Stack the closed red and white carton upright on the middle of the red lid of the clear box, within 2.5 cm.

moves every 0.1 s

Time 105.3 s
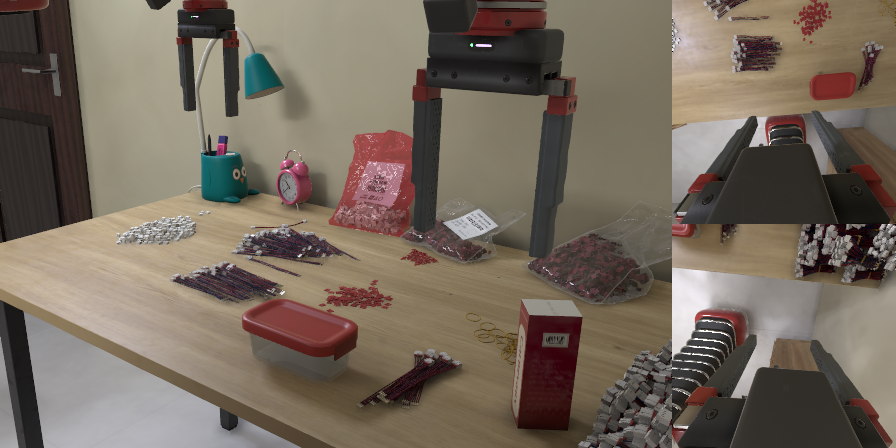C518 R525541365500600500580500440080e479478381 L452539503500600500580500440080e408468479

R498498500 L497499499
R500501507e502496507 Le504501499
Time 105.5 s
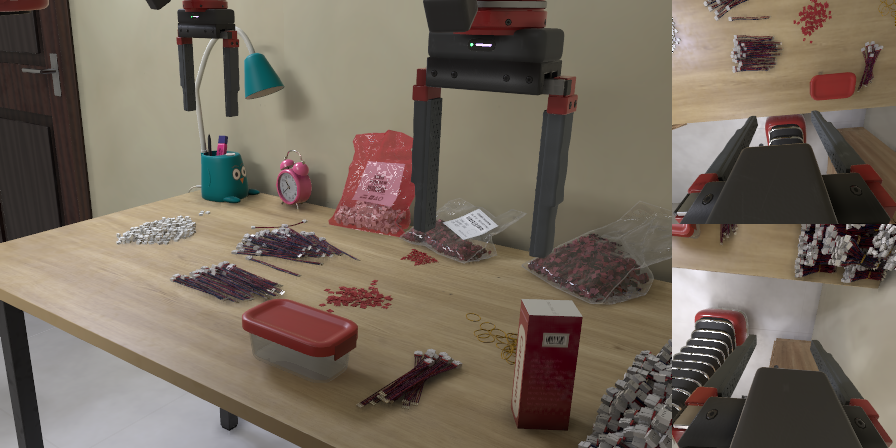C518 R525541365500600500580500440080e479478381 L452539503500600500580500440080e409468478

R503505519e502491515
R507509533
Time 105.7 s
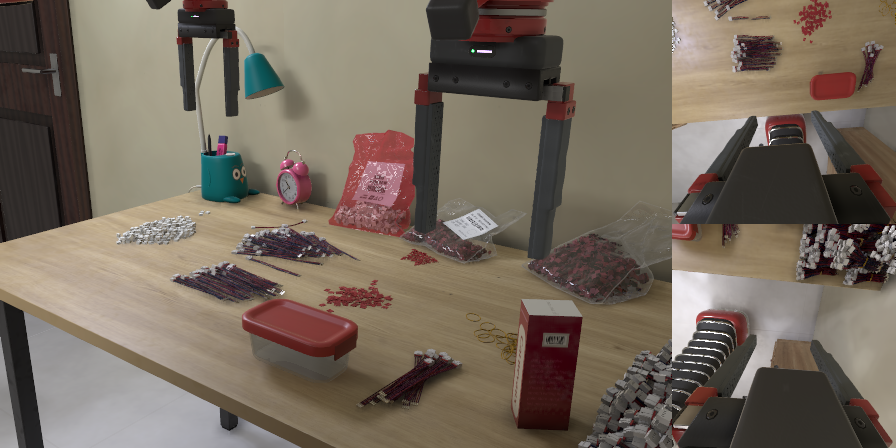C518 R526543368499600500580501440080e479477383 L452539502500600500580500440080e409468478

R511511545
R511513547501503497500
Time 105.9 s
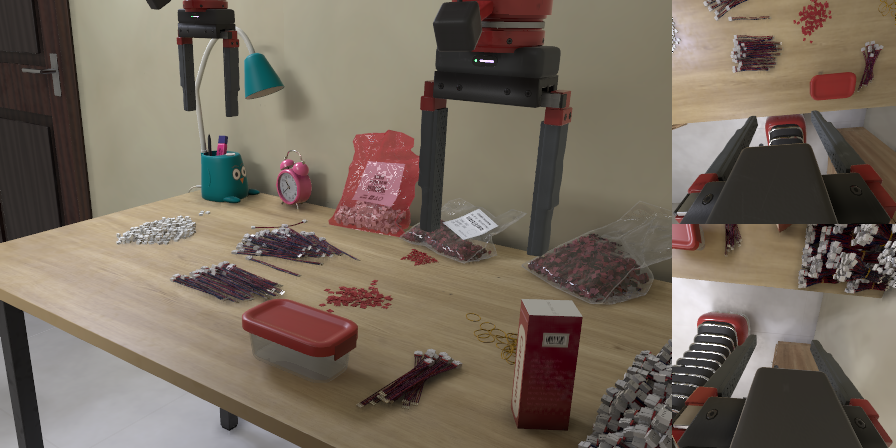C518 R528545377499600500580501440080e480476387 L452539503500600500580500440080e409468478

R512511544503506493500e496509523 Le501501499
R510507533504509491500
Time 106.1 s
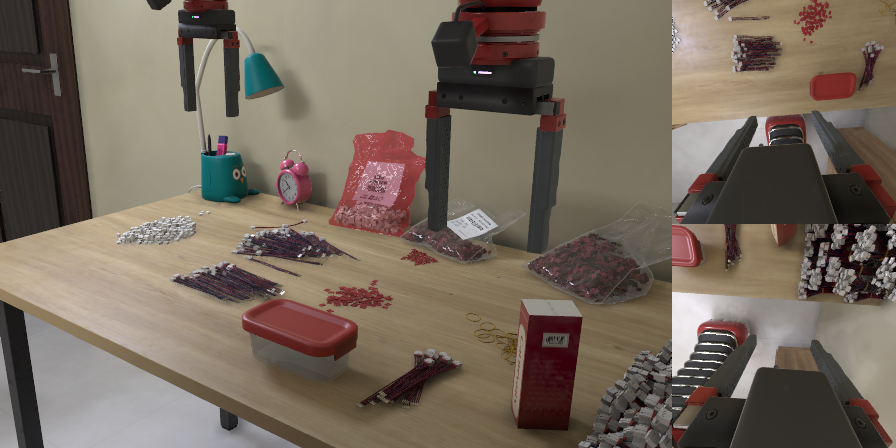C518 R531548385503600501577498437080e480477391 L452539503500600500580500440080e409468478

R506504524504508492500
R506503515503509492500e491509508 Le502501499
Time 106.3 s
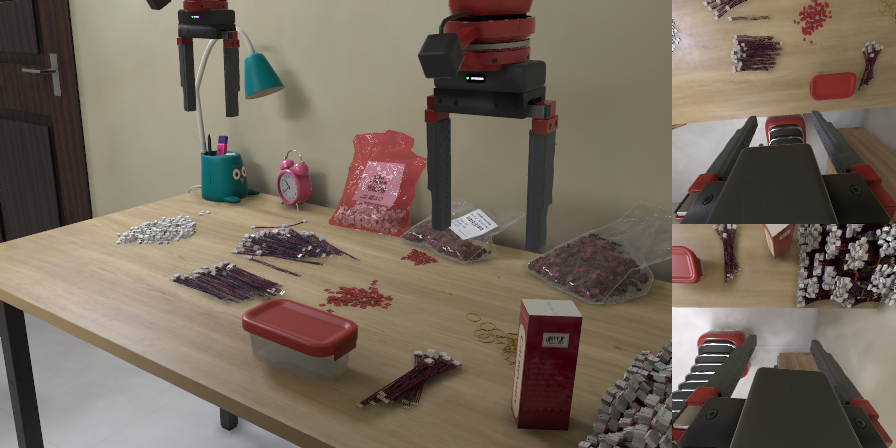C518 R532548388508600503574496433080e478479393 L452539503500600500580500440080e409468478

R508502511504509493500e493522500 Le502501500
R506502511503508493500e493538492
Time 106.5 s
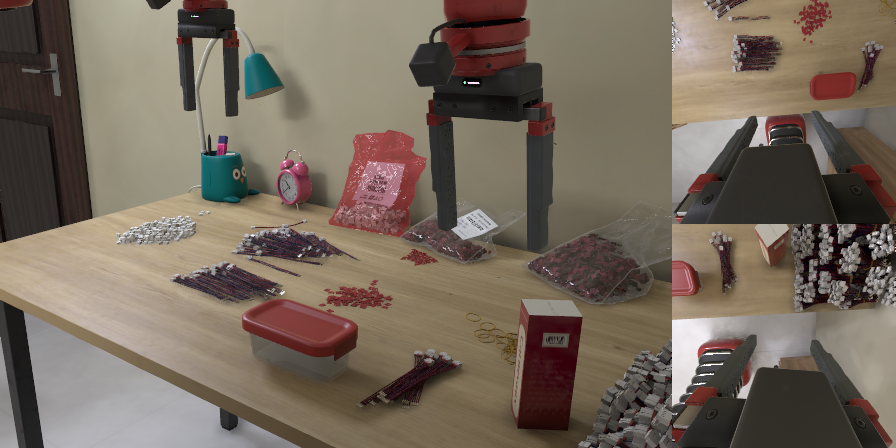C518 R534549390512599505569495428080e477481394 L452539503500600500580500440080e409468478

R507501515503507492500e493546483
R504504521503507492500e494548477
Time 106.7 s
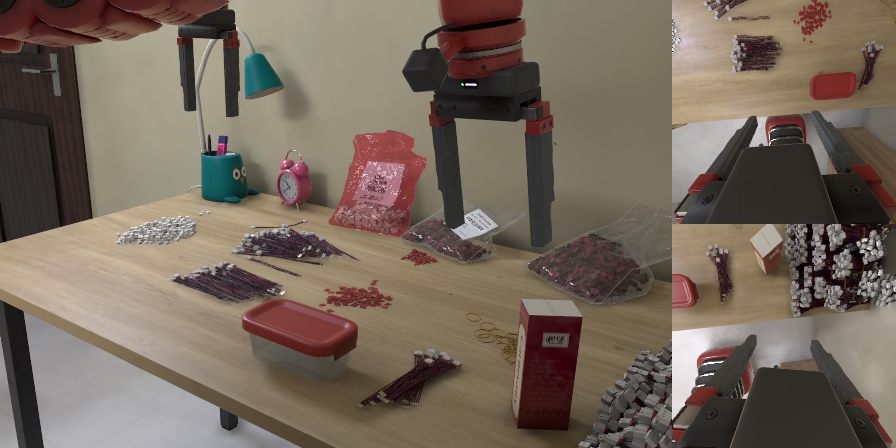C518 R535549392516599505567493426080e475489392 L452539502500600500580500440080e409468478

R503506523504508491500e494541476
R503509526505510490500e493535481
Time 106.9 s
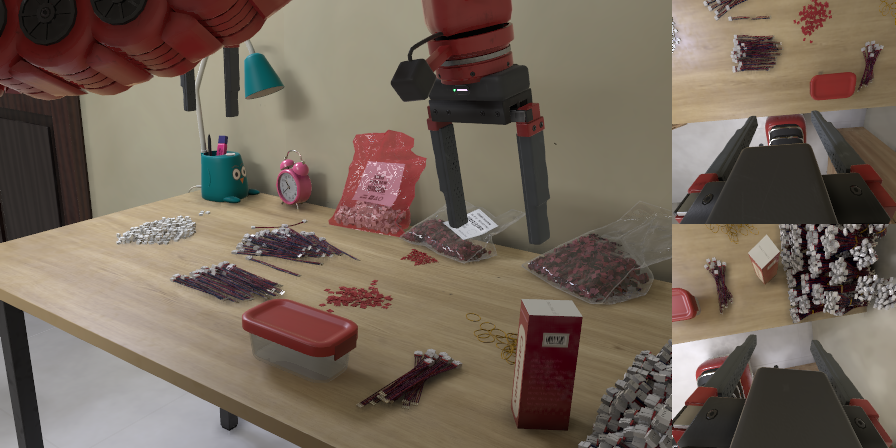C518 R537550397523597506561490422080e474496387 L452539502500600500580500440080e409468478

R507509529506512488500e492531486
R509509532507514487500e492529492
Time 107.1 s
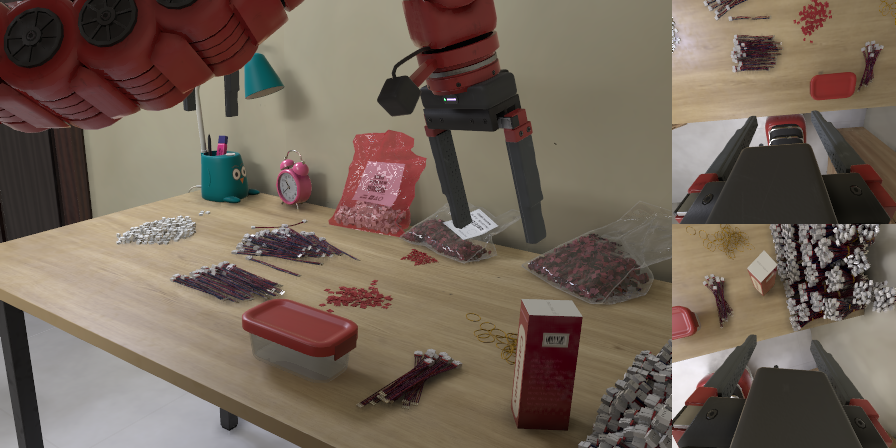C518 R538552402531595507554488417080e472501385 L452539503500600500580500440080e409468478

R509509532508516486500e492528496
R510507533509516485500e491526501
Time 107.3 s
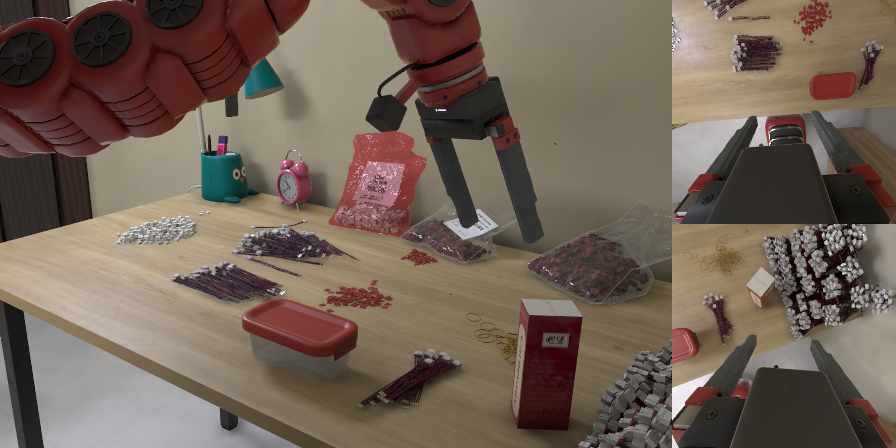C518 R540554408539592507545488411080e471506384 L452539503500600500580500440080e409468478

R510508532508516486500e491528507
R511507532508515485500e493528514
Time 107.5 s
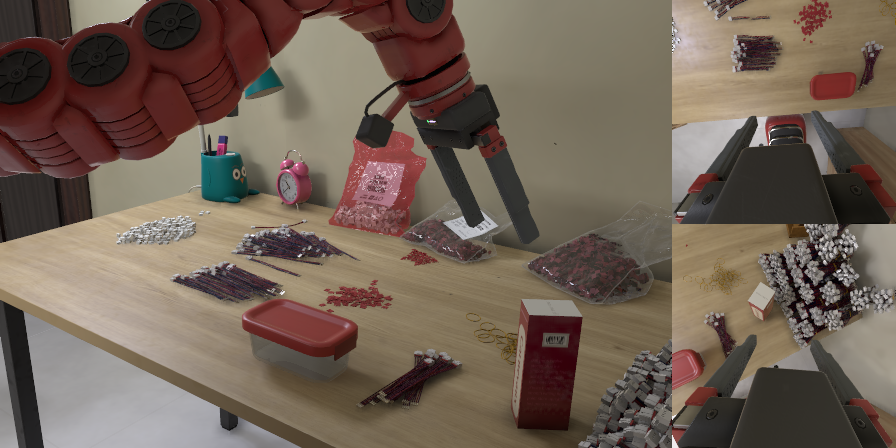C518 R542555413547588507535488407080e469511384 L452539502500600500580500440080e409468478

R511506531508516485500e493531519
R511505532508516484500e489529525
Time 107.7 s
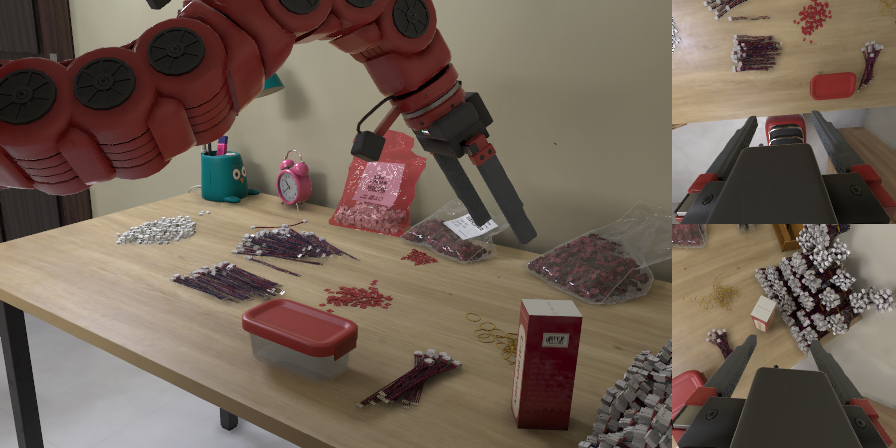C518 R545557419556583506525490404080e468515387 L452539502500600500580500440080e409468478

R510505531508516485500e488525531
R509506531507516485500
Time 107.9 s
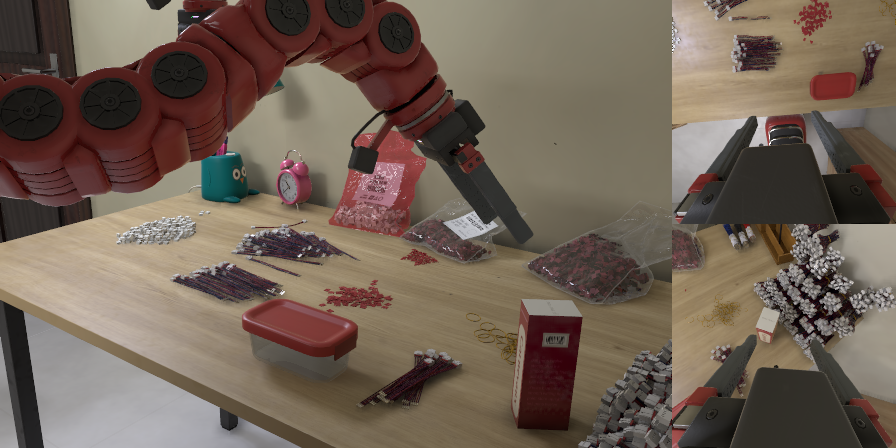C518 R547558424563578503515492401080e466520392 L452539503500600500580500440080e409468478

R510505530507516484500
R509505528506515485500
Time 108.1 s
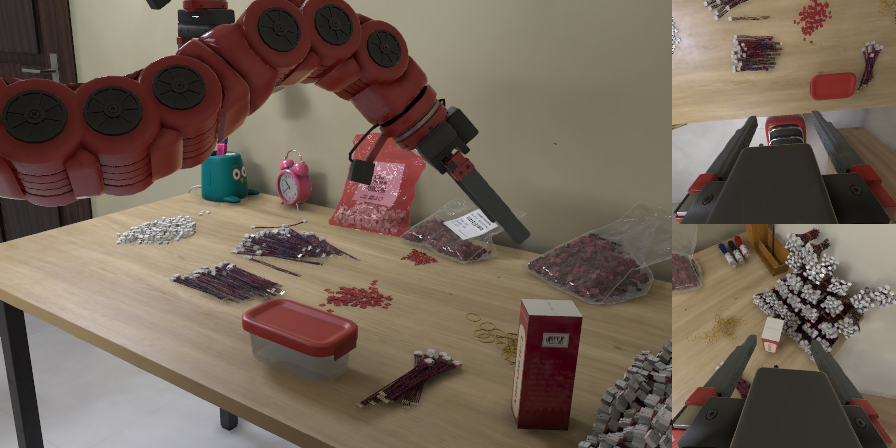C518 R549560429570572500504496400080e463523398 L452539503500600500580500440080e409468478

R508503525506513487500
R504501517504509491500
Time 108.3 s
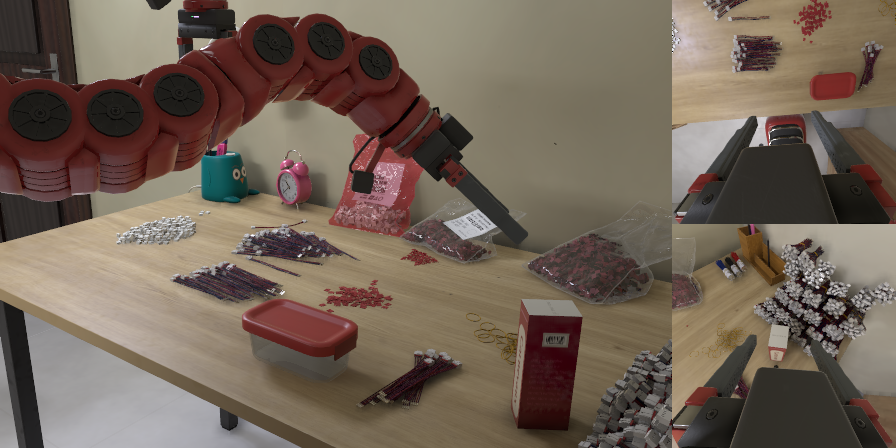C518 R551561434574567497496499400080e461525405 L452539502500600500580500440080e409468478

R501499509
R499498502
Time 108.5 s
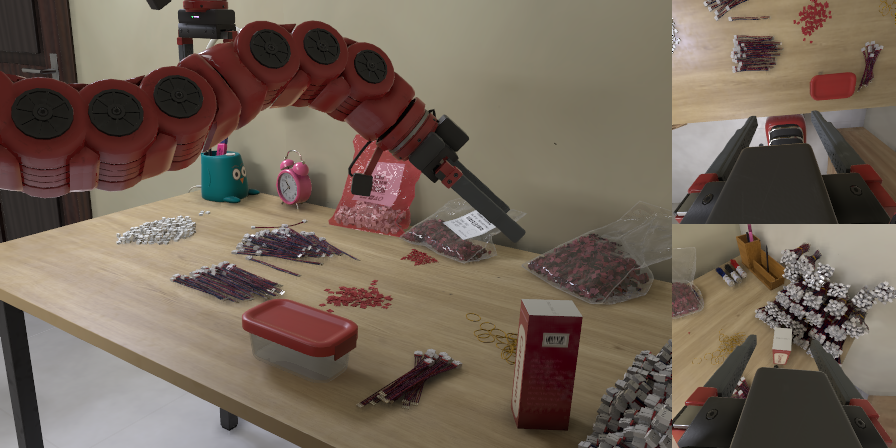C518 R551561435576565496494500400080e459526408 L452539503500600500580500440080e409468478

hold
R499498499500500499500
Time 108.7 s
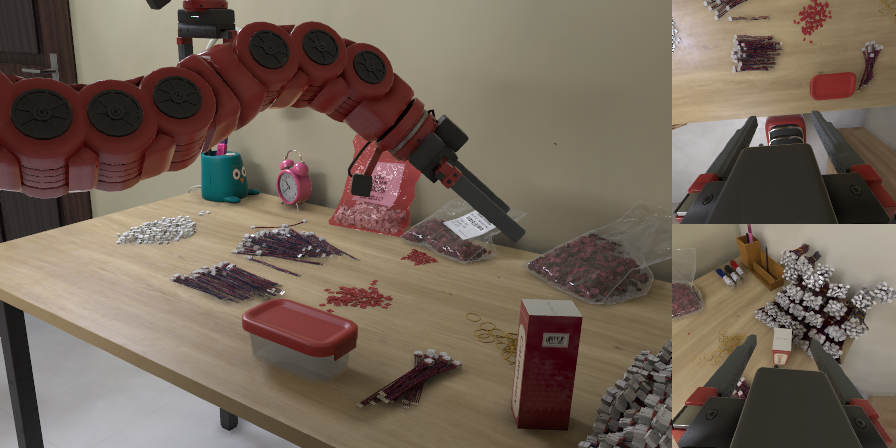C518 R551561435576565496494500400080e459526409 L452539503500600500580500440080e409468478

hold
hold
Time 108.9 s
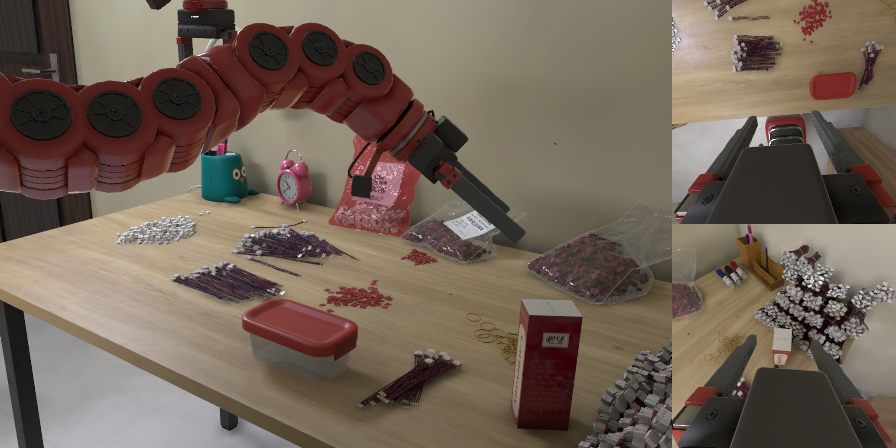C518 R551561435576564496494500400080e459527408 L452539503500600500580500440080e409468478

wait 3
R498496499
hold
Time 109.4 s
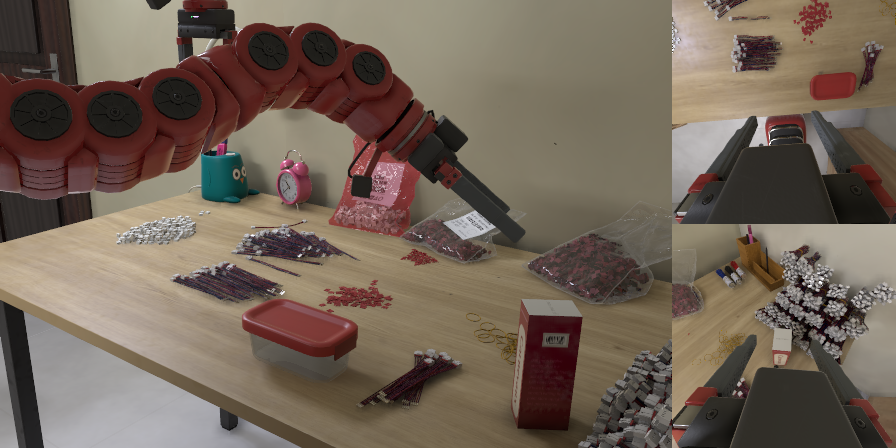C518 R551560435576564496494500400080e459527408 L452539503500600500580500440080e409468478

hold
R498498499
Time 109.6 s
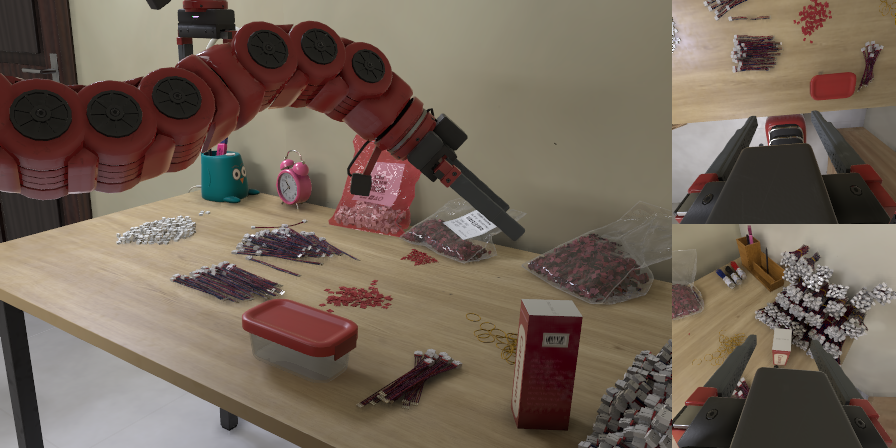C518 R551560435576564496494500400080e459526408 L452539503500600500580500440080e409468478

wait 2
R499500499 L497501499
R499506499e500508503 L497507499e500509501
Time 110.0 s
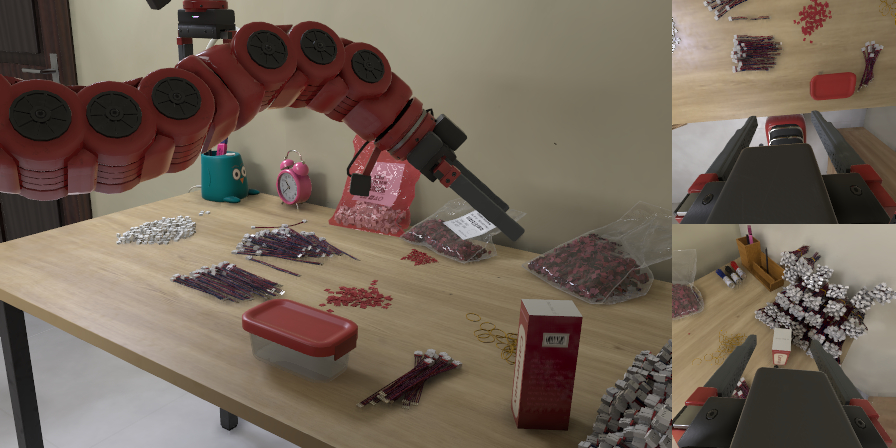C518 R550560435576564496494500400080e459527408 L452539503500600500580500440080e409468478

R499515499e500516503 L497515499e500517501
R499524500e499522504 L497524498e499525501
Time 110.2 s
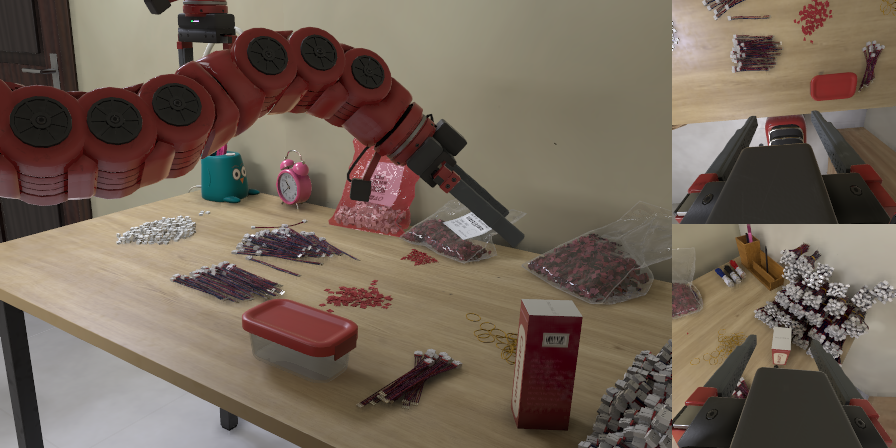C518 R550563435576564495494500400080e459529408 L452541503500600500580500440080e409470478

R499526500e499525504 L497527499e500527501
R498526501e499526504 L497527499e500528500
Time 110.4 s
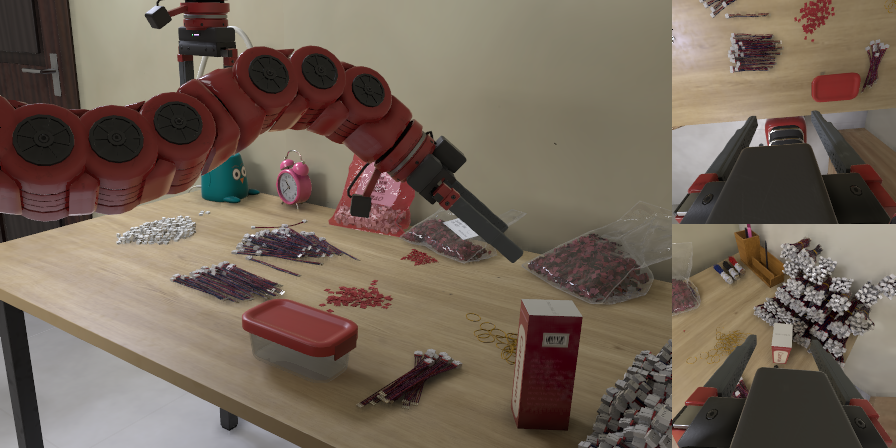C518 R551566435576564496494500400080e459533408 L452545503500600500580500440080e408475479

R498525499e500527503 L497526499e501529500
R498526499e500528503 L498526498e501530500
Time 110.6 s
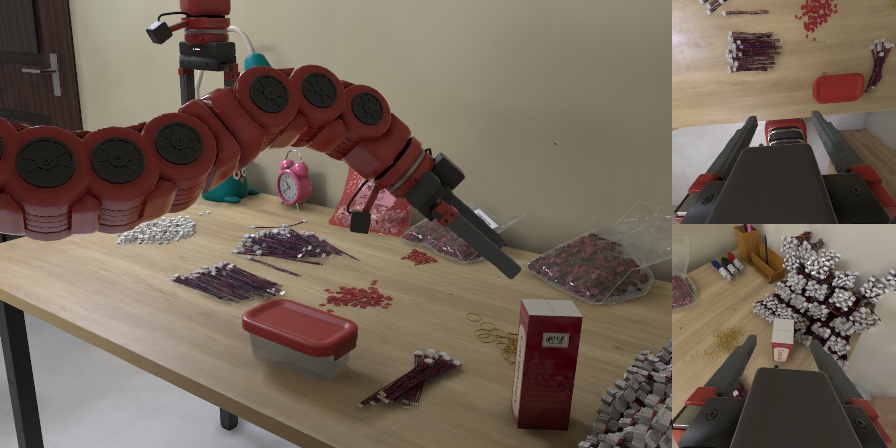C518 R551571435576564496494500400080e459538408 L452550503500600500580500440080e408480479

R499524499e500526503 L498525498e501528500
R499521500e500523504 L497522499e501524500
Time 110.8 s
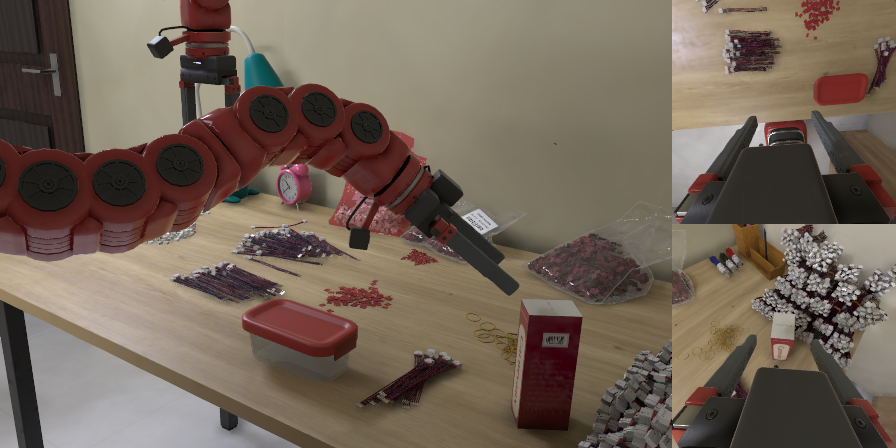C518 R550577435576564495494500400080e459543408 L452556502500600500580500440080e408485479

R499517500e501521504 L497518499e501521499
R498512500e501517503 L497512499e502516499
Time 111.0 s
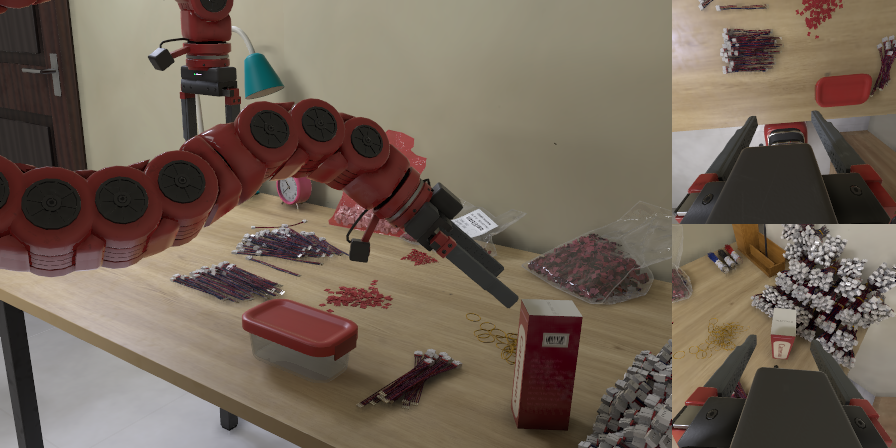C518 R550581435576564496494500400080e459547408 L452560503500600500580500440080e408488479

hold
hold
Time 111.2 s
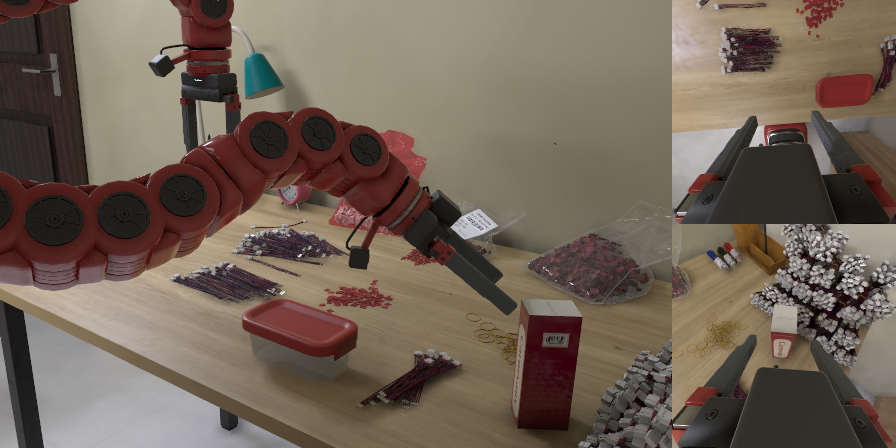C518 R550582435576564495494500400080e459549408 L452561503500600500580500440080e409490478

hold
R508506499
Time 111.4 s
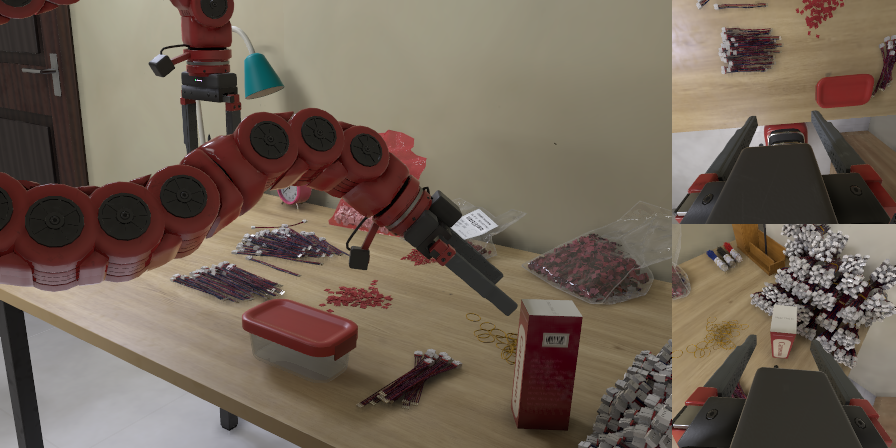C518 R550582435576564495494500400080e459549408 L452561502500600500580500440080e409491478

R518513499
R527523498
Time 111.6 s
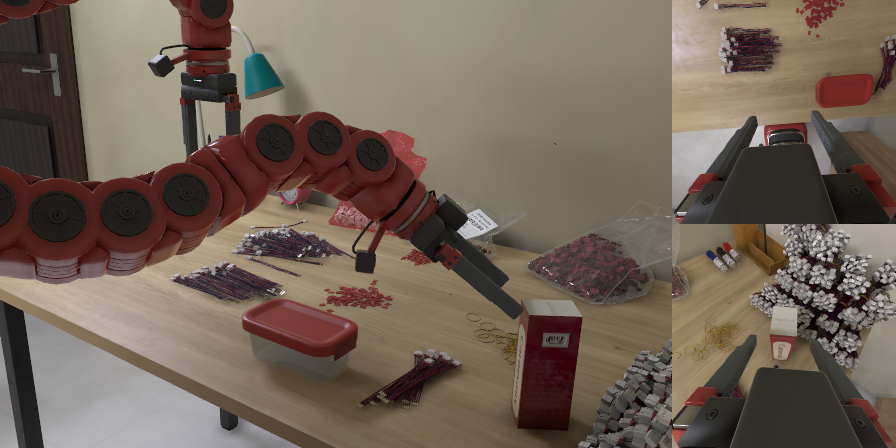C518 R554584435576564495494500400080e460548410 L452561502500600500580500440080e409491478

R530527498e513491528
R529525498e518486527
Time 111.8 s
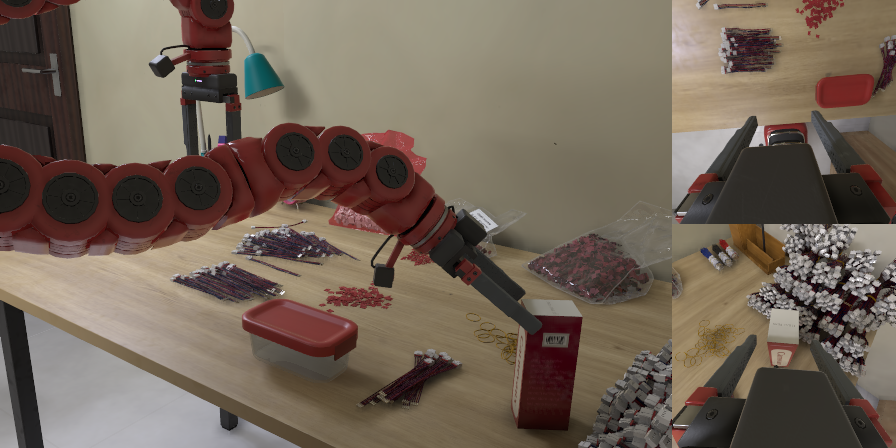C518 R559590434576565495493500400080e462547415 L452561502500600500580500440080e409491478

R525521500e521483522
R519515500
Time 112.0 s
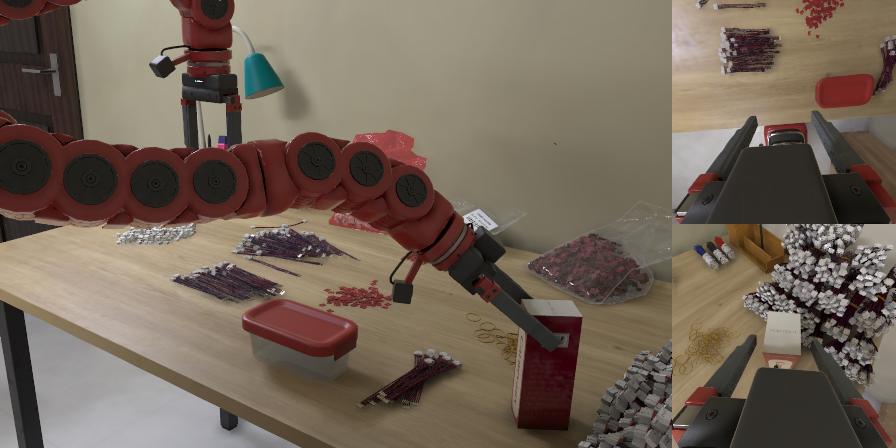C518 R564594434576565495493500400080e466544419 L452561503500600500580500440080e409491478

R513510501
R507505500
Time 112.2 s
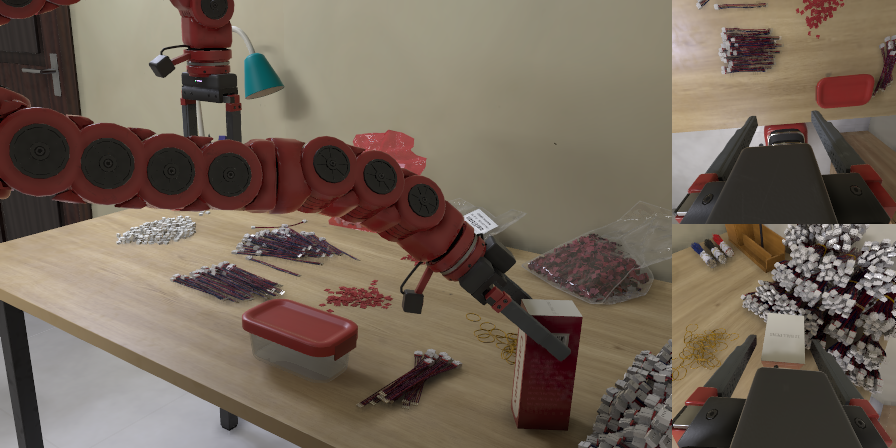C518 R567597434576564495494500400080e468542420 L452561503500600500580500440080e409491478

hold
R499499500
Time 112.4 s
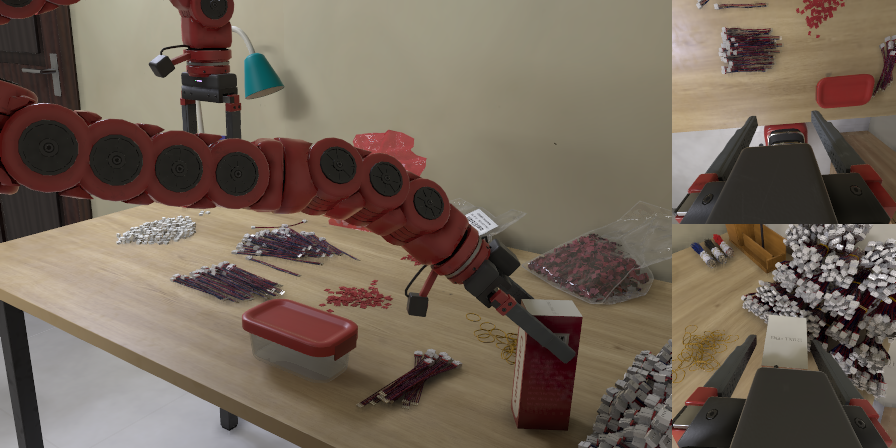C518 R568597434576564495494500400080e470542420 L452561503500600500580500440080e409491478

hold
hold
R498498499500500500463
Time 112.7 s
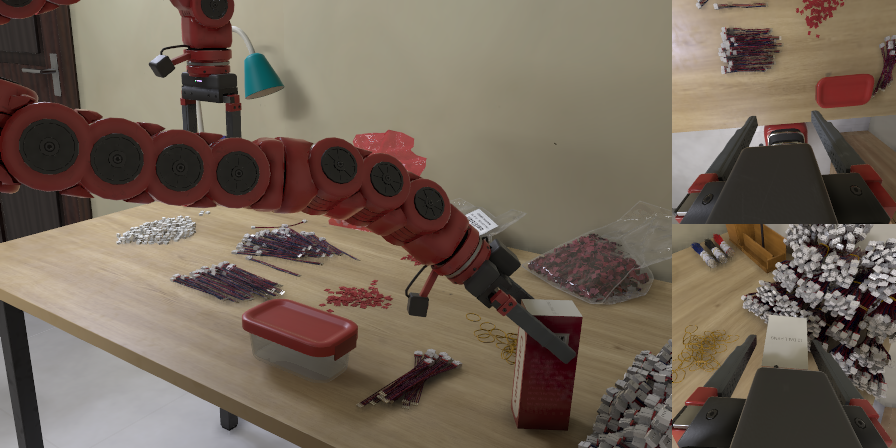C518 R568597434576564495494500400080e470542420 L452561502500600500580500440080e409491478

hold
hold
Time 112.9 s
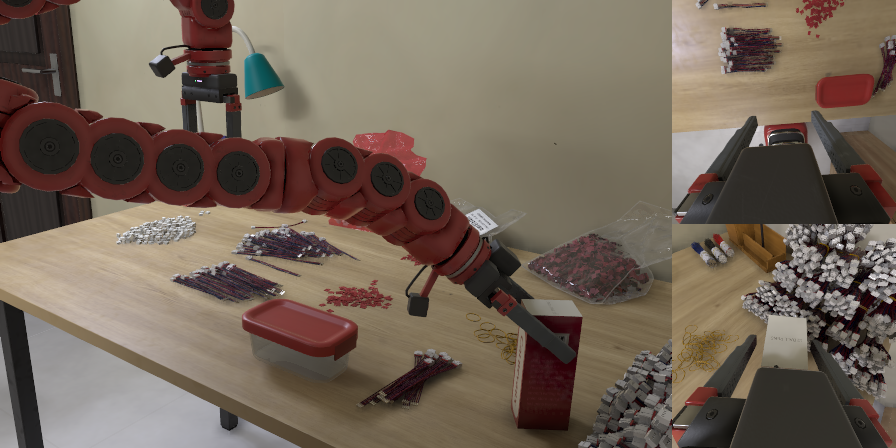C518 R568597434576564495494500400080e470541420 L452561502500600500580500440080e409491478

R498498499
hold
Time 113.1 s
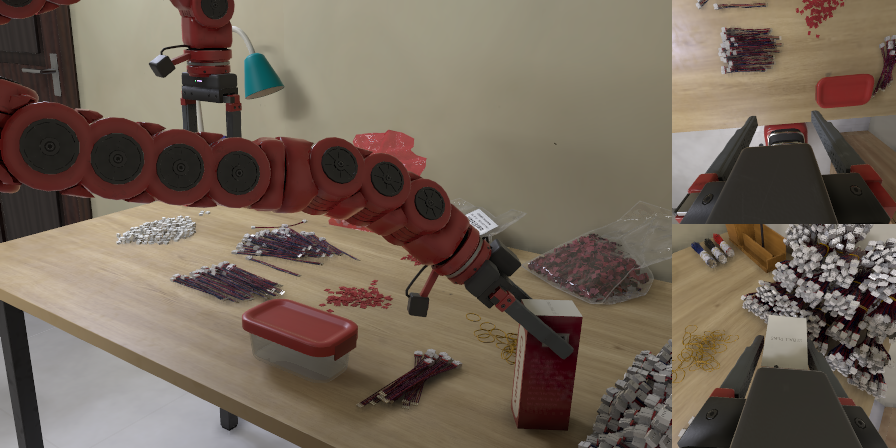C518 R568597434576564495494500400051e470541420 L452561502500600500580500440080e409491478

hold
R498497499
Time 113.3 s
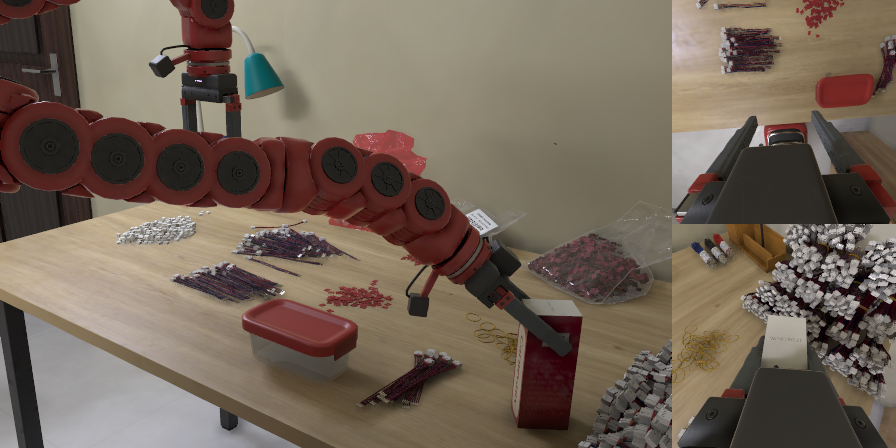C518 R569597434576564495494500400046e470541420 L452561502500600500580500440080e409491478

R498489499
R497478500500500500497e498485505
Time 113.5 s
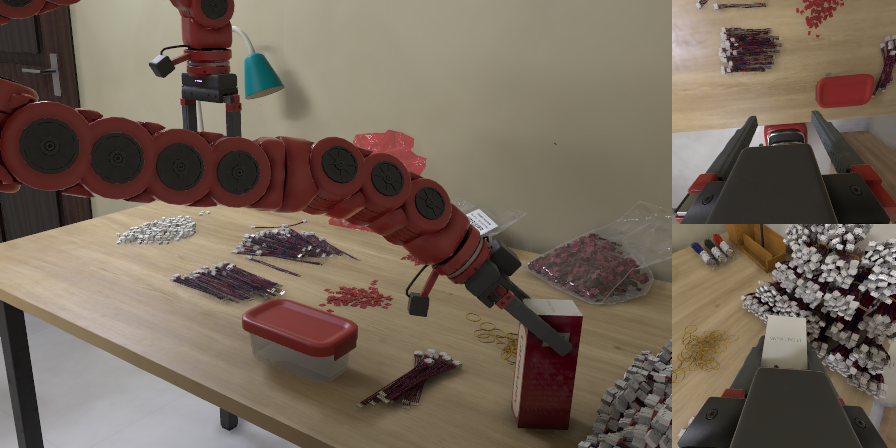C518 R569597434576564495494500400046e470541420 L452561503500600500580500440080e409491478

R494462501e494473509
R488451504e487466512
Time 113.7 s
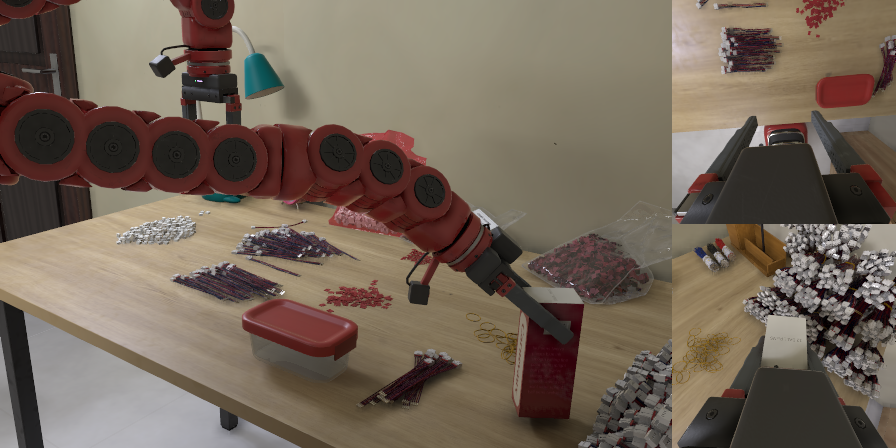C518 R568592434576564496494500400046e469537422 L452561503500600500580500440080e409490478

R477447509500499500500e477465515
R467453513
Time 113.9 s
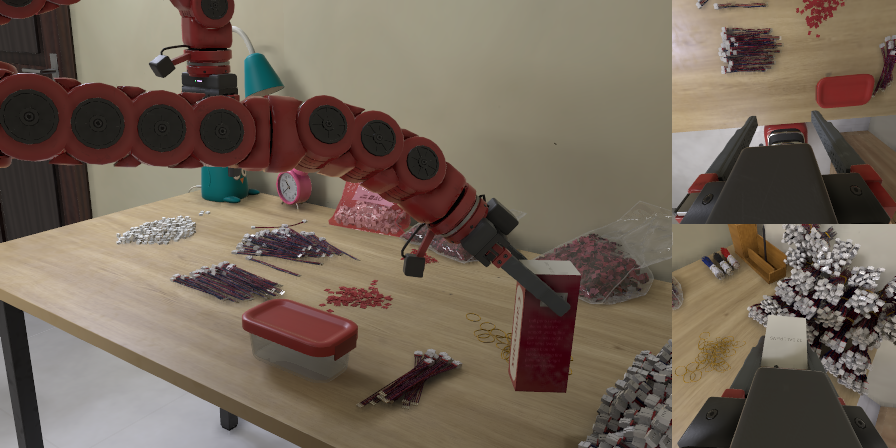C518 R566582435577564497495501400046e465530424 L452561503500600500580500440080e409490478

R467469512499497500500
R475483509499497500500e478501502
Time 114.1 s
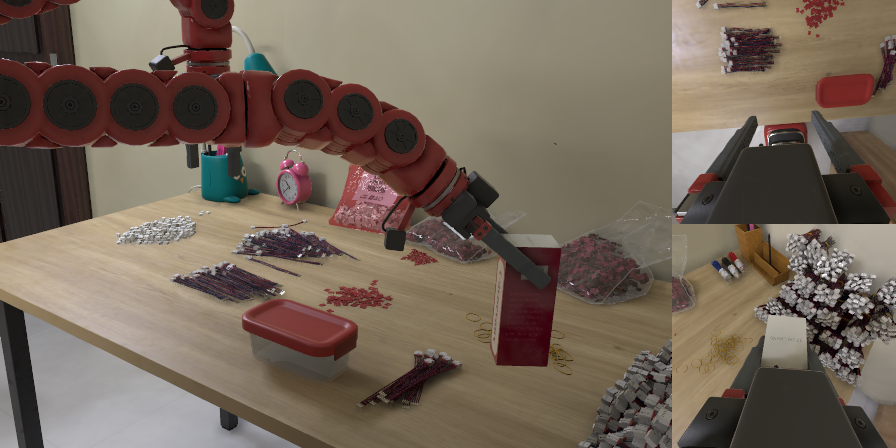C518 R561577437577564497496501400045e459525426 L452561502500600500580500440080e409490478

R483492506499496500500e487516493
R488492505500496499500e494528482
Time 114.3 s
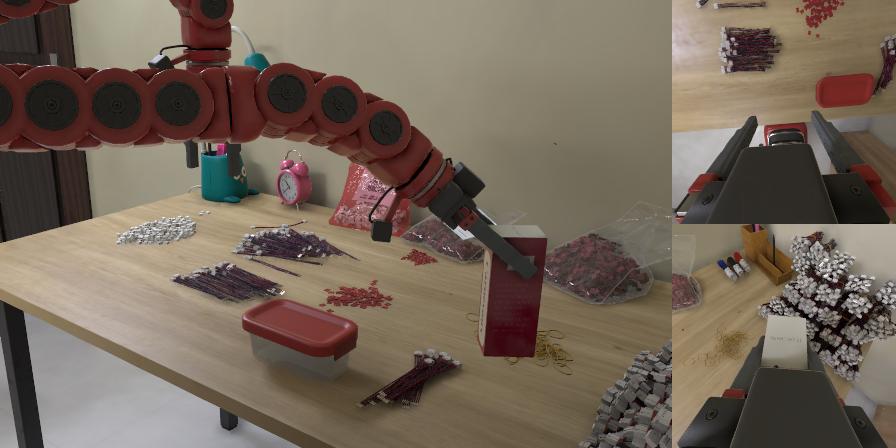C518 R557575439577564499499500400046e456527425 L452561502500600500580500440080e409490478

R487492507500494499500e501534471
R484496509500493500500e505532466
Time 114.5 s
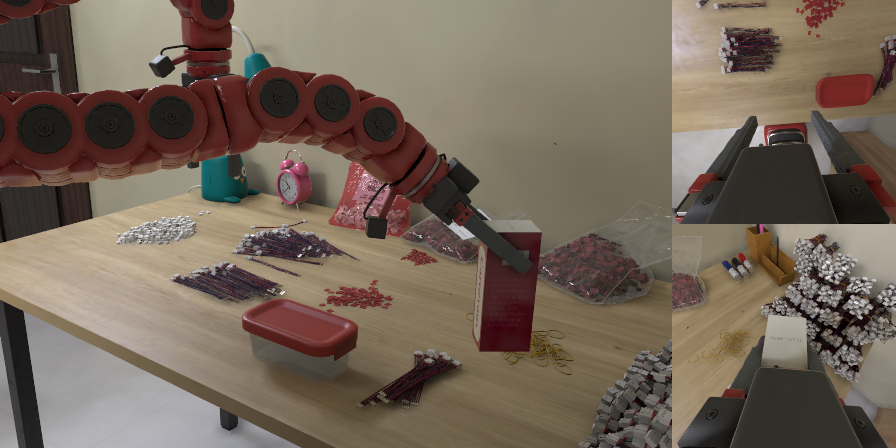C518 R555573440577564501501501400046e455532421 L452561503500600500580500440080e409490478

R481500509499492500500e506527467
R477501512500491500500e506522465
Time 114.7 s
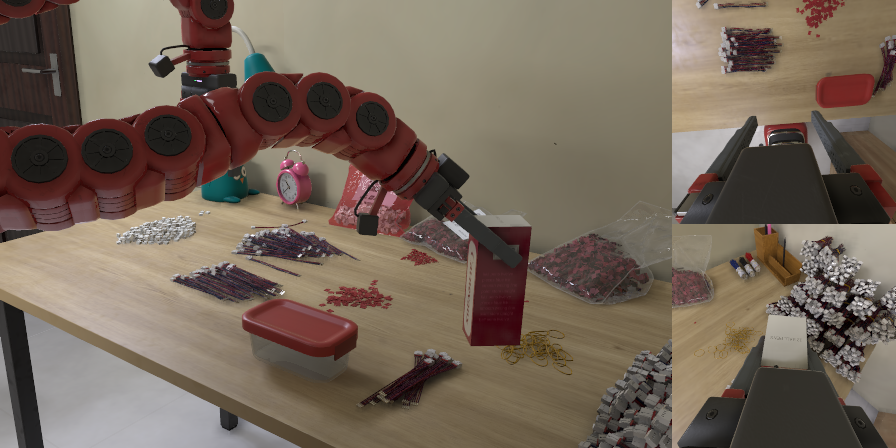C518 R552573442577564504506500400046e456537414 L452561502500600500580500440080e409490478

R470501515500488500500e506518463
R464501517500486501500e505515462
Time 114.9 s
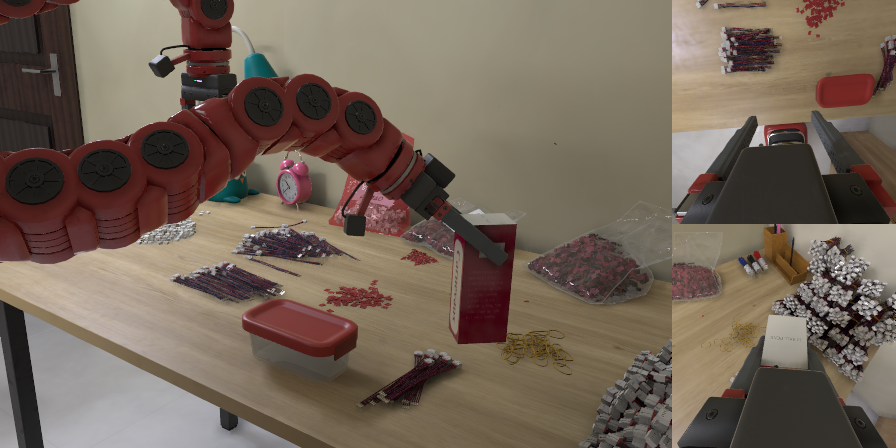C518 R547573445577563509512499401046e457540407 L452561503500600500580500440080e409490478

R460502518500484501500e505515465
R456503519500483501500e503518470 Le501501500
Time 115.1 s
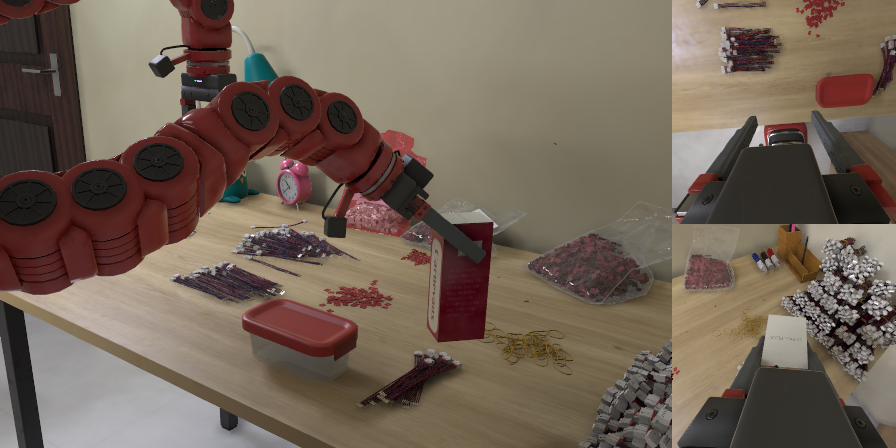C518 R542573447576564514519499402046e457543401 L452561502500600500580500440080e409490478

R453502522501481501500e500521476 Le501502500
R449500524501480501500e495519479
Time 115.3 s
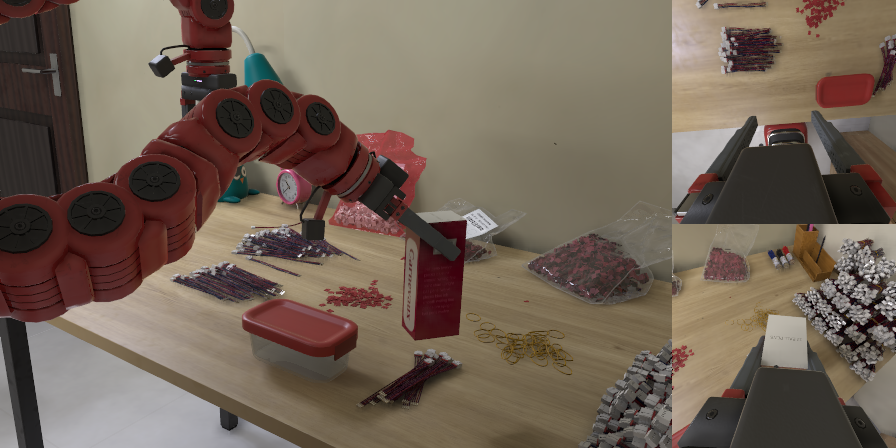C518 R532574452573564523531498405045e457546396 L452561502500600500580500440080e409490478

R447498525501479501500
R445498526501478501500
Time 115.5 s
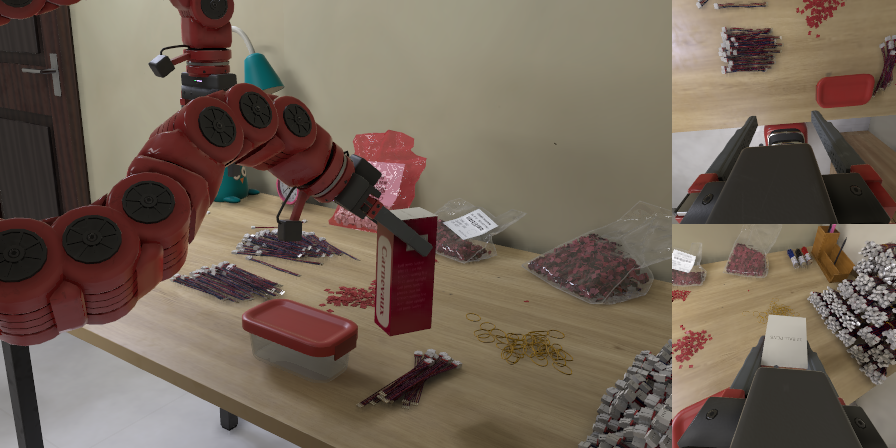C518 R526574455571564530540499408045e456549393 L452561503500600500580500440080e409491478

R444499526501477501500
R443499526501477501500
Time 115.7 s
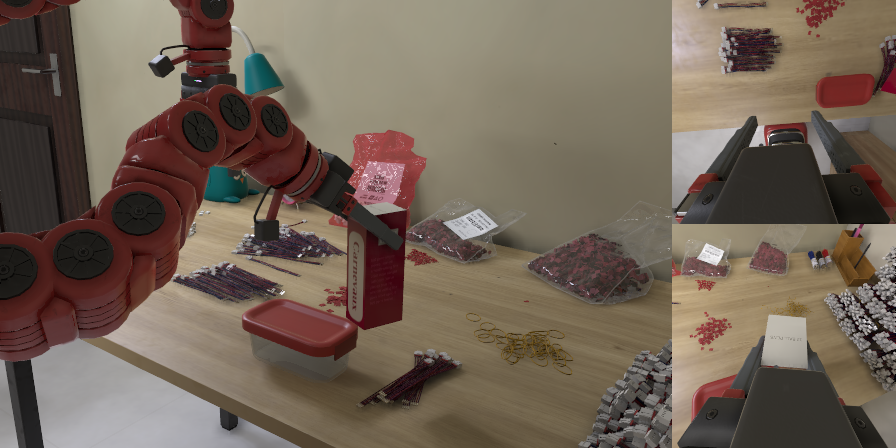C518 R516574460566564539551499414045e454550390 L452561503500600500580500440080e409491478

R444499526501478501500e494503491
R445498525500479501500e494501494
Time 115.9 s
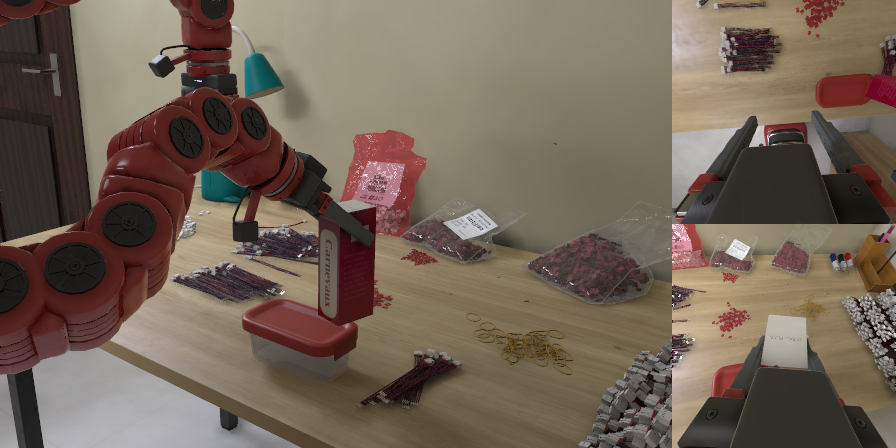C518 R504574465559564549565499424045e453552388 L452561502500600500580500440080e409491478

R450498523500481501500e495501497
R460498518501484500500e496503499
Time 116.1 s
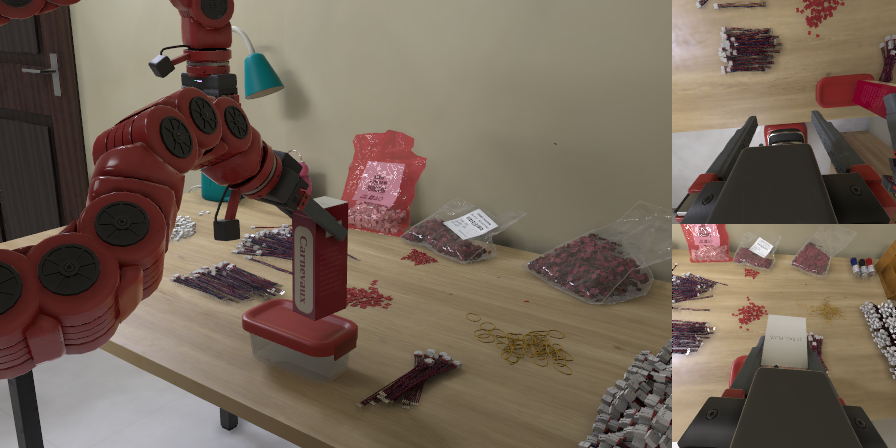C518 R497574469554564554572499430045e452551387 L452561502500600500580500440080e409491478

R474499512501489500500
R486498506
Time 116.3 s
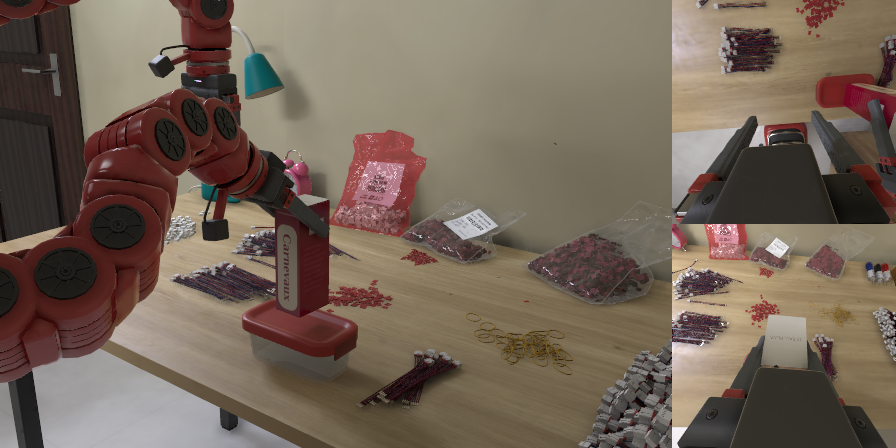C518 R490574472549564559577499437045e451552387 L452561502500600500580500440080e409491478

hold
hold
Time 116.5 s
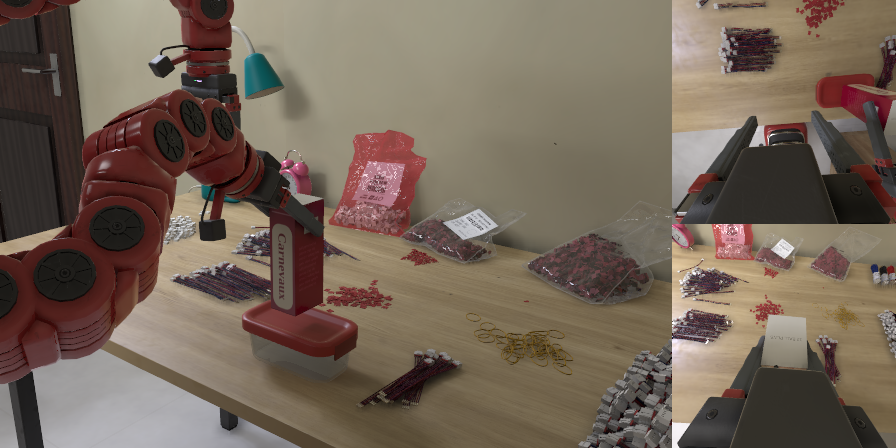C518 R488574473547564561580499439045e451552387 L452561502500600500580500440080e409491478

hold
hold
hold
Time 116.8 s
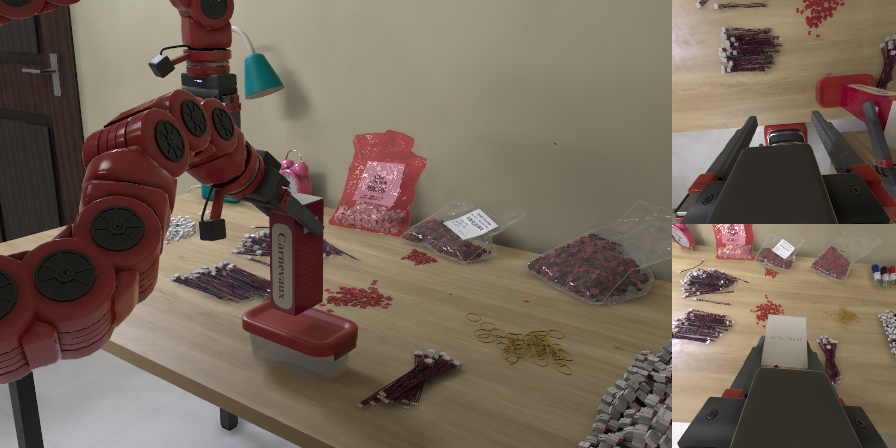C518 R488574473547564561580500440045e451552387 L452561502500600500580500440080e409491478

R498505500500493500500
R497511500500486500500
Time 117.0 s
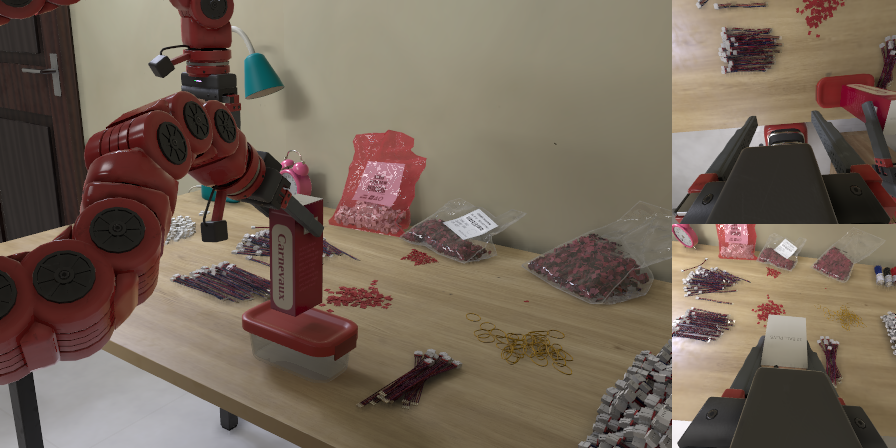C518 R488575473544564563582500443045e451552386 L452561503500600500580500440080e409491478

R498515499500484500500
R498514499500486500500
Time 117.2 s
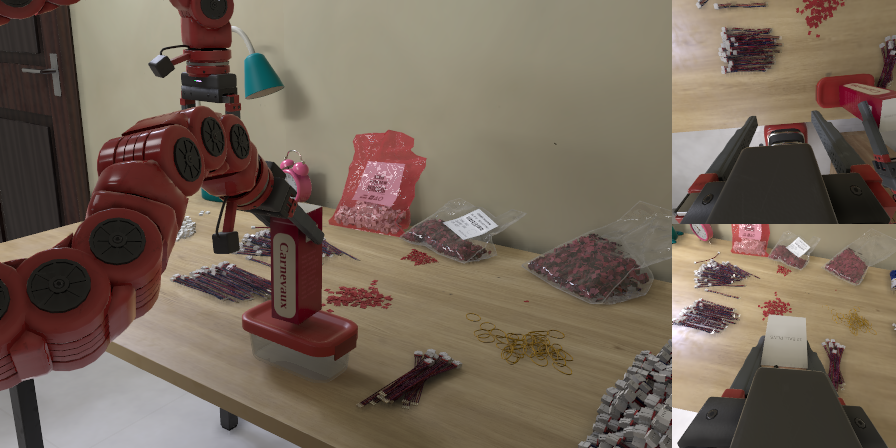C518 R488578473537564567587500451045e452554384 L452561502500600500580500440080e409491478

R499512499500491500500
R498509499
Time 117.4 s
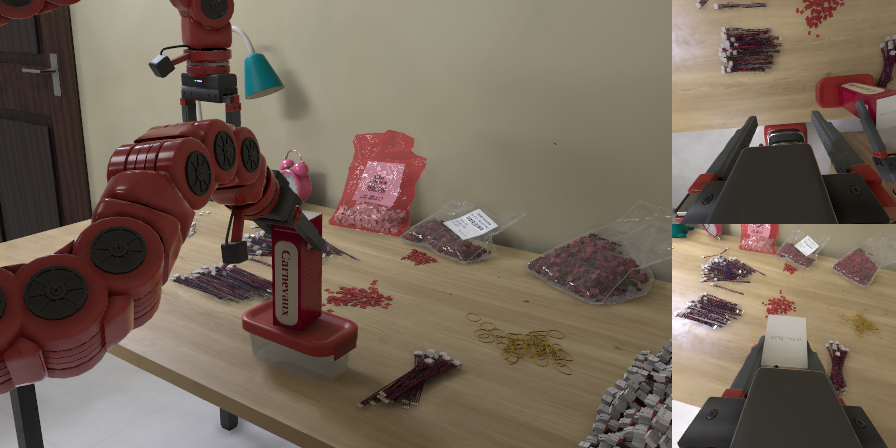C518 R488580473534564568590500456045e452555382 L452561502500600500580500440080e409491478

R499505499
hold
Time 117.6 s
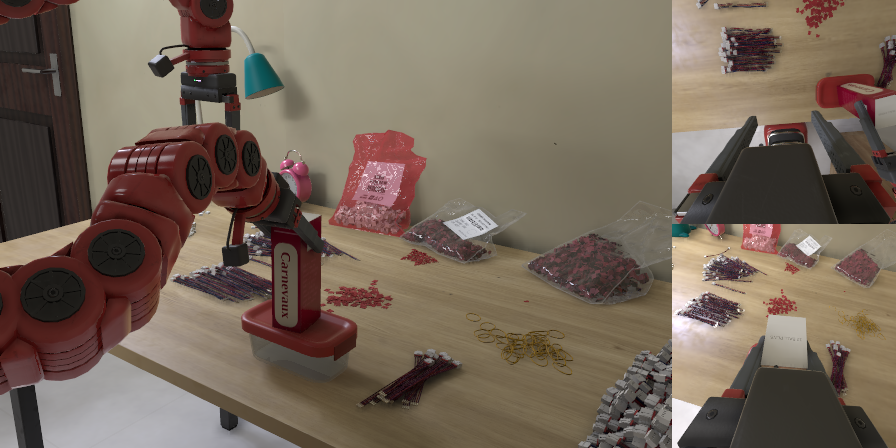C518 R488581473533564569590500457046e452556381 L452561502500600500580500440080e409491478

hold
hold
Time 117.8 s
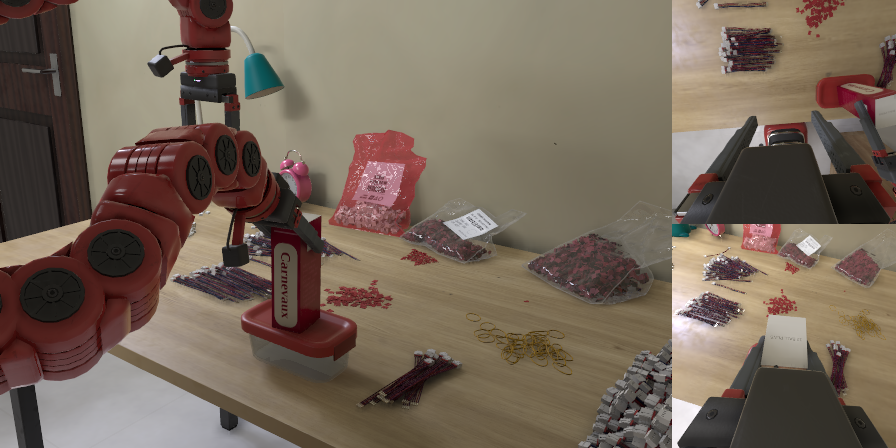C518 R488581473533564569590500457046e452556381 L452561502500600500580500440080e409491478

R500503500500500500535
hold
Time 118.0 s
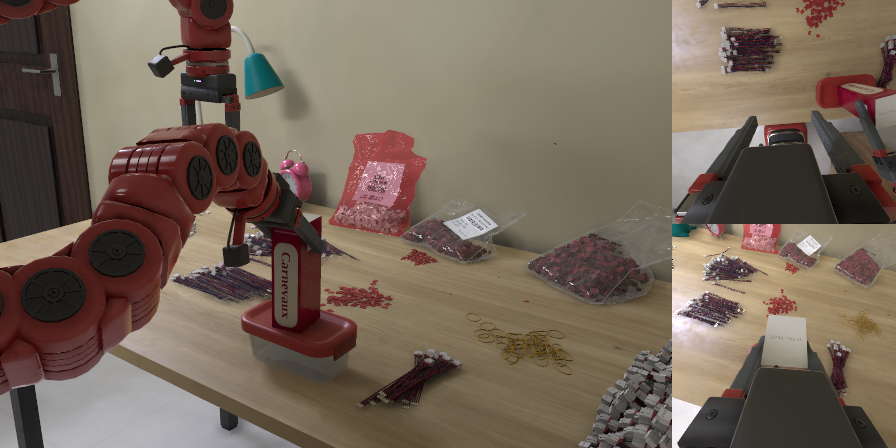C518 R488581473533564569590500457046e452556382 L452561502500600500580500440080e409491478

hold
hold
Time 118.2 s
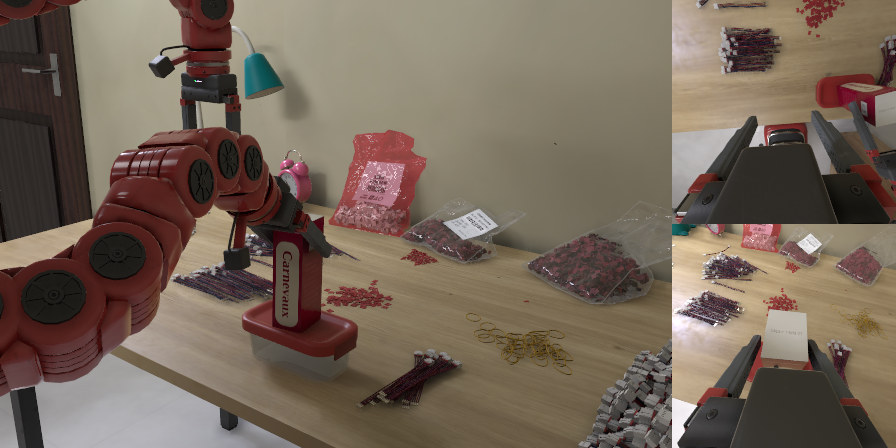C518 R488582473533565569590500457074e452556381 L452561503500600500580500440080e409491478

hold
hold
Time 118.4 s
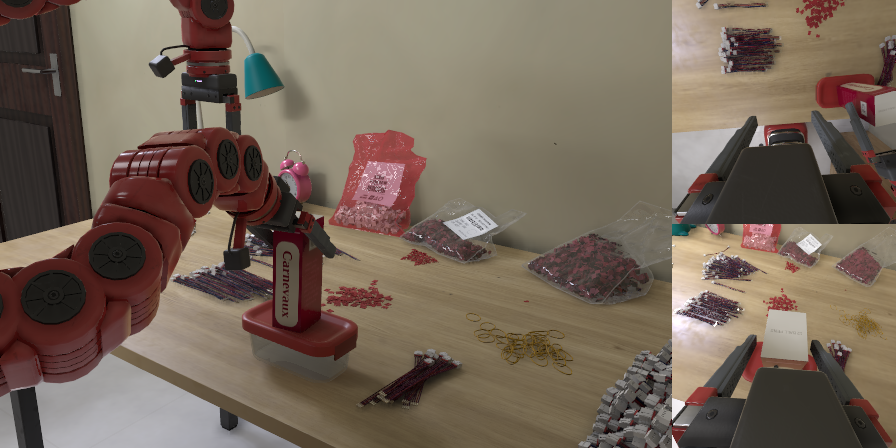C518 R488582473533564569590500457080e452556381 L452561502500600500580500440080e409491478

R499496498
R497490494
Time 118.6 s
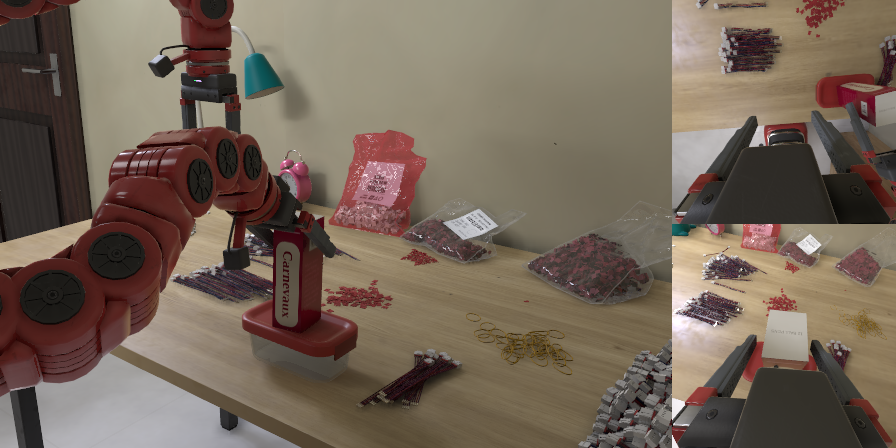C518 R488581473533564569590500457080e452556381 L452561502500600500580500440080e409491478

R494481488
R490468481
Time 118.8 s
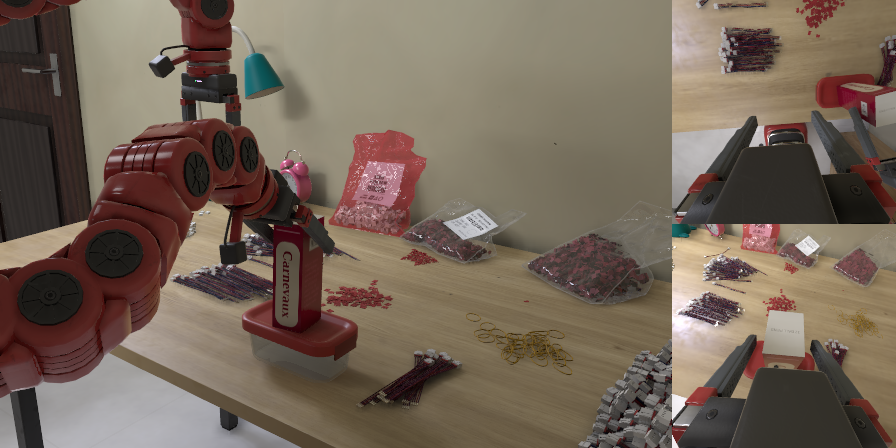C518 R487578470533564569590500457080e453555380 L452561503500600500580500440080e409491478

R486459475
R486457472
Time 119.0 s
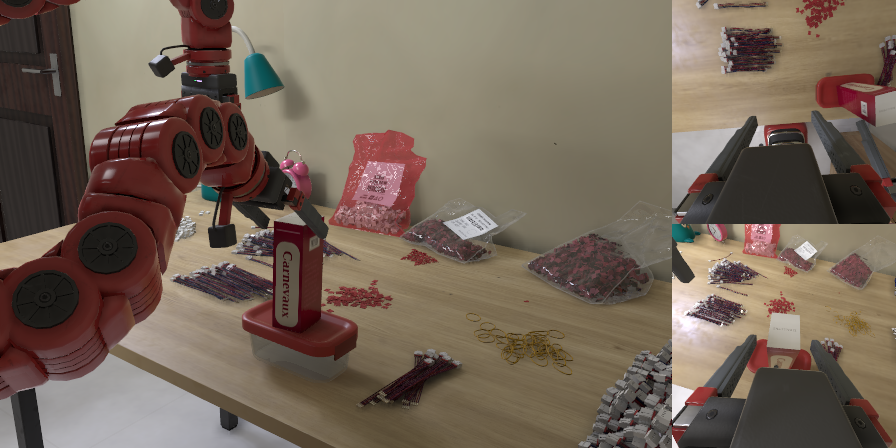C518 R485571466534564569590500456080e453552377 L452561502500600500580500440080e409491478

R486459474e509480486
R489466480
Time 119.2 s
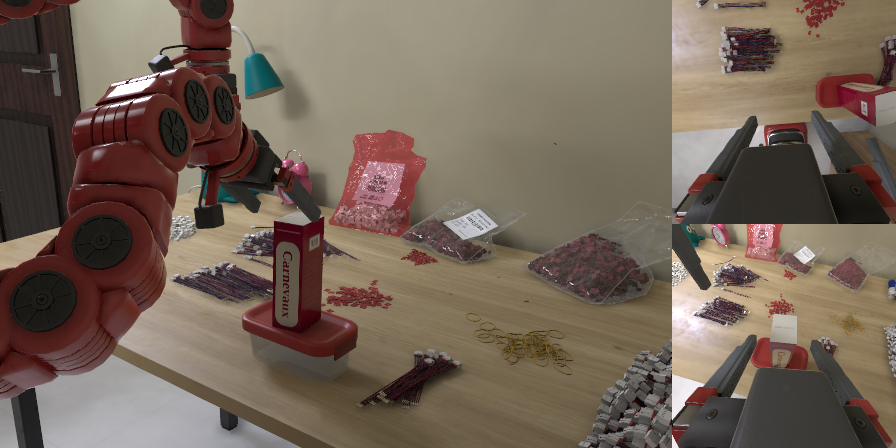C518 R482564461534564569590499456080e454549374 L452561502500600500580500440080e409491478

R492476485
R495486491
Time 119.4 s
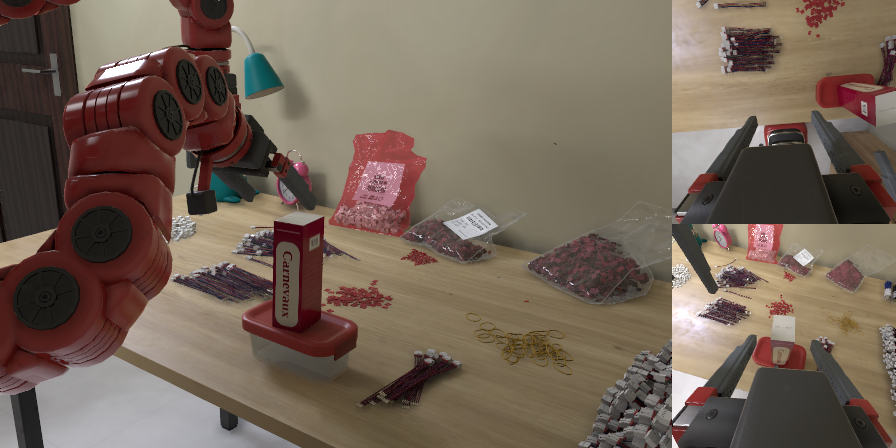C518 R481560459534564569590500456080e456546373 L452561502500600500580500440080e409491478

hold
hold
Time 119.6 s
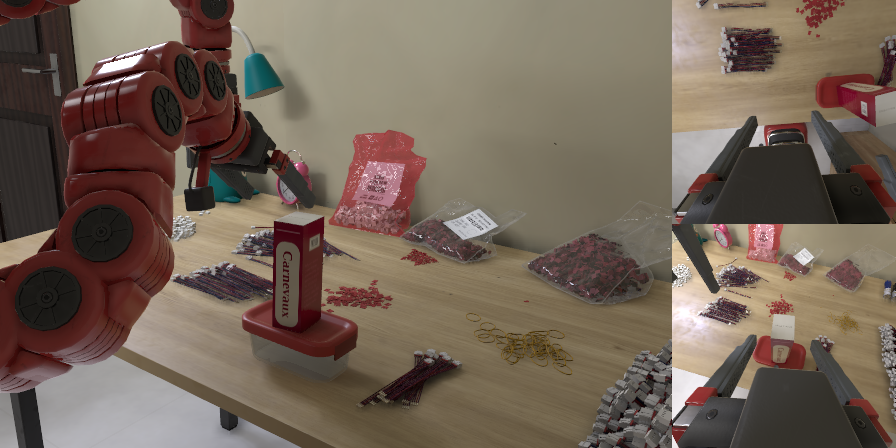C518 R481560458533564569590500457080e456546372 L452561502500600500580500440080e409491478

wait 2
R498498500
hold
R497498501
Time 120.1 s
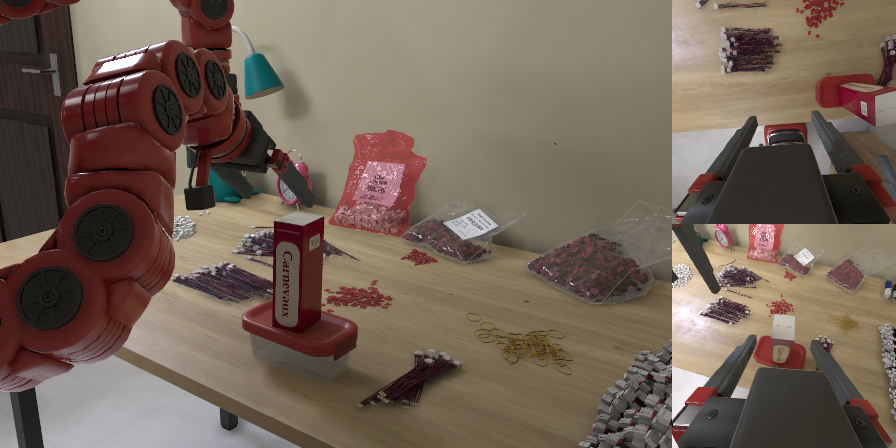C518 R481559458533564569590500457080e456546373 L452561502500600500580500440080e409491478

hold
hold
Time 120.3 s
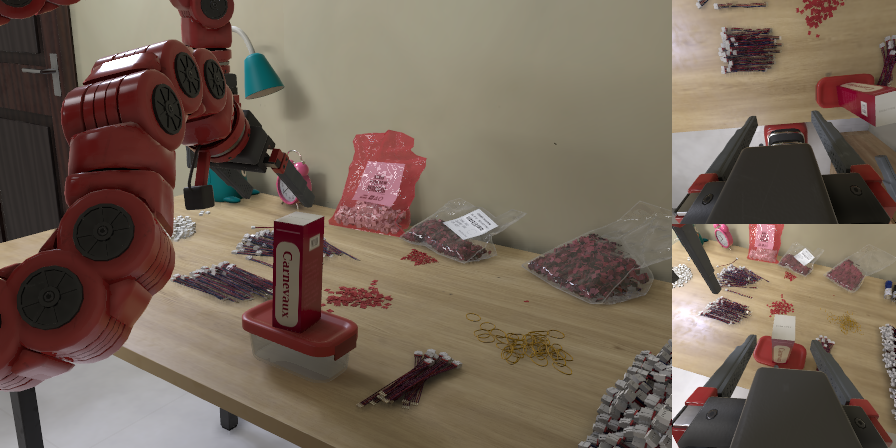C518 R481559459533564569590500457080e456546373 L452561502500600500580500440080e409491478

hold
hold
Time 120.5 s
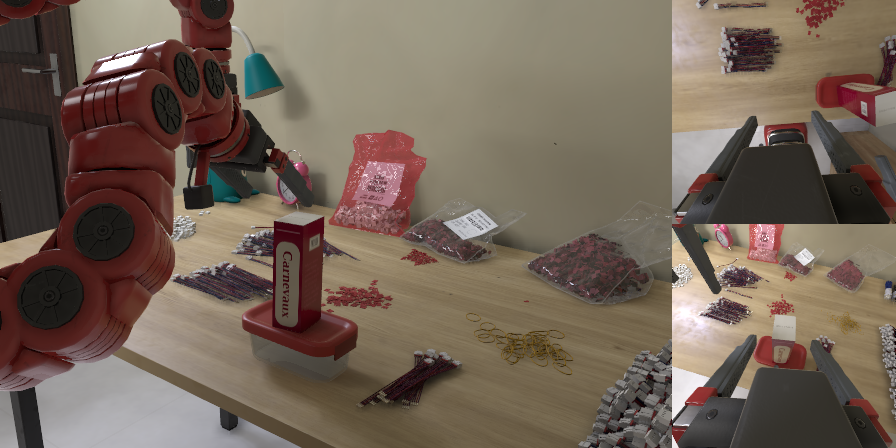C518 R481559459533564569590500457080e456546373 L452561502500600500580500440080e409491478

hold
hold
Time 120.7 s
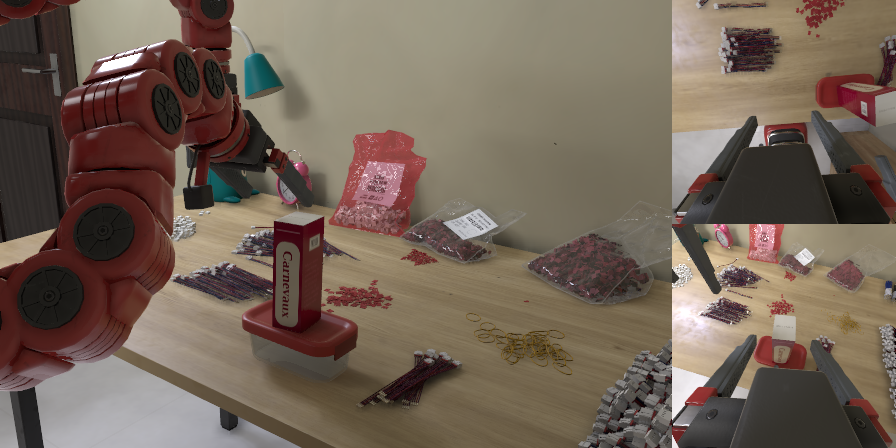C518 R481559459533564569590500457080e456546373 L452561502500600500580500440080e409491478

hold
hold
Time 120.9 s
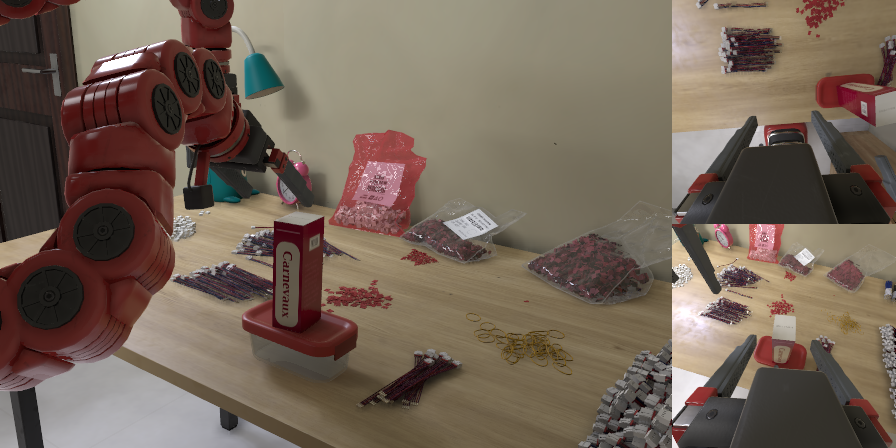C518 R481559459533564569590500457080e456546373 L452561502500600500580500440080e409491478

hold
hold
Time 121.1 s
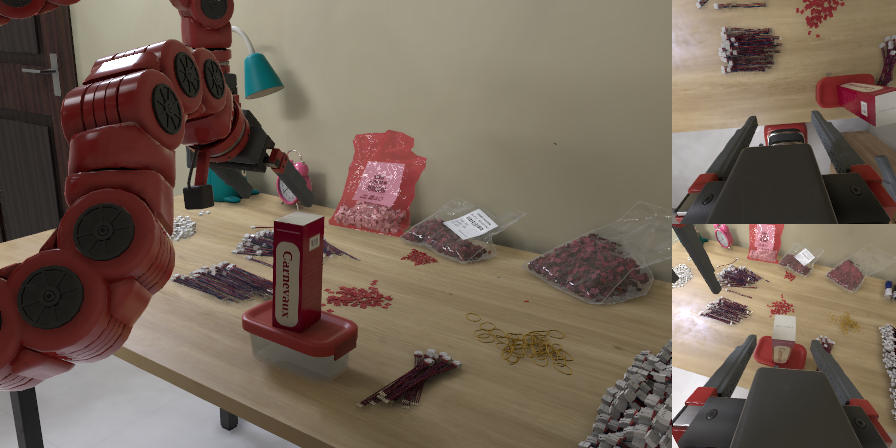C518 R481559459533564569590500457080e456546373 L452561502500600500580500440080e409491478

done
